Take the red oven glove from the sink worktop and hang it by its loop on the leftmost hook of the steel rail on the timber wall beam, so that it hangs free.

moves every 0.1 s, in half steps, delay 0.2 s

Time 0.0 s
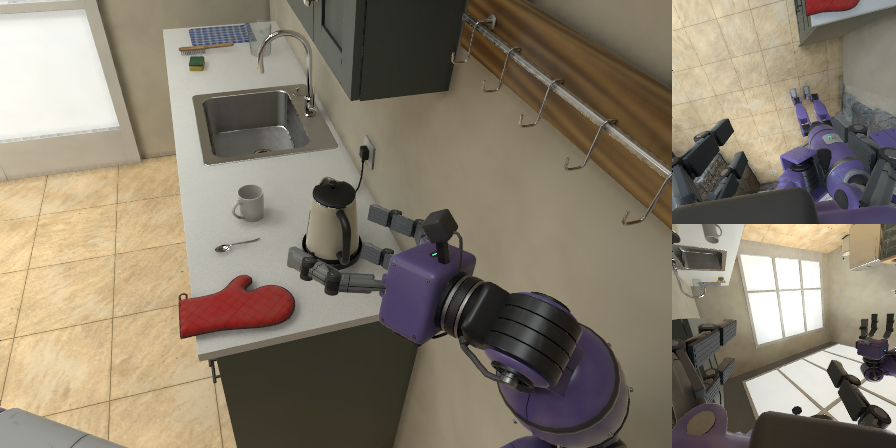C542 R502605357427516566433466434128e587669323 L384602347500600500596500527128e357581279

hold
Re495500510
Re489504525
Re482502535
Re480504540
Re478502541
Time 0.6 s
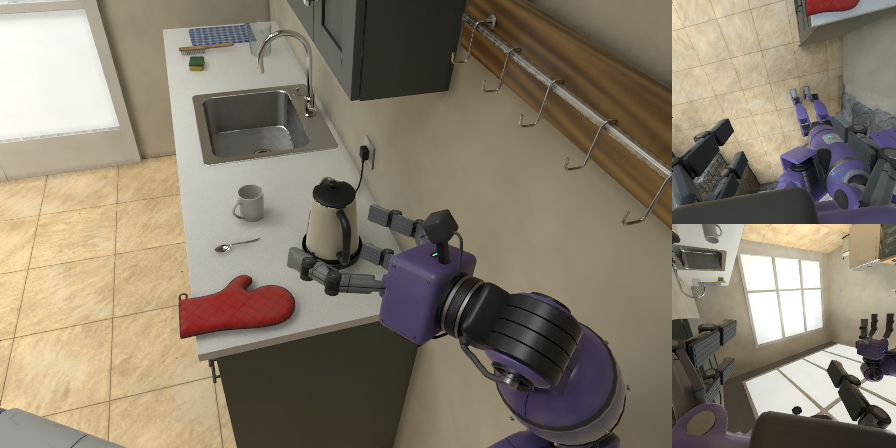C542 R502605357427516566433466434128e585669328 L384602347500600500596500527128e357581279

Re479502538
Re477500539
Re474500542
R491508511494500502500e478500530
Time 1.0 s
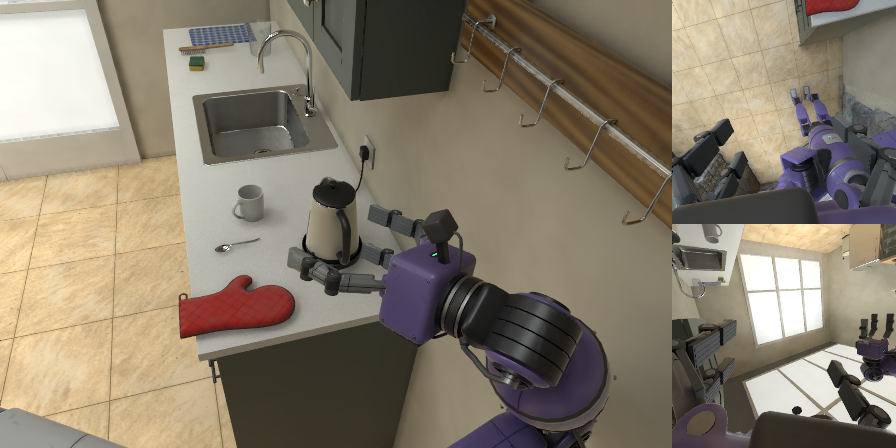C542 R502605357427516566433466434128e580670337 L384602347500600500596500527128e357581279

R477520526488502502500e491504511
R464534543478504505500
R450546559470506506500
R445556569468508506500
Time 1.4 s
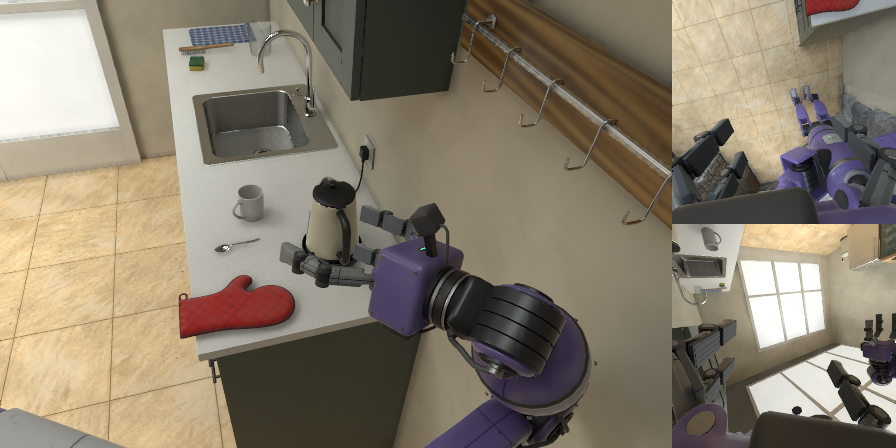C542 R497609363427521566433458439128e578670341 L384602347500600500596500527128e357581278

R445558569468508506500
R444560567466510505500
R446560566465510503500
R445560564467512502500
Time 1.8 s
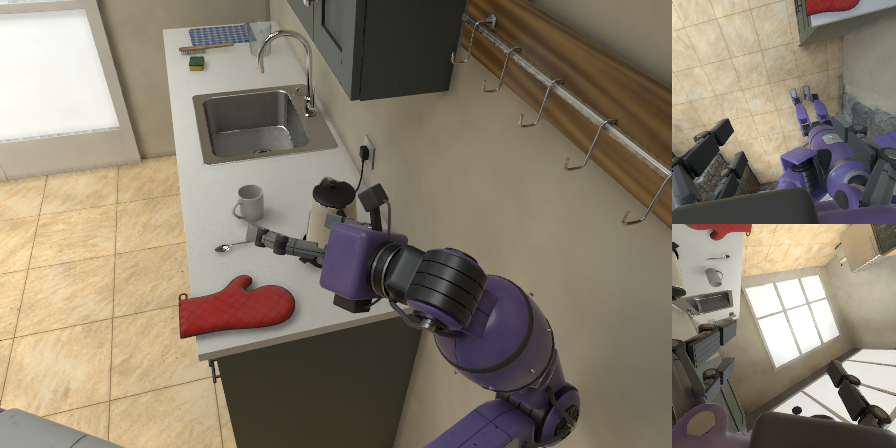C542 R483624380431537562431441459128e579667339 L384602347500600500596500527128e357581279

R445562564467512502500e499444503
R448562565467514502500e489440512
R450564565466516500500e475450531
R453562562468516500500e455480557
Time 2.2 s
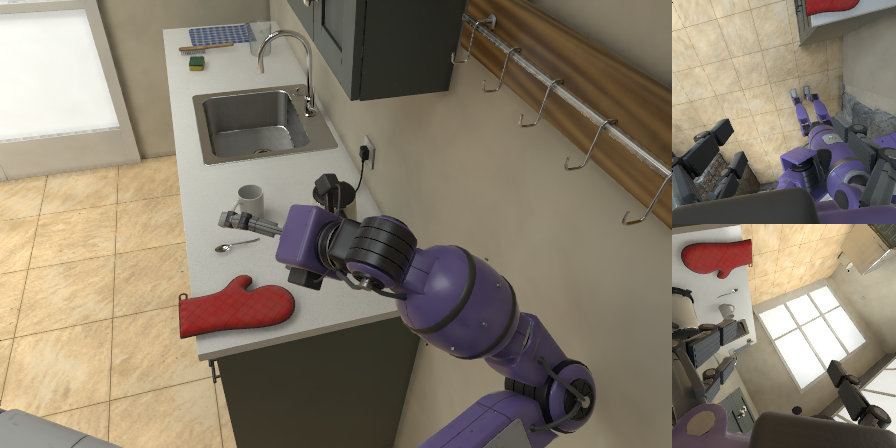C542 R472636392436550558429433479128e578654340 L384602347500600500596500527128e357581279

R452564558468516498500
R452566558468518498500
R452564558469518495500
R455564555469518495500
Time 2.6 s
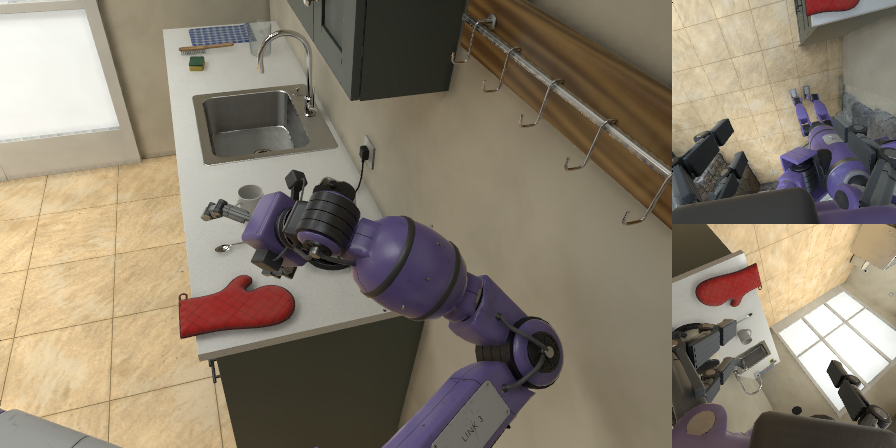C542 R462650406444565551427432506128e566654355 L384602347500600500596500527128e357581278

R455564550469520495500
R457566550471522495500
R457566550472522492500
R459566549472524492500
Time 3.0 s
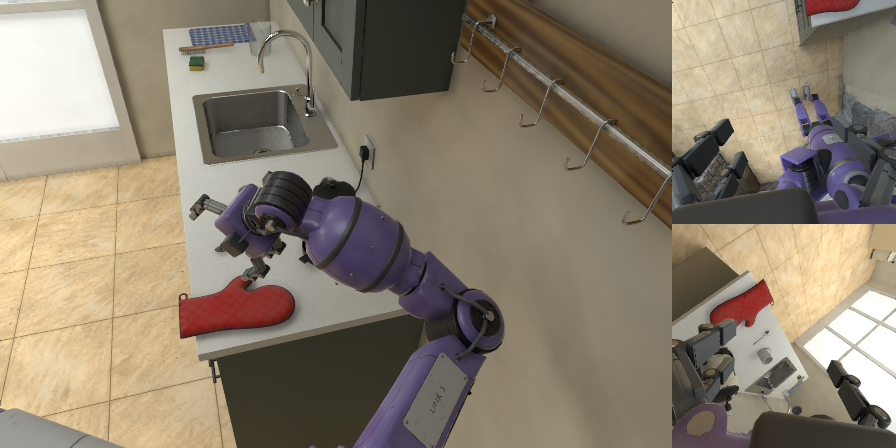C542 R452665417453578542427439532128e550658368 L384602347500600500596500527128e357581278

R461566548474524492500e431504535
R462566546474524492500e432502531
R464566543476526491500
R465566541478526490500
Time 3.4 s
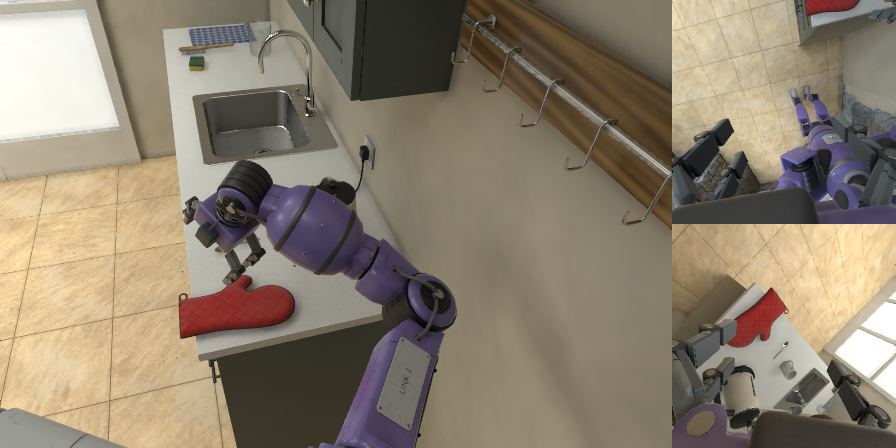C542 R443680428466589531431454556128e534659376 L384602347500600500596500527128e357581279

R469568540478526490500
R468568538478528490500
R469570535480530490500
R473570534482530489500
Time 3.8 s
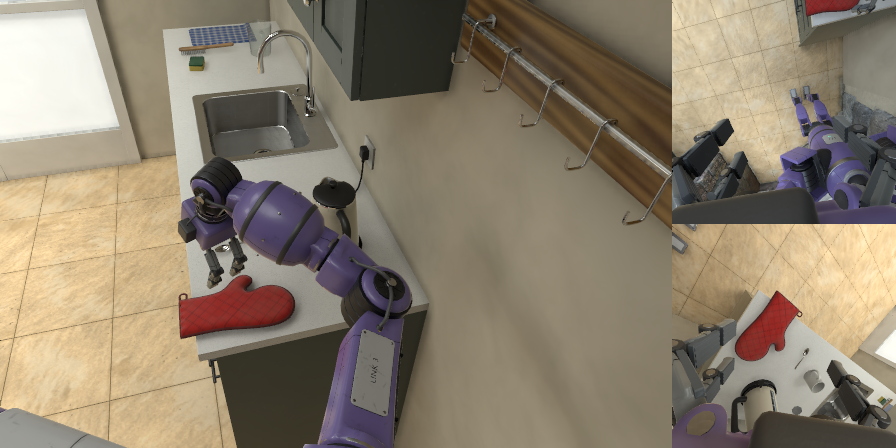C542 R435697437479596518444473578128e517662381 L384602347500600500596500527128e357581279

R476570531482530489500
R478570528484530489500
R479570526486530488500
R482566523488530489500
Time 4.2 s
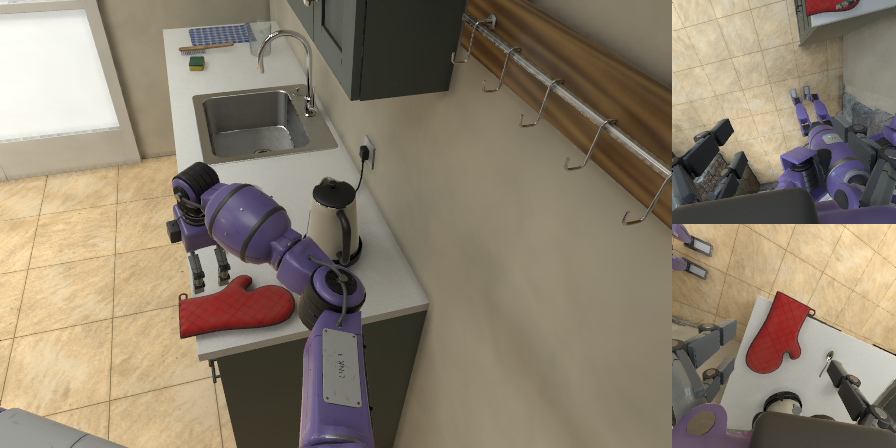C542 R431710443490599508459488591128e498664382 L384602347500600500596500527128e357581279

R487556517491526490500
R493544511493520492500
R496530506496514495500
R499518503499510496500
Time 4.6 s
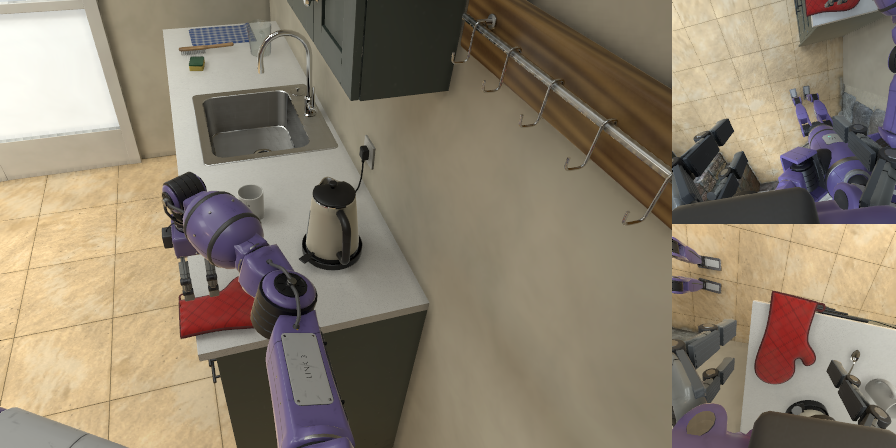C542 R428723447499600500478500598128e480665380 L384602347500600500596500527128e357581279

R499508503
hold
hold
hold
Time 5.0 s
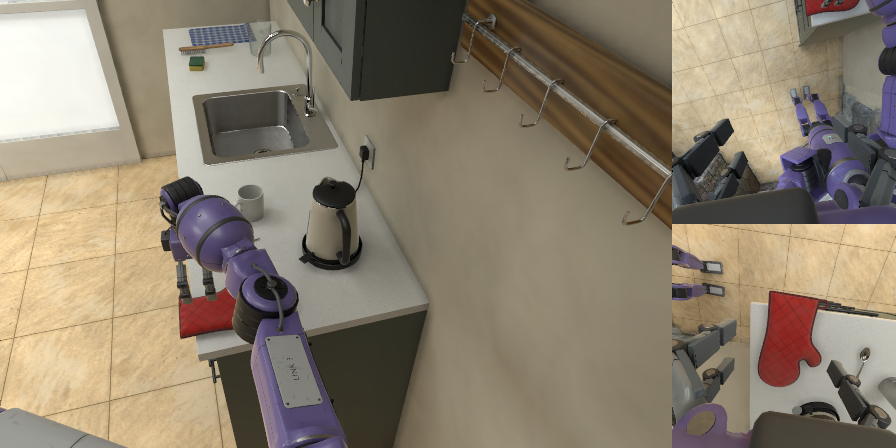C542 R427725447500600500481500598128e476665378 L384602347500600500596500527128e357581279

R500512500e506510506 L499508504
R500534500497500499500e519530519 L496528514496500499500e491520518
R499556498496500499500e537554536 L489566537491500497500e483546545
R501562502e548562543 L482602561484500495500e477568571
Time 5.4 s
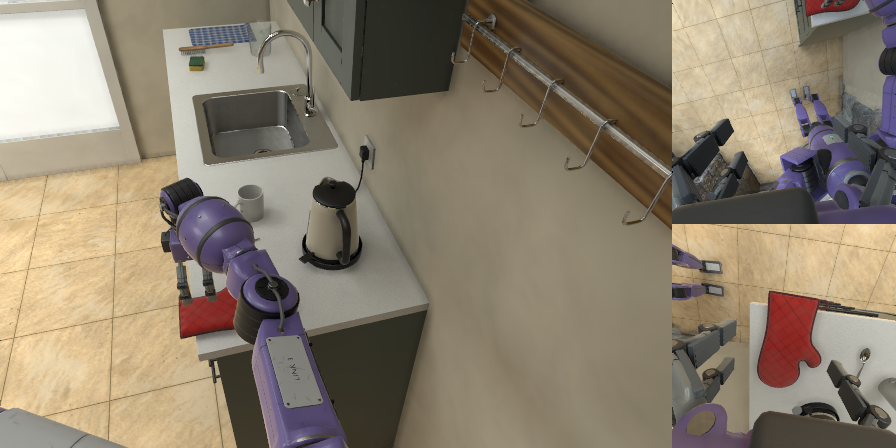C542 R427728447500600499481501598128e477668380 L384605348500600499596500527128e356583280

R500550506e544554538 L482616567482500495500e476574575
R499534503e533544531 L487598551486500496500e482566561
R499528496e525544525 L490586533489500497500e486562549
R501526496e522542522 L493576523491500497500e488560542
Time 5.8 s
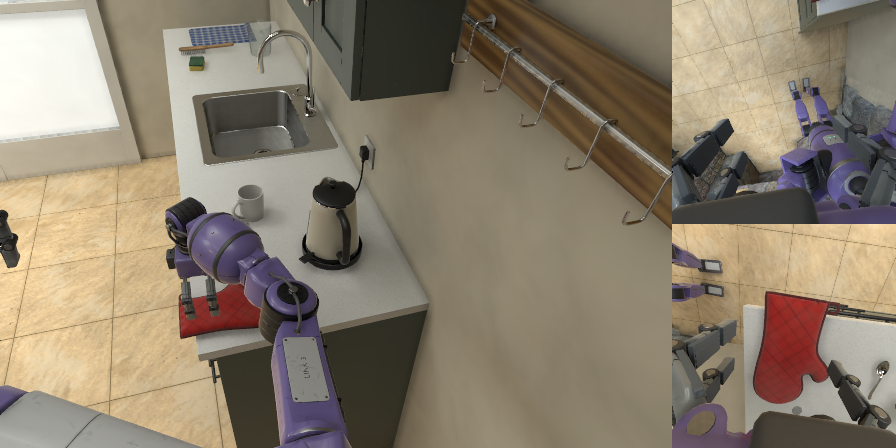C542 R427743447501600498481502598128e486681388 L380631363504599485596500527128e351598296

R502528499e519542521 L494576527491500497500e488562540
R501528504e517540520 L493576530491500497500e489560537
R499526504500500500500e516538516 L492574526491500499500e490560533
R499518503503500501500e514534517 L495556516495500497500e494554525
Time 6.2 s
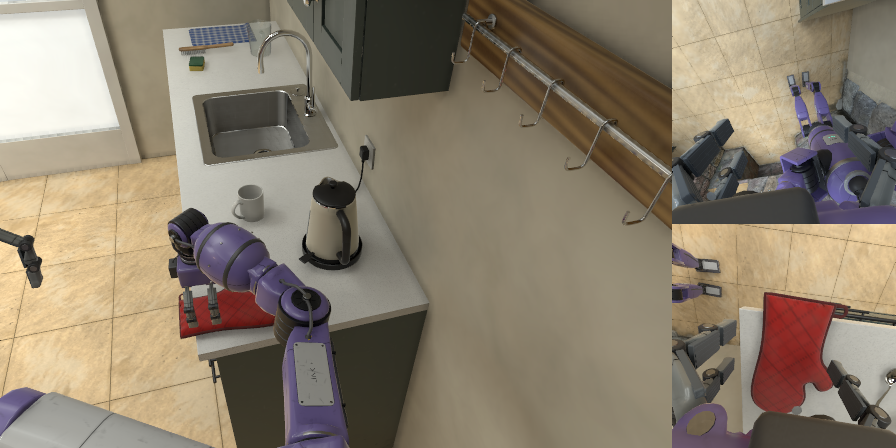C542 R428749447501600499482501598128e491691393 L378649369506597478596500527128e349612305

R499502498e512520511 L497528505497500499500e498534513
R499492498 L500508500
hold
hold
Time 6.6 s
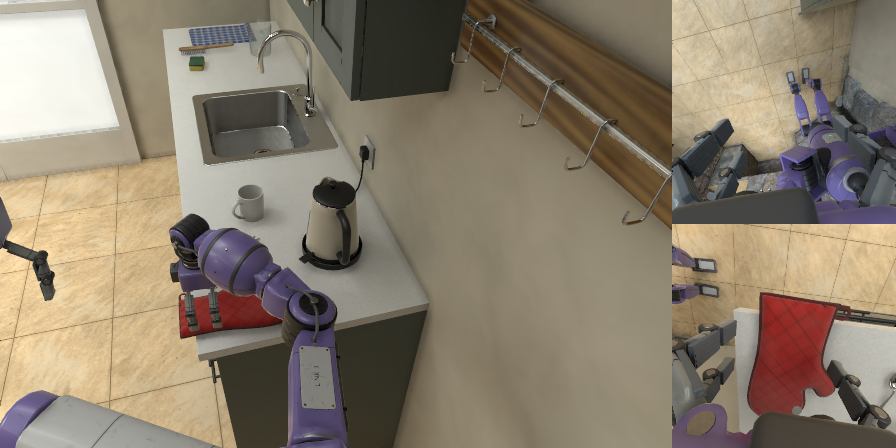C542 R427749447500600500481500598128e493695395 L377654370507597476596500527128e348620309

hold
R501508502
R496520506502498499500
R489534510
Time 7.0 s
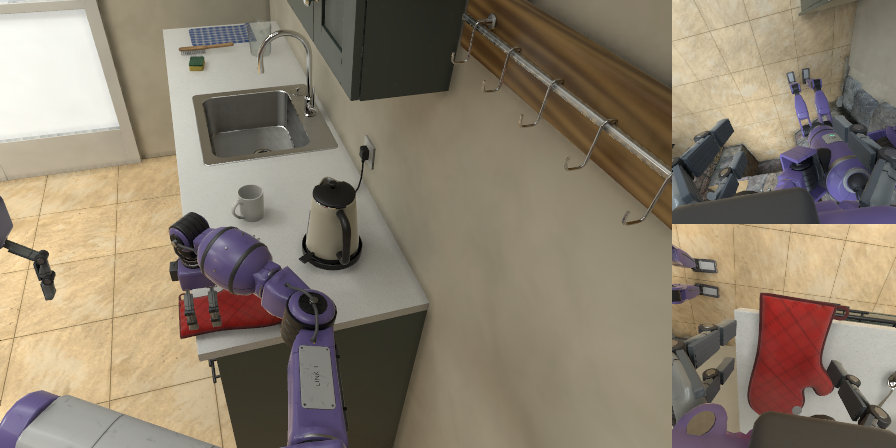C542 R427750448500600500481500598128e493695395 L377654370507597476596500527128e348620309

R489548510
R492556507
R497550503
R501536502500498500500
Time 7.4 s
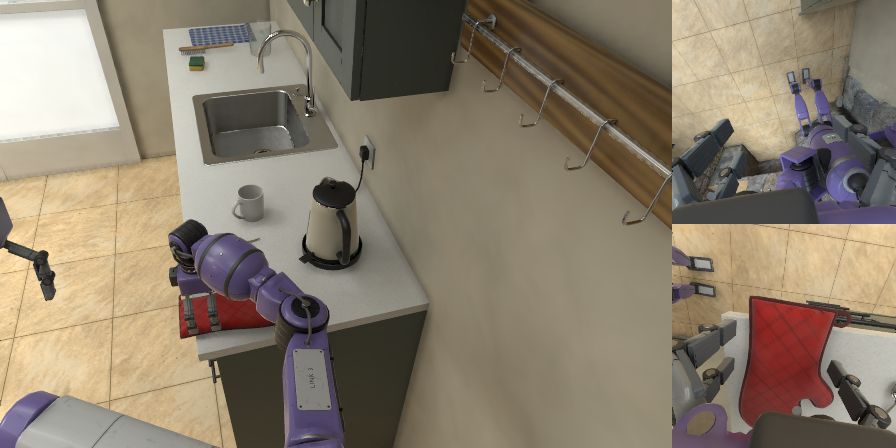C542 R425759449500600500481500598128e489699394 L377654370507597476596500527128e348620309

R500524500
R499518498
R500510500
hold
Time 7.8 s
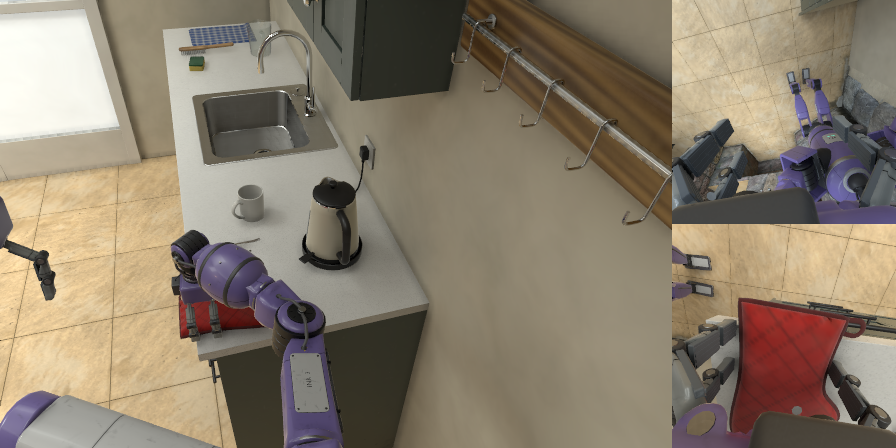C542 R425765450500600500480500598128e488702394 L377654370507597476596500527128e348620309

hold
R499500498500500500460
R500500500500500500460
R500500500500500500460
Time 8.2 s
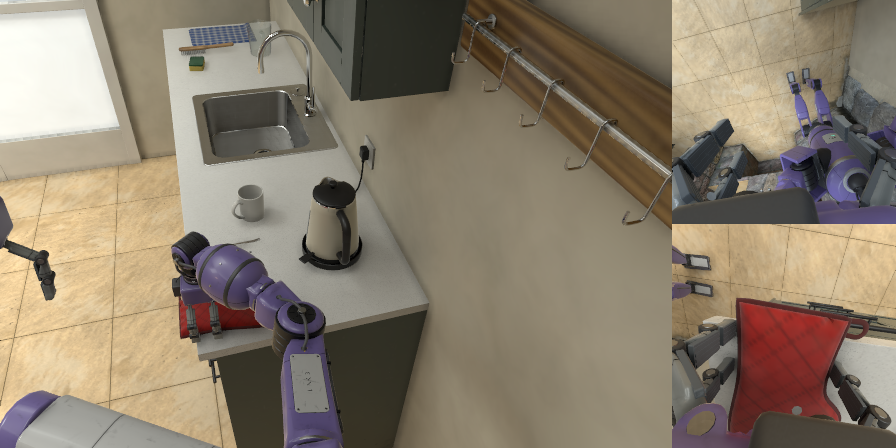C542 R425766450500600500480500598128e488702394 L378654370507597476596500527128e348620309

L500500500
hold
R500500500500500500460
R500502500500500500490
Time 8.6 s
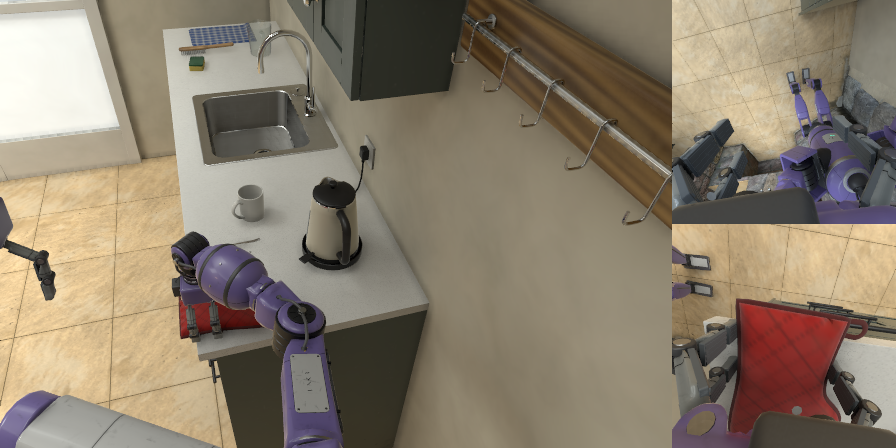C542 R425766450500600500480500598117e488702394 L377654370507597476596500527128e348620309

R500502500500500500490
R501504504500500500490
R499504504502500499490
R501502504502500499490
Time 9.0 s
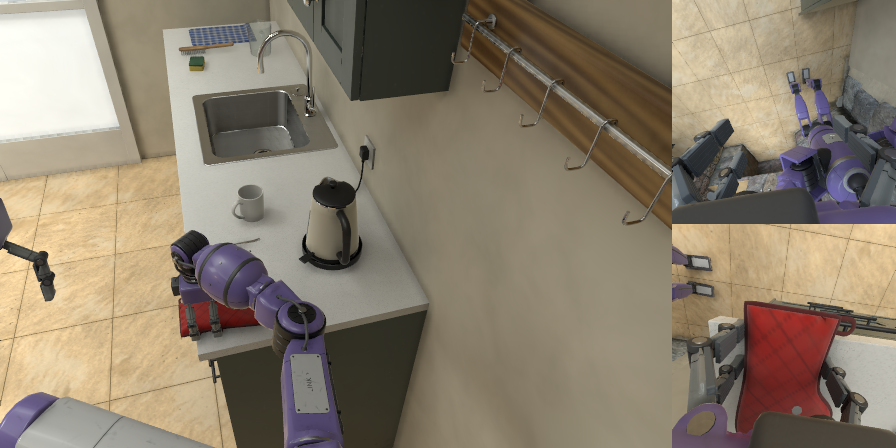C542 R425764449500600500480500598101e488701394 L378654370507597476596500527128e348620309

R500498500500500500460
R500496500500500500490
R500496500500500500490
R500500500500500500490
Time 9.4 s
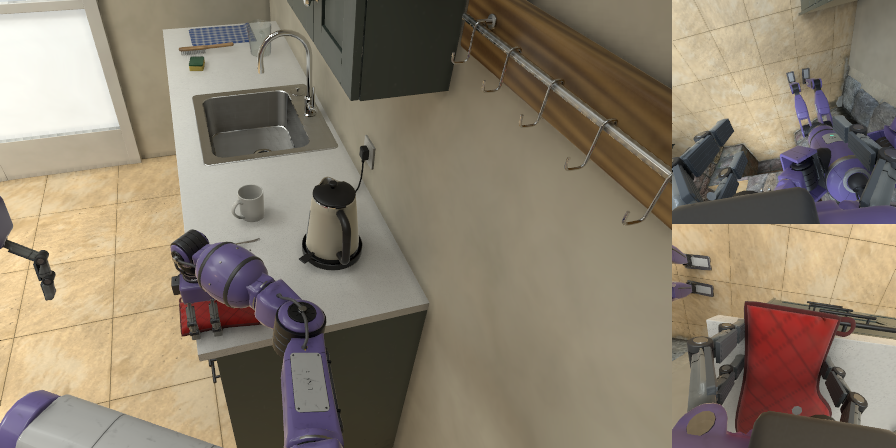C542 R425764450500600500480500598099e488701394 L378654370507597476596500527128e348620309

R500500500500500500490
R500502500500500500490
R500500500500500500490 L500500500
R500500500500500500490
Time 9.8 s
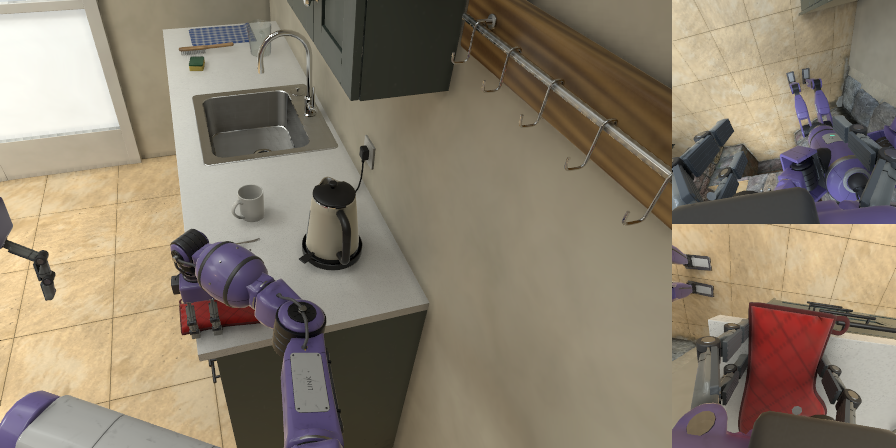C542 R425764450500600500480500598094e488701394 L378654370507597476596500527128e348620309

R501500502500500500490
R501500502500500500490
R501500502500500500490
R500500500500500500490
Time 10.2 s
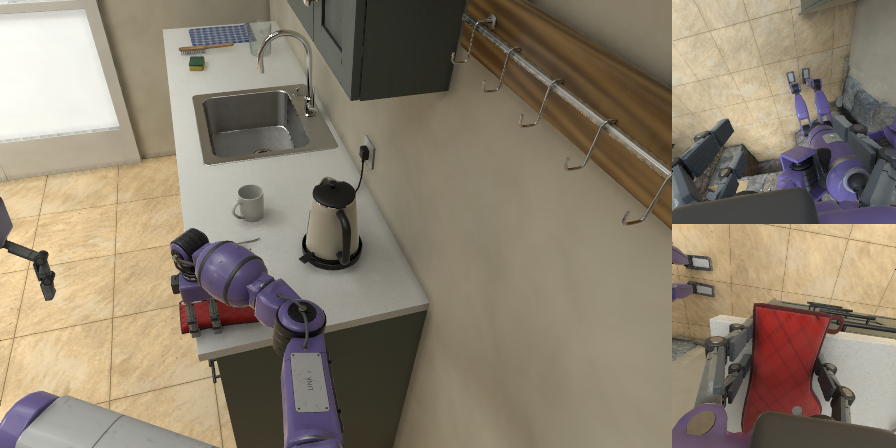C542 R425763450500600500480500598086e488701394 L377654370507597476596500527128e348620309

R500498500500500500490
R500498500500500500490
R500498500500500500490
R500498500500500500490
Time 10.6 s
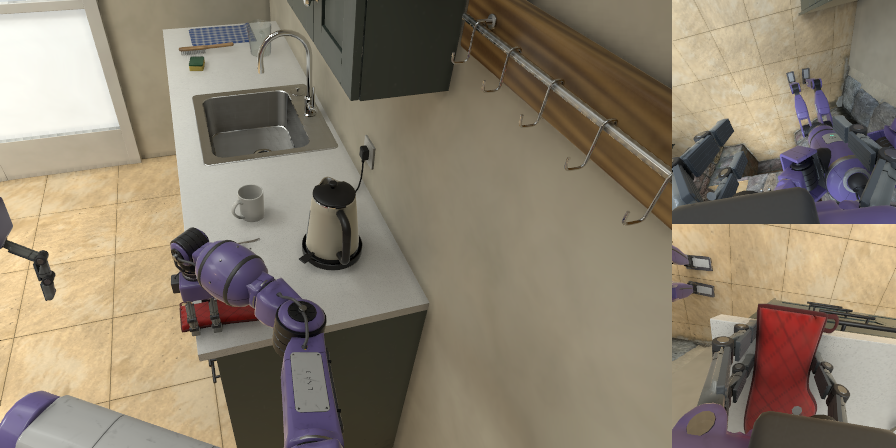C542 R425763450500600500480500598077e488701394 L377654370507597476596500527128e348620309

R500496500500500500490
R500496500500500500490
R500496500500500500490
R500498500500500500490
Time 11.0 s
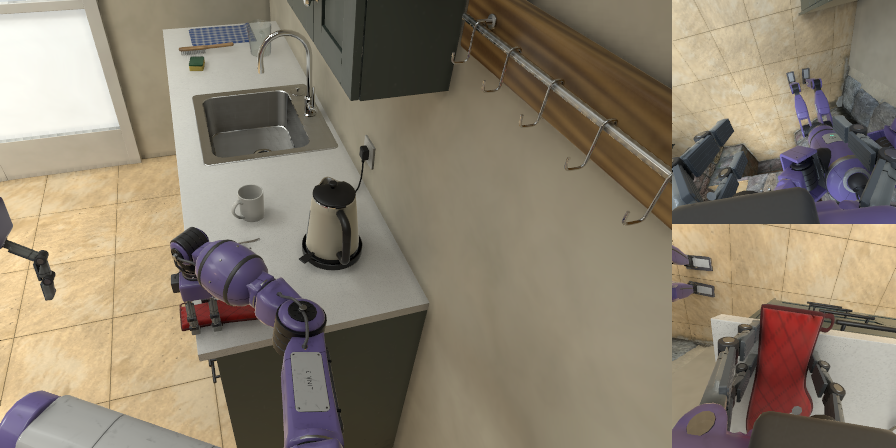C542 R425762450500600500480500598071e489700394 L377654370507597476596500527128e348620309

R500498500500500500490
R500498500502500499490
R500498500502500499490
R500500500499500498490
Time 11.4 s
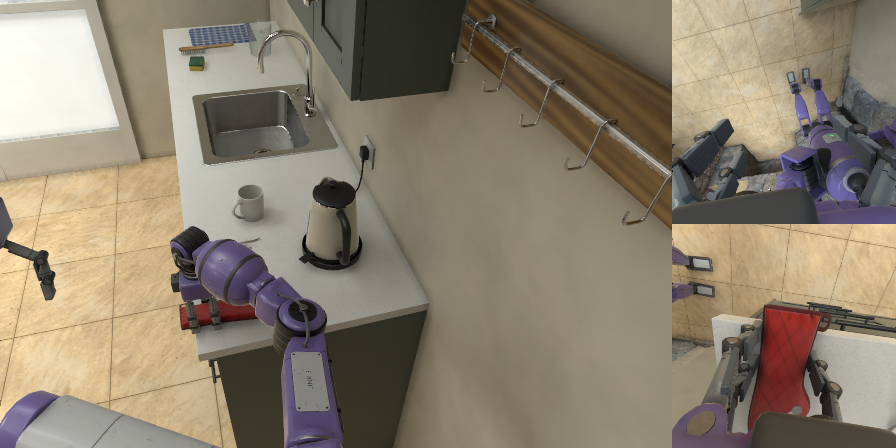C542 R425762450500600501480499598066e489700394 L377654370507597476596500527128e348620309

R500498500499500498490
R500494500500500500500
R502484499
R503470497500500500490
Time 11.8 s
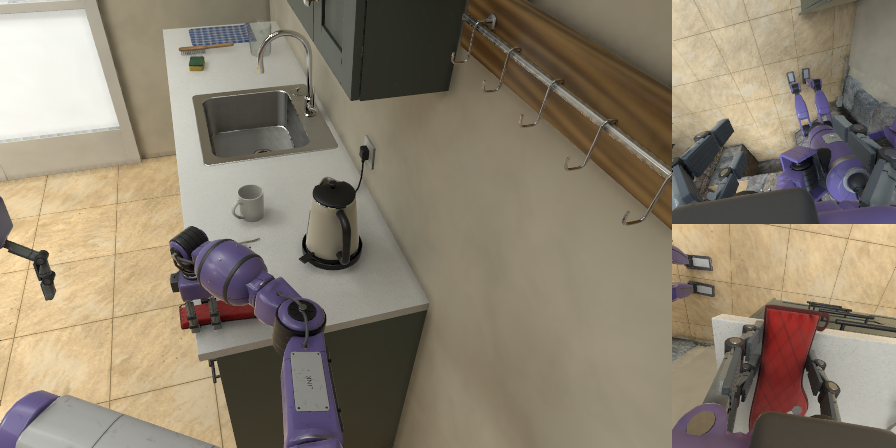C542 R425761450500600500480500598063e489700394 L377654370507597476596500527128e348620309

R505458490
R509452476
R515456468
R517466467
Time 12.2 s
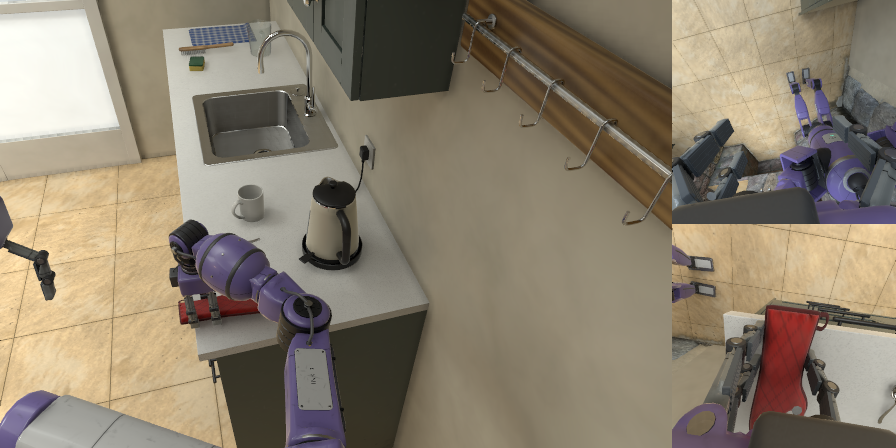C542 R426753447500600501480499598062e493697395 L377654370507597476596500527128e348620309

R513478475
R506490487
hold
hold
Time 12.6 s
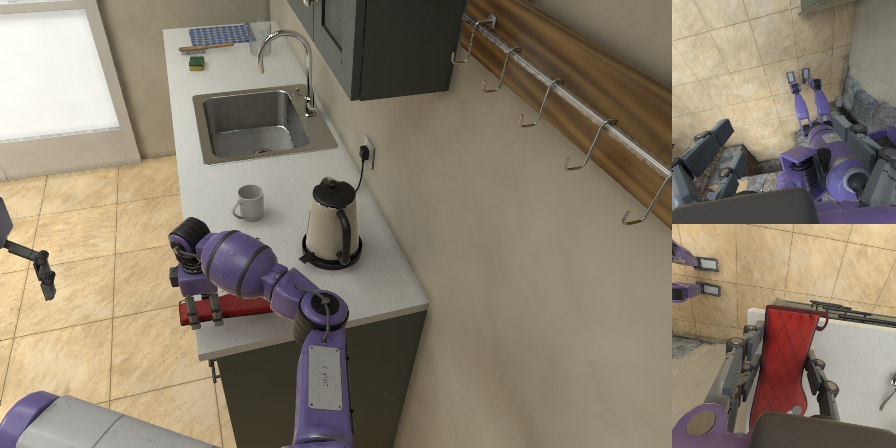C542 R429748442500600500480500598062e499695395 L378654370507597476596500527128e348620309

hold
R500496500 L501496497
R500480500502500499500e497482497 L501482497e503484495
R500460500e495460491 L501464496503500501500e506464492
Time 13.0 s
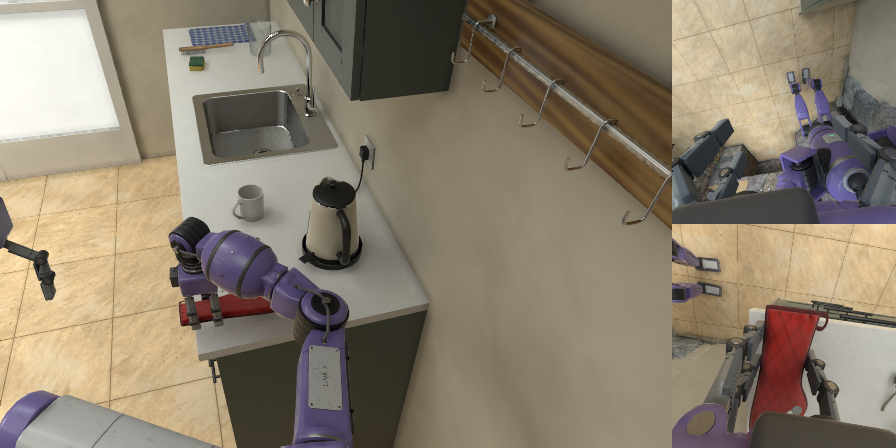C542 R429748442500600500480500598062e499695395 L378654370507597476596500527128e348620309

R499444503502500499500e492440488 L503450495e507452489
R500440500502500499500e491438486 L502444493502500499500e508454493
R500444500e493440485 L501448496e509456495
R500456500e493446484 L500458500e509458495
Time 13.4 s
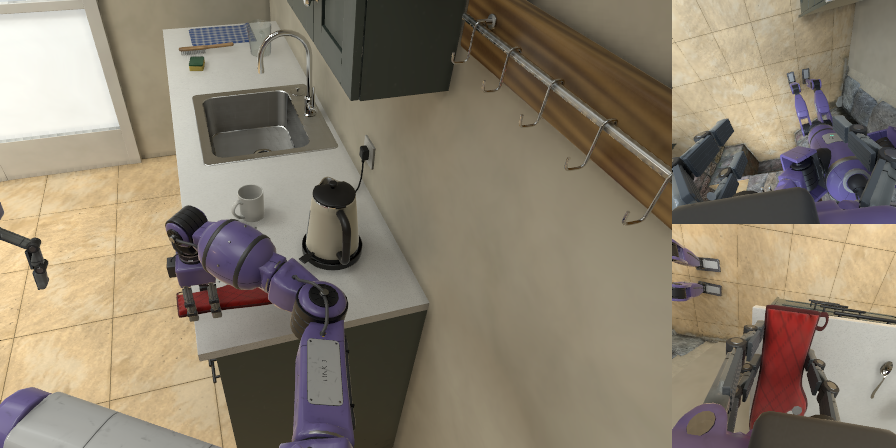C542 R429736442500600502480498598062e498683393 L378643369506597477596500527128e350610307

R500462500e487450481 L500462500501500502500e511458494
R500462500502500499500e486450477 L500462500e511460494
R500462500e483448474 L500464500e511460496
R499474498499500498500e474450471 L499472503499500498500e516462497
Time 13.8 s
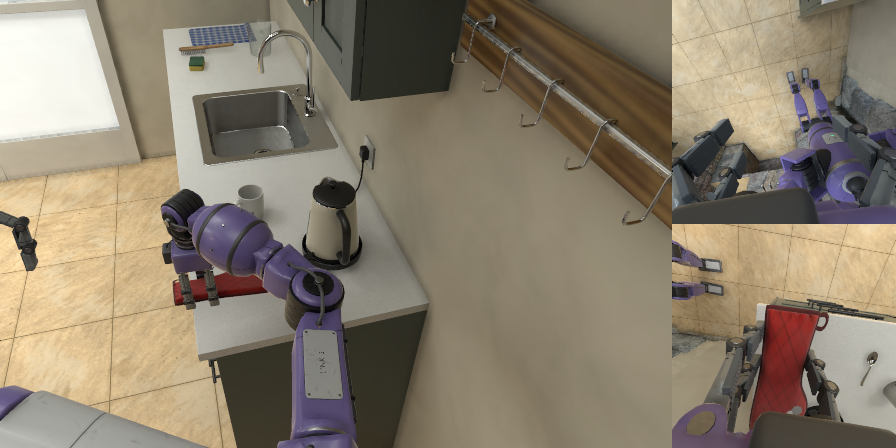C542 R429726442500600502480498598062e495671389 L378633368506597478596500527128e352601305

R499494498497500499500e466460467 L496488508497500499500e519466500
R500512500497500499500e474484477 L496506512496500499500e515482506
R500514500 L497510509
L499508504
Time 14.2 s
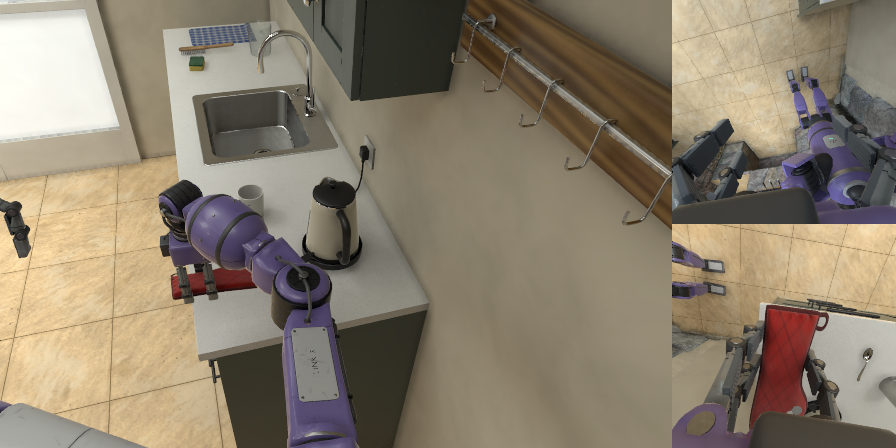C542 R429724442500600500480500598062e489663382 L377630370507597475596500527128e356594305

hold
hold
R502478493501490496500
R506460492502478493500
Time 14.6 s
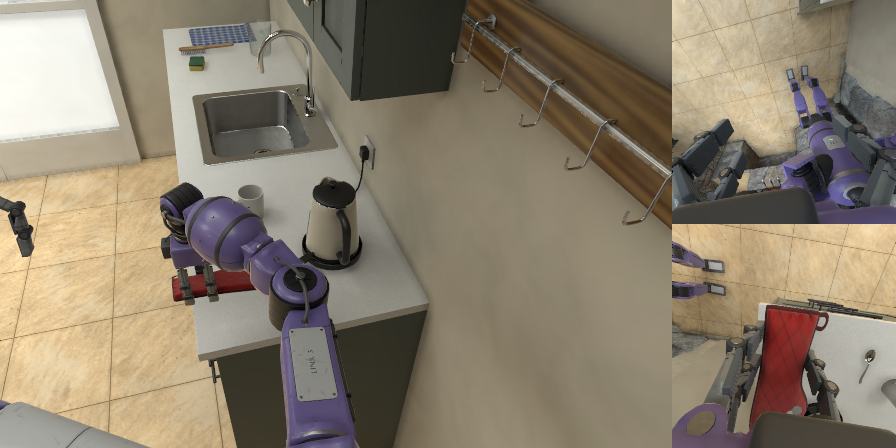C542 R429724441500600500479500598062e489664382 L378630370507597475596500527128e356594306

R513438494502466493500
R520428491501458491500
R528420489503456491500
R534420489503456489500
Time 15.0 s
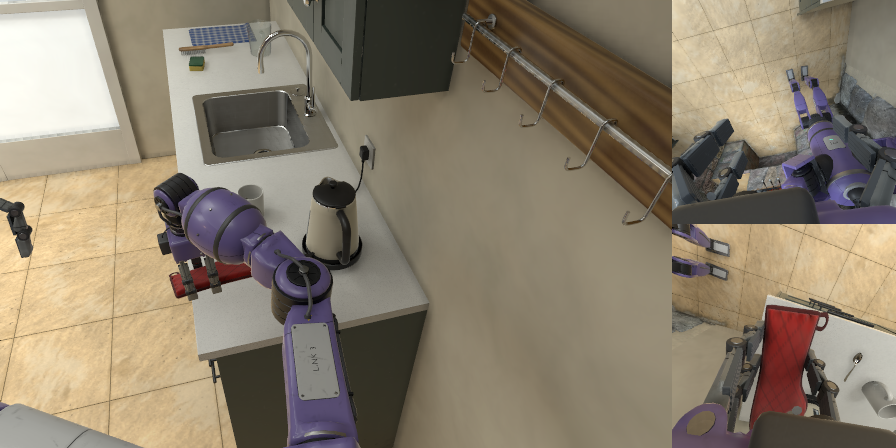C542 R432713440505600502457500590062e492657383 L377631370507597475596500527128e356594306

R541422491500458487500
R546424493500458487500
R551424496500456487500
R557424494498456486500e535442491
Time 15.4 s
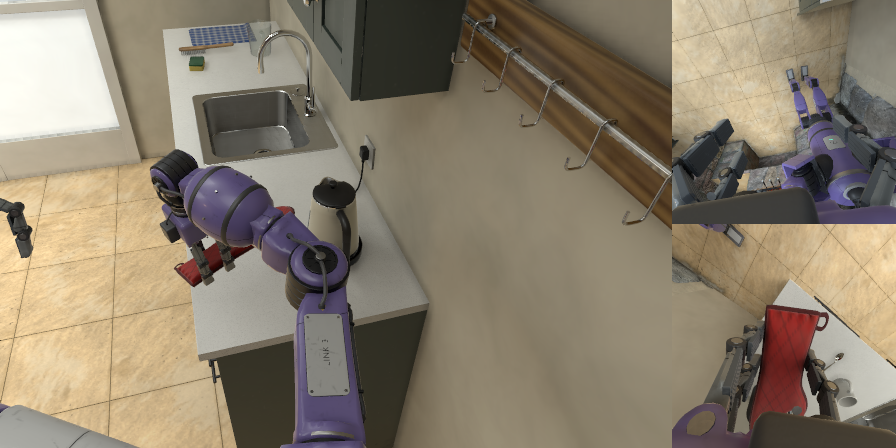C542 R442694438513599507426504567062e499648383 L377631370507597475596500527128e356594306

R559424493498458486500e535428484
R561424495498458486500e536422480
R564424496497458484500e534426476
R565428498495458485500e532434475
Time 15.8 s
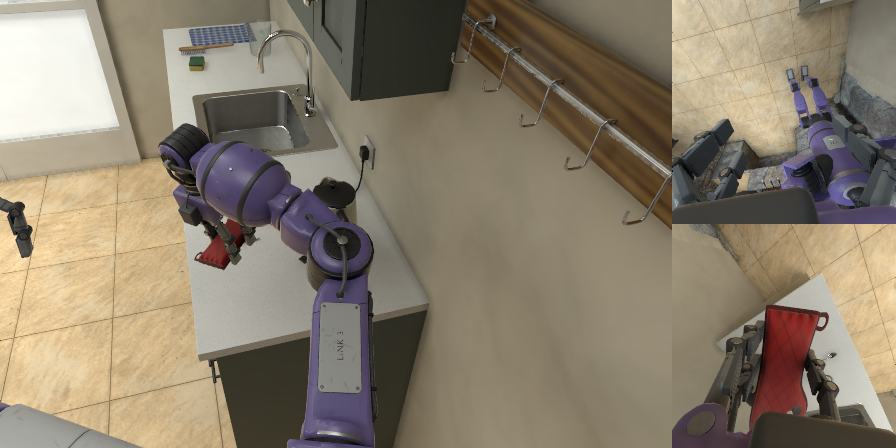C542 R453679437519598511410513542062e507633379 L378630370507597476596500527128e356594306

R565426500495458485500e531434471
R566428497494458483500e530440469
R566428497494460483500e529442465
R567430499494460483500e527450468
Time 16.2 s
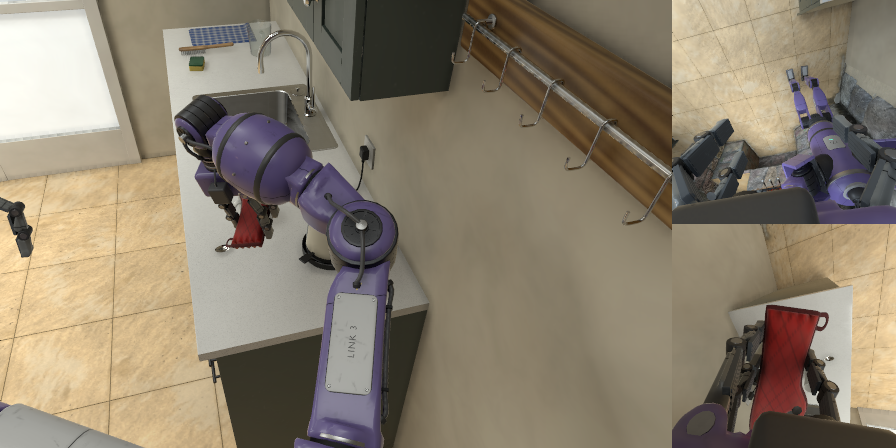C542 R470662436527595514404527506062e515619373 L378630370507597475596500527128e356595306

R566430502492458482500e522456470
R564434502492458482500e517452467
R564434502492460482500e519456467
R561434501492460482500e515460470
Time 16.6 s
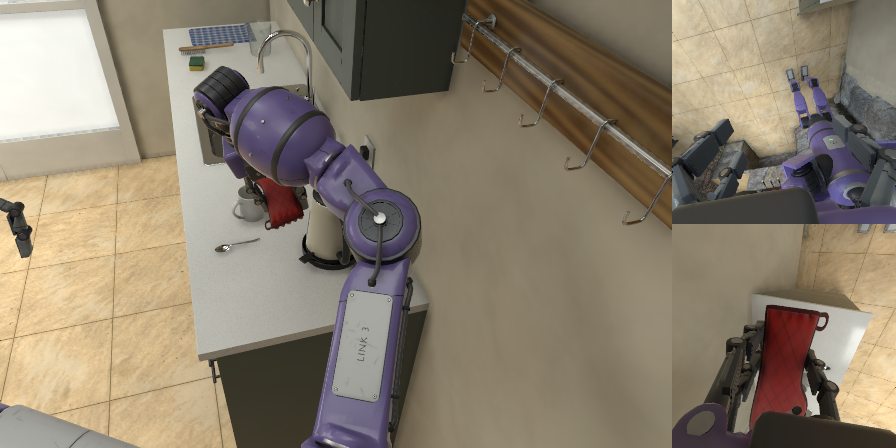C542 R483649436534593517410537478062e520608366 L378631370507597475596500527128e356595306

R561440501489462480500e511468475
R558436502489462480500e509472476 L500498500
R554442503489460478500e506472475
R552446504487460479500e503472476
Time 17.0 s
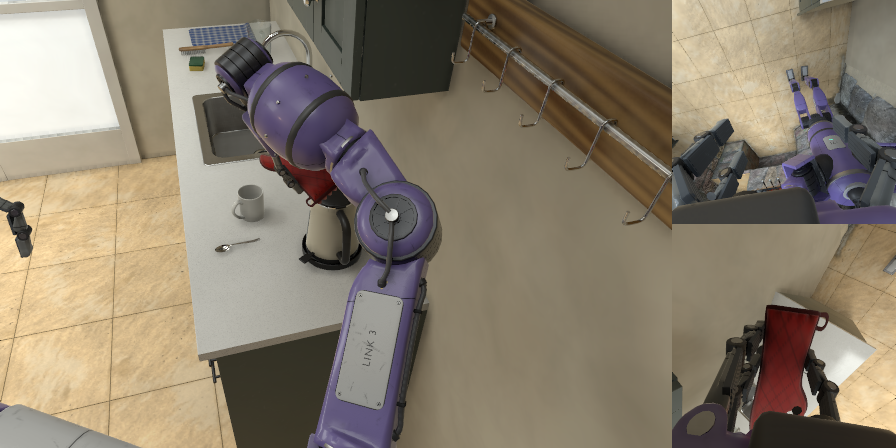C542 R498633437541588522430546446062e523601360 L378630370507597476596500527128e356594306

R550442505487462479500
R547446503487464479500
R546446504485464480500
R542452505484464478500
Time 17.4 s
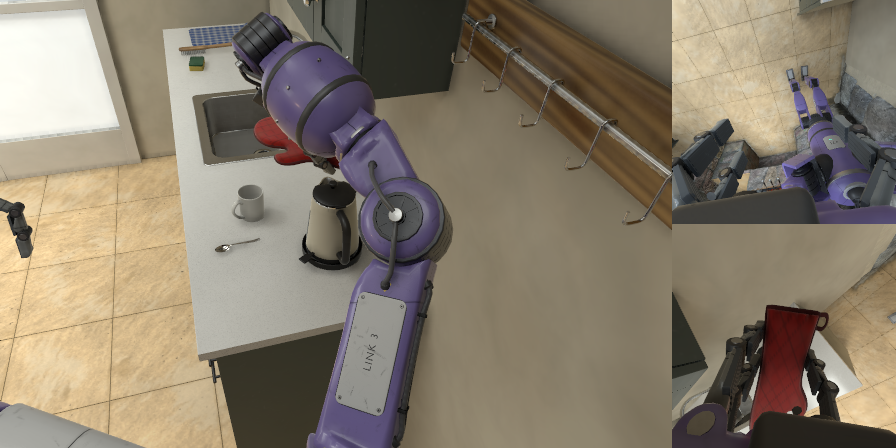C542 R508622438548584525453548426062e523597356 L377630370507597476596500527128e356595306

R538456507484464478500
R535456505482464478500
R533458504482464476500
R529462505482466476500
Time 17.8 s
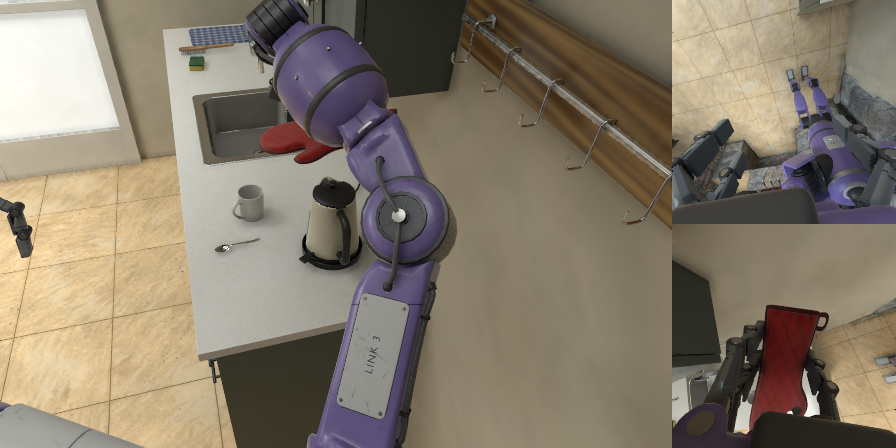C542 R517612439553580528484542411062e523595354 L377630370507597476596500527128e356595306

R527464506480466477500
R525466506480466477500
R523470505480468477500
R520474504480470477500
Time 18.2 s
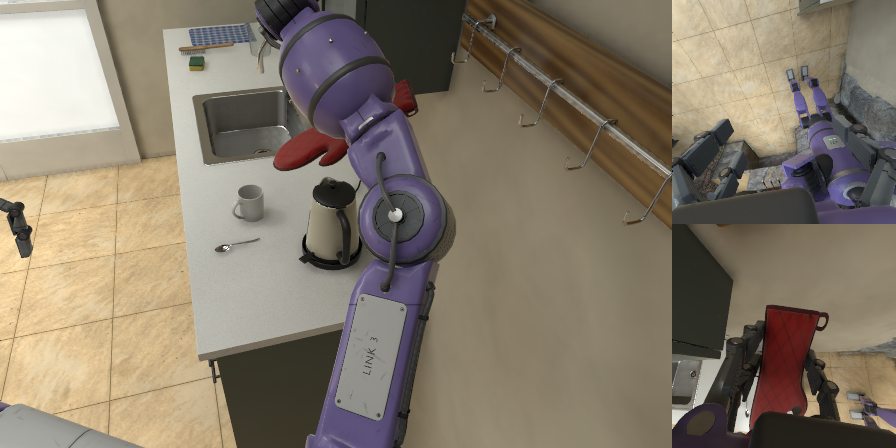C542 R524603440560573532519525405062e522593353 L377630370507597476596500527128e356595306

R516480503481472479500
R511484503484476484500
R509490503488484489500
R507494502491490492500
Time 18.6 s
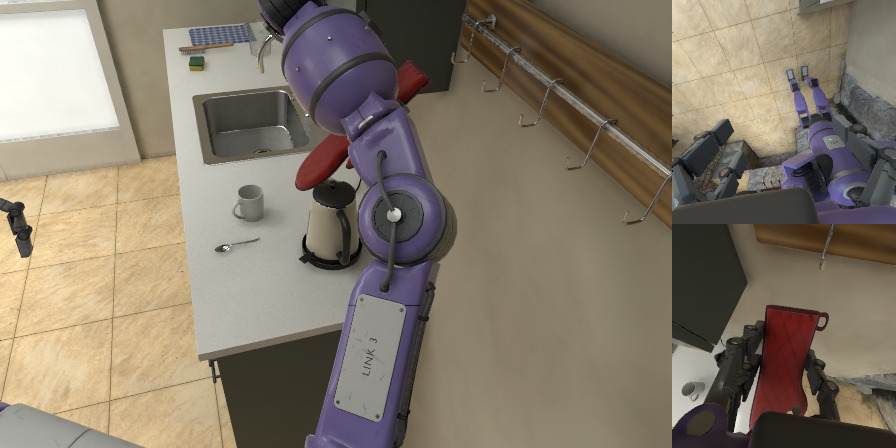C542 R527599441564569534540508409062e523592352 L377630370507597476596500527128e356595306

R503498501494494496500
R500498500497496497500
R500498500
hold
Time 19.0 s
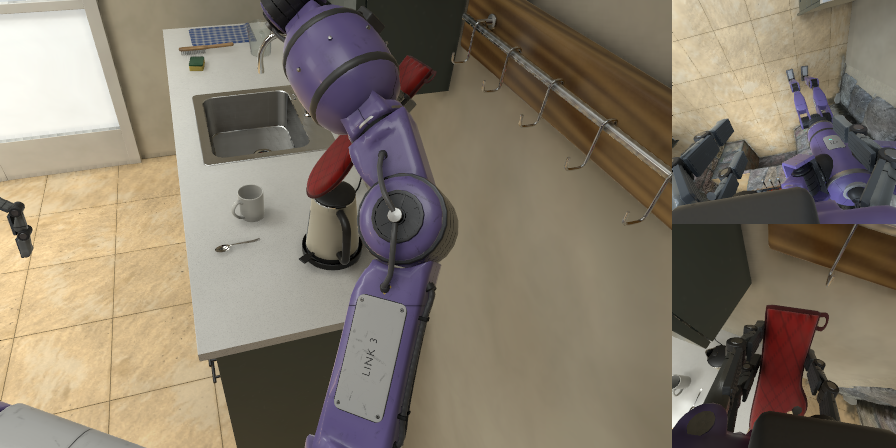C542 R528599441565568534544503410062e523592352 L377630370507597476596500527128e356595306

hold
hold
R499486504501498502500
R500472506
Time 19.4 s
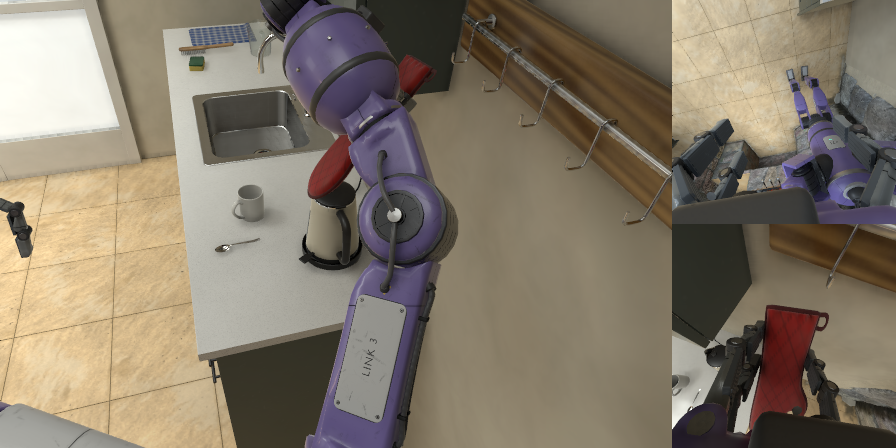C542 R528598442565568534544503410062e522592352 L378630370507597476596500527128e356595306

R500466506499498503500
R502466508
R508472510
R514482510502500499500
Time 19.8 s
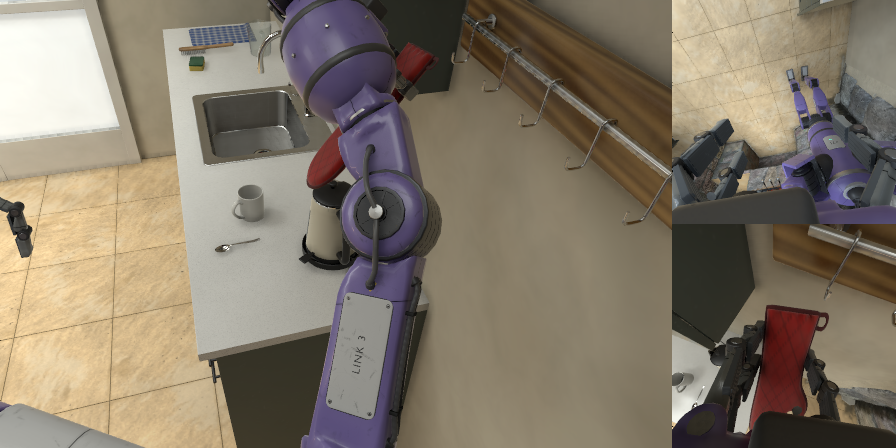C542 R528592443563570535545503411062e515592354 L377630370507597476596500527128e356595306

R524492509
R530496507
R527500506
R521500506
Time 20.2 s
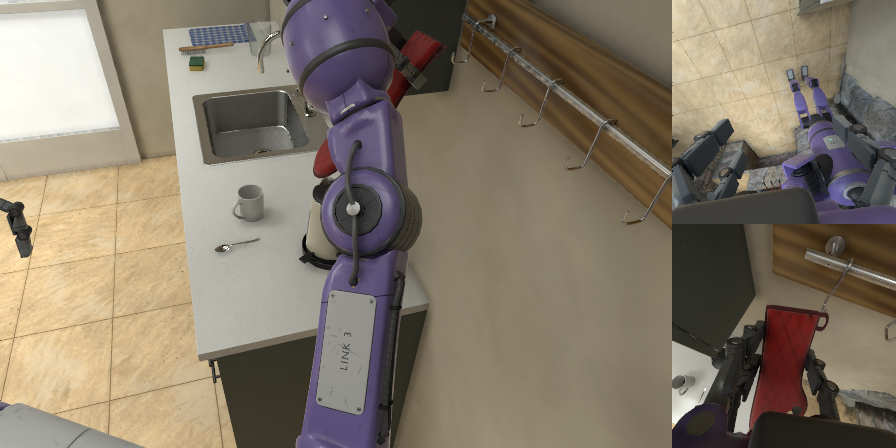C542 R533590445563569535545504411062e513592355 L377630370507597476596500527128e356595306

R514500504
R507502502
R504504501
R502506499
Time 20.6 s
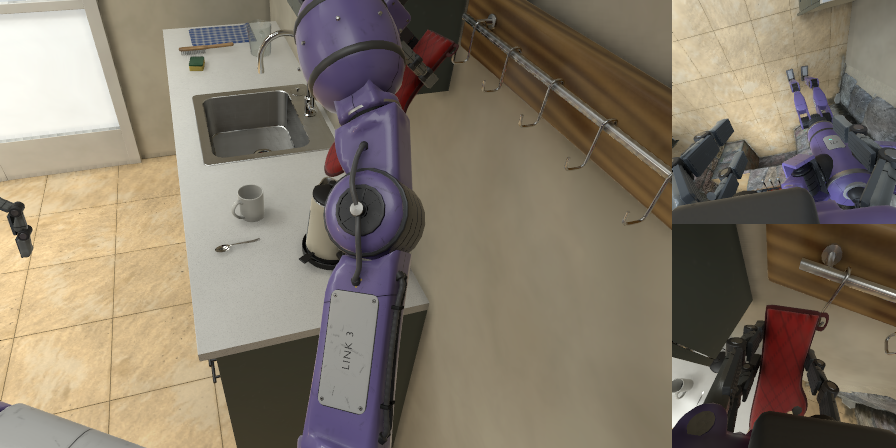C542 R536590446563569535545504411062e514593356 L377630370507597476596500527128e356595306

R502510499
R502514499
R503514501
R505512503
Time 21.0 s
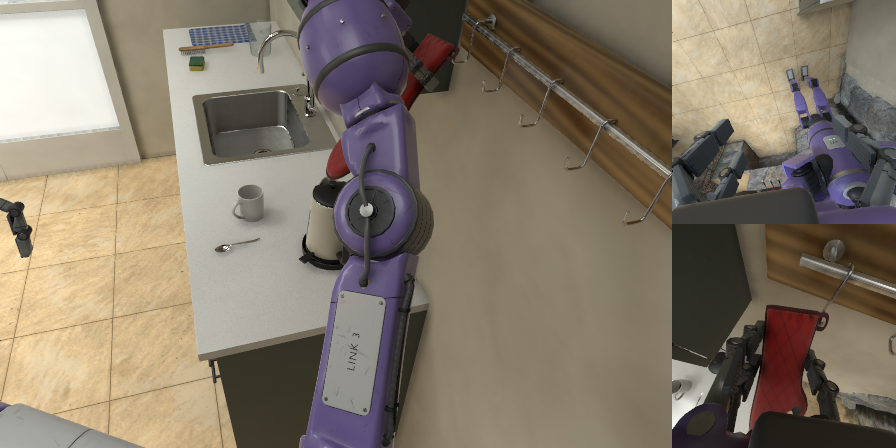C542 R537593446563569535545504411062e517593355 L377630370507597476596500527128e356595306

R507510502
R509510501
R511508501500498494500
R513508500499494485500
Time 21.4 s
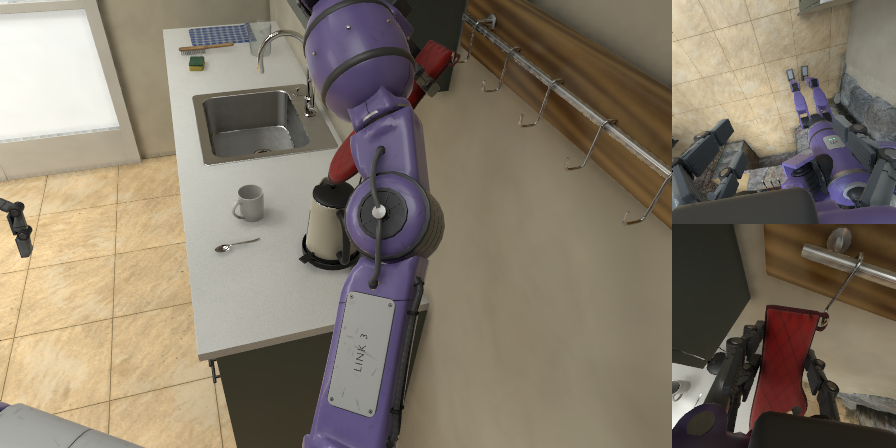C542 R538595447563569535545504411062e520594355 L377630370507597476596500527128e356595306

R514512498499490479500
R516514497500490473500e546496474
R516514497498490469500
R513514496498490469500
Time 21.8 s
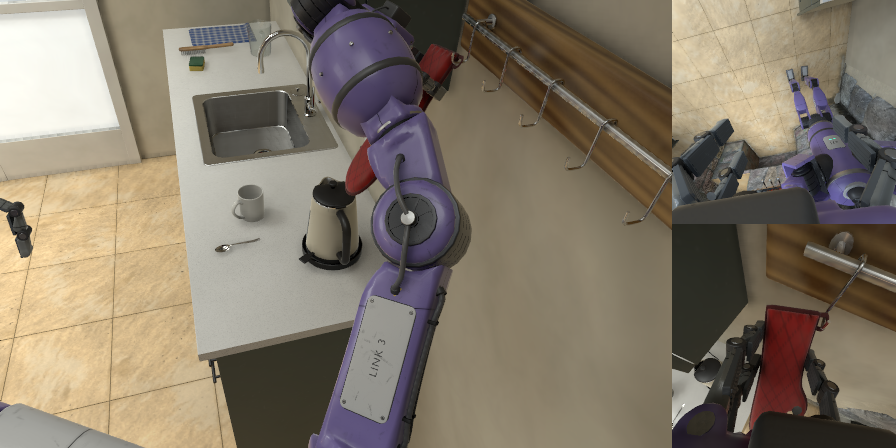C542 R541597446572557539550496414062e529593351 L377630370507597476596500527128e356595306

R511516496496492470500e539516491
R513512496496492470500e537518496
R516510497498494469500e530516496
R516510497498494469500e531520498
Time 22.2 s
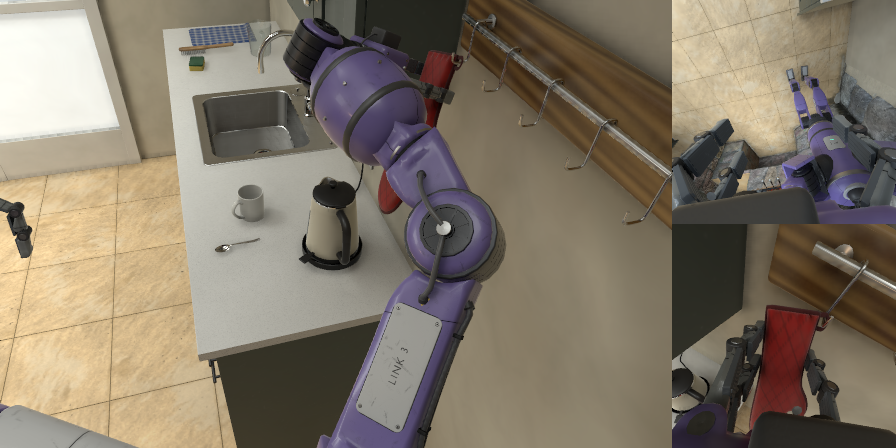C542 R544600445581539544554482418062e537595348 L377630370507597476596500527128e356594306

R514508498498496473500
R510504499496498480500
R504504501498498488500
hold
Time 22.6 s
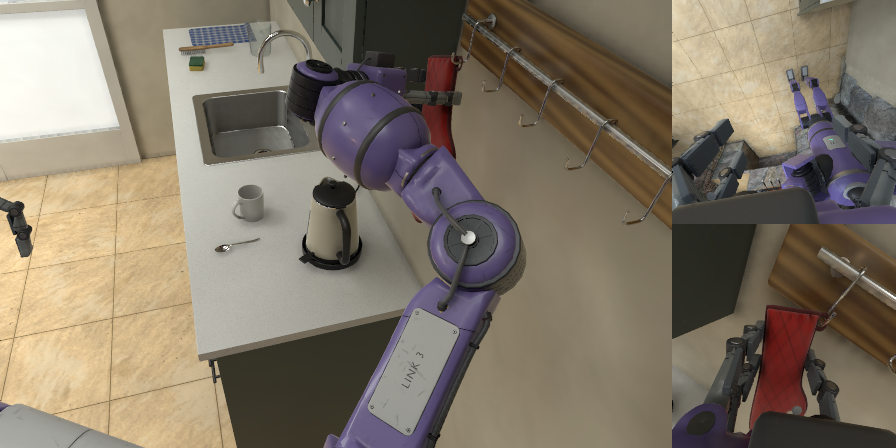C542 R547602445586522547551469420062e542598348 L378630370507597476596500527128e356594306

hold
hold
hold
R500500500499500498526
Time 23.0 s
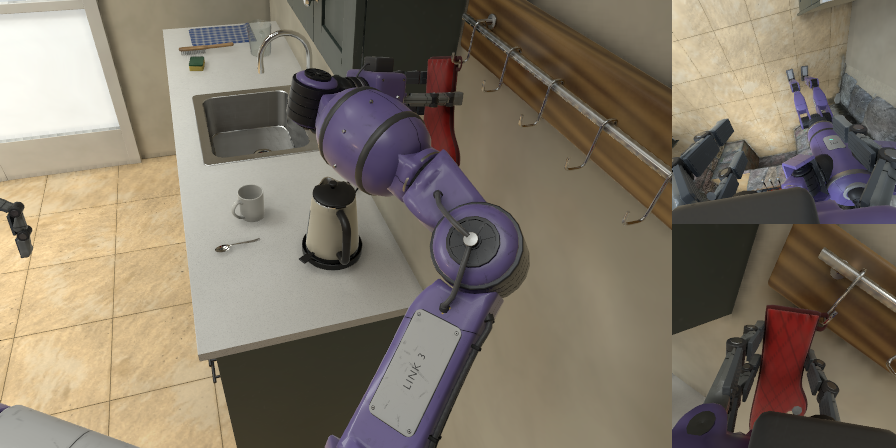C542 R547602445586521547551469420062e543598347 L378630370507597476596500527128e356594306

hold
hold
hold
hold
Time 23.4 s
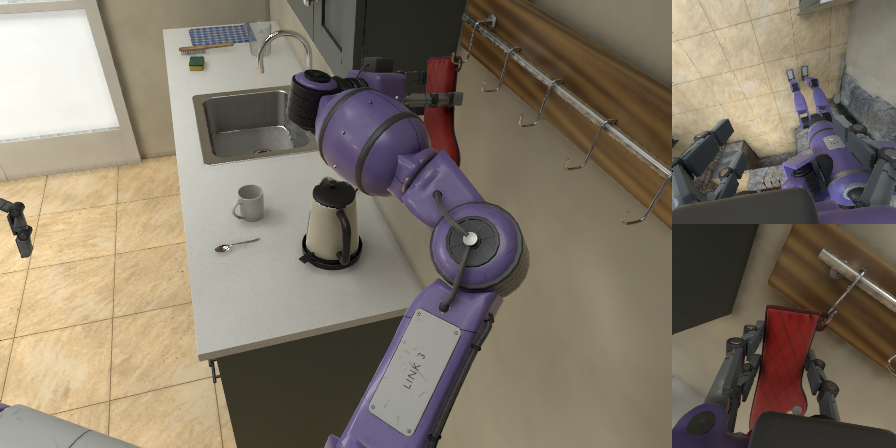C542 R547602445586520547551469420081e543599347 L377630370507597476596500527128e356595306

hold
R502496493501500502539
R500496494
R501498497
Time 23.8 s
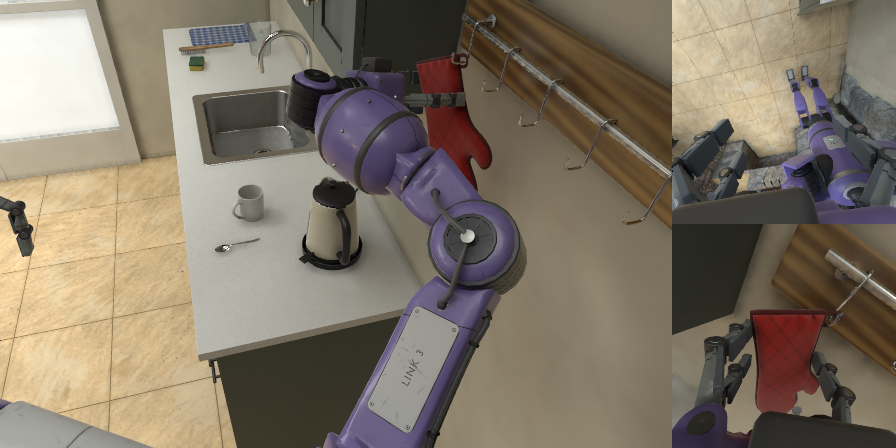C542 R547603446586520547551468420108e543599348 L377630370507597476596500527128e356594306

R498504507
R492508515
R487506517500500500500
R482504514
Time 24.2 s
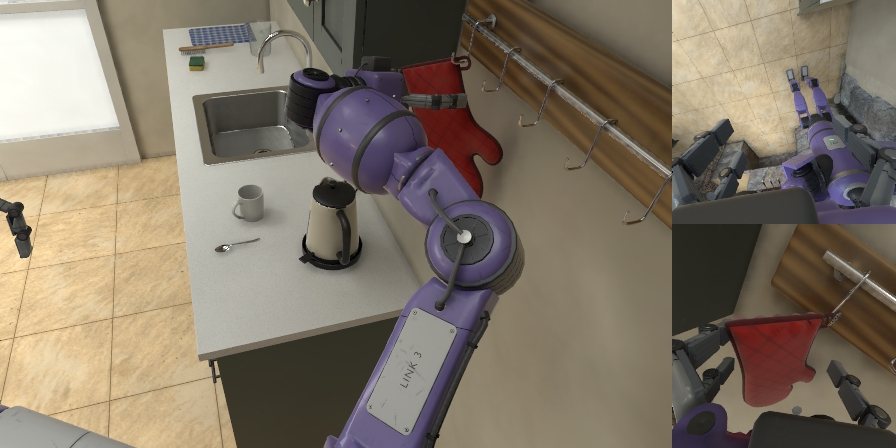C542 R546603447586521547551469420128e541599349 L378630370507597476596500527128e356594306

R478502505
R474498498
R464492487
R452490476
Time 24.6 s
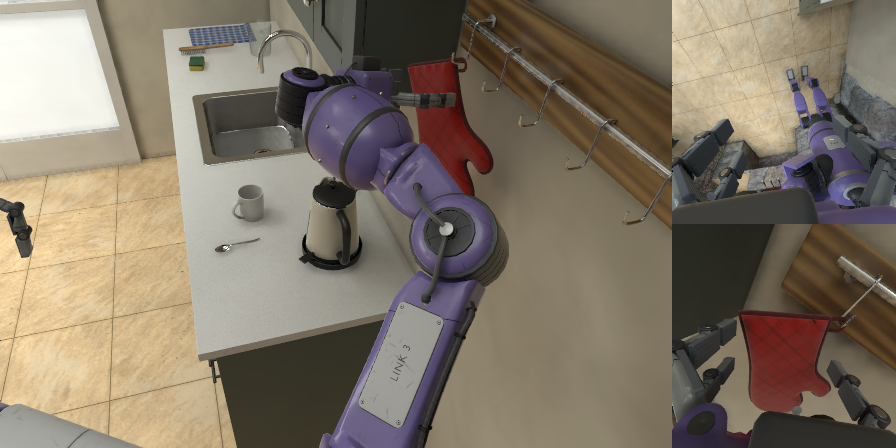C542 R542603449586521547551469420128e537598351 L377630370507597476596500527128e356594306

R441484467
R437482462
R444484464
R454488469
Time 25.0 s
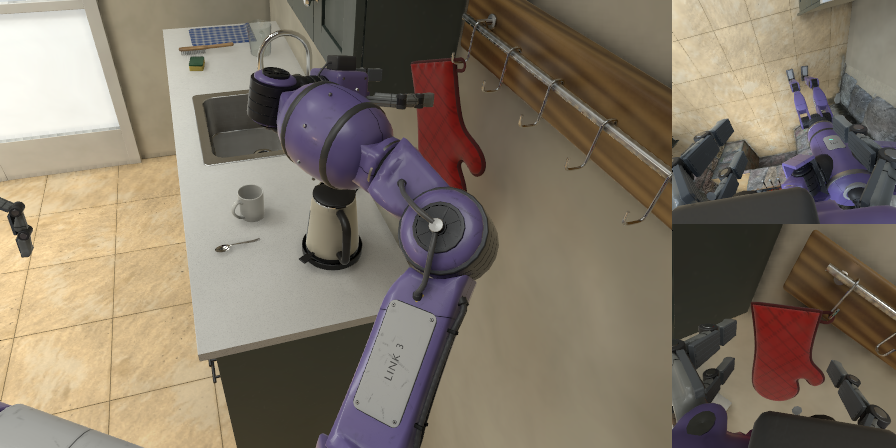C542 R528600441586520547551469420128e533595350 L377630370507597476596500527128e356594306

R468492479
R479494488
R490498495
hold
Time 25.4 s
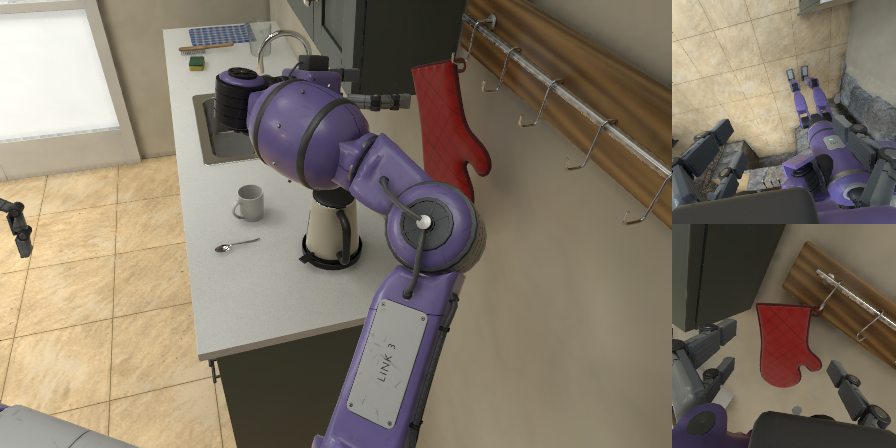C542 R521598437586521547551469420128e529593350 L377630370507597476596500527128e356594306

hold
hold
hold
hold
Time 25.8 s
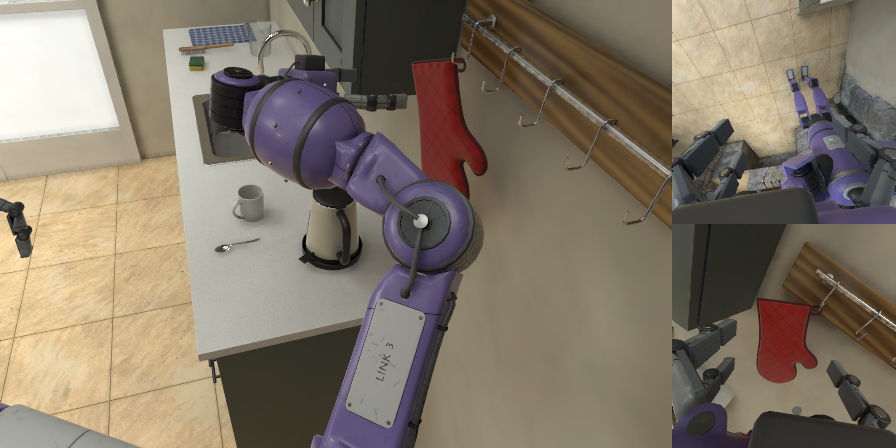C542 R521598436586521547551469420128e529592350 L378630370507597476596500527128e356594306

hold
hold
hold
hold
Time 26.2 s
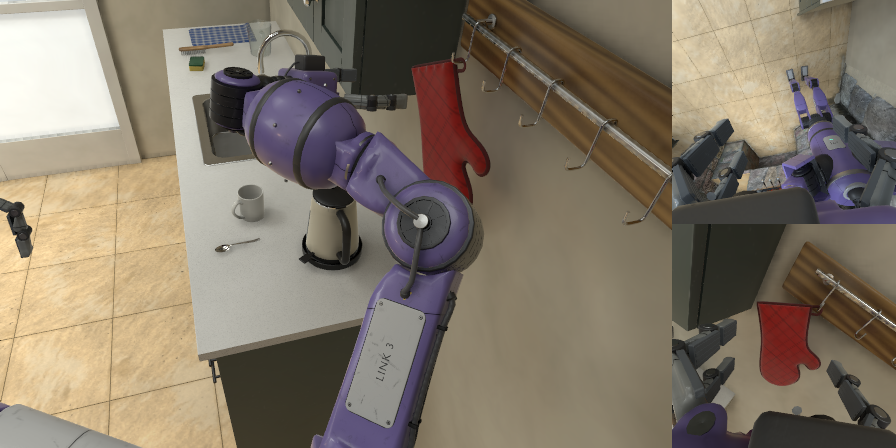C542 R521598436586521547551469420128e529592350 L377630370507597476596500527128e356594306

hold
hold
hold
hold
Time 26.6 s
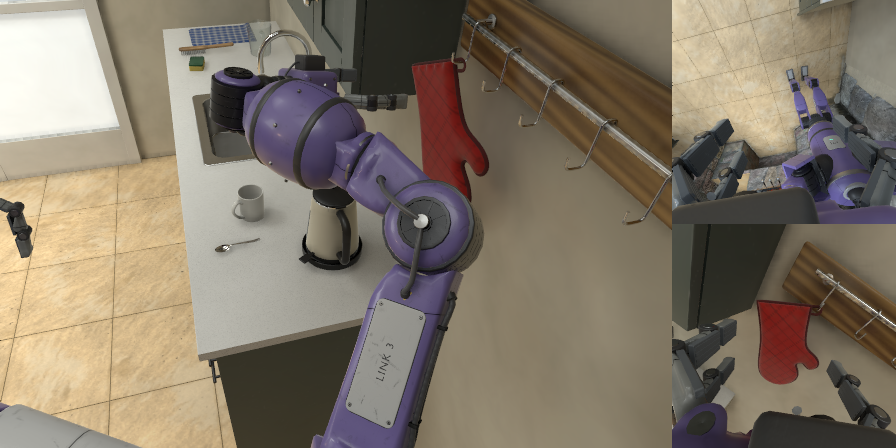C542 R521598436586521547551469420128e529592350 L377630370507597476596500527128e356594306

hold
hold
hold
hold
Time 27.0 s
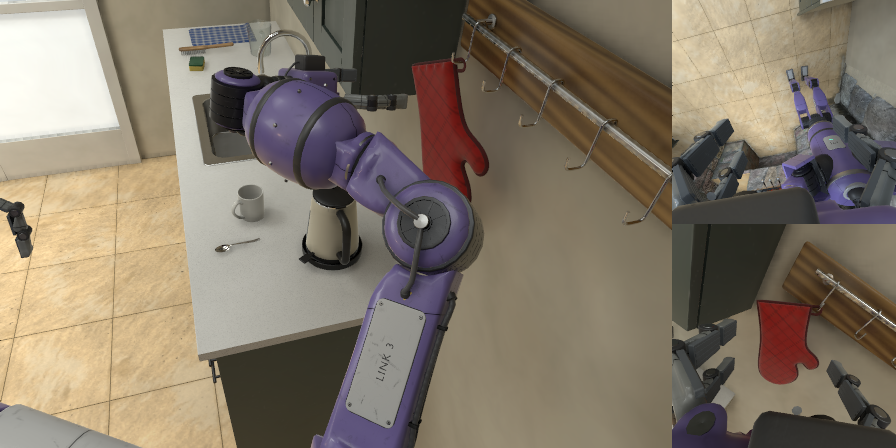C542 R521598436586521547551469420128e529592350 L377630370507597476596500527128e356594306

hold
hold
hold
hold
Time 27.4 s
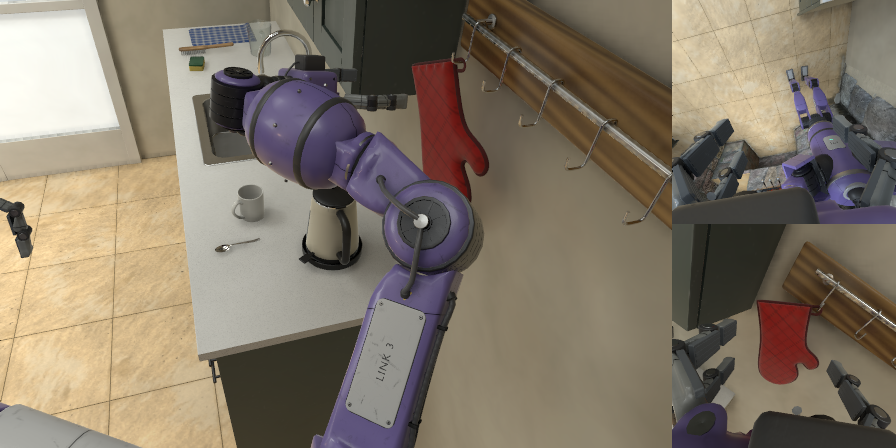C542 R521598436586521547551469420128e529592350 L377630370507597476596500527128e356594306

done
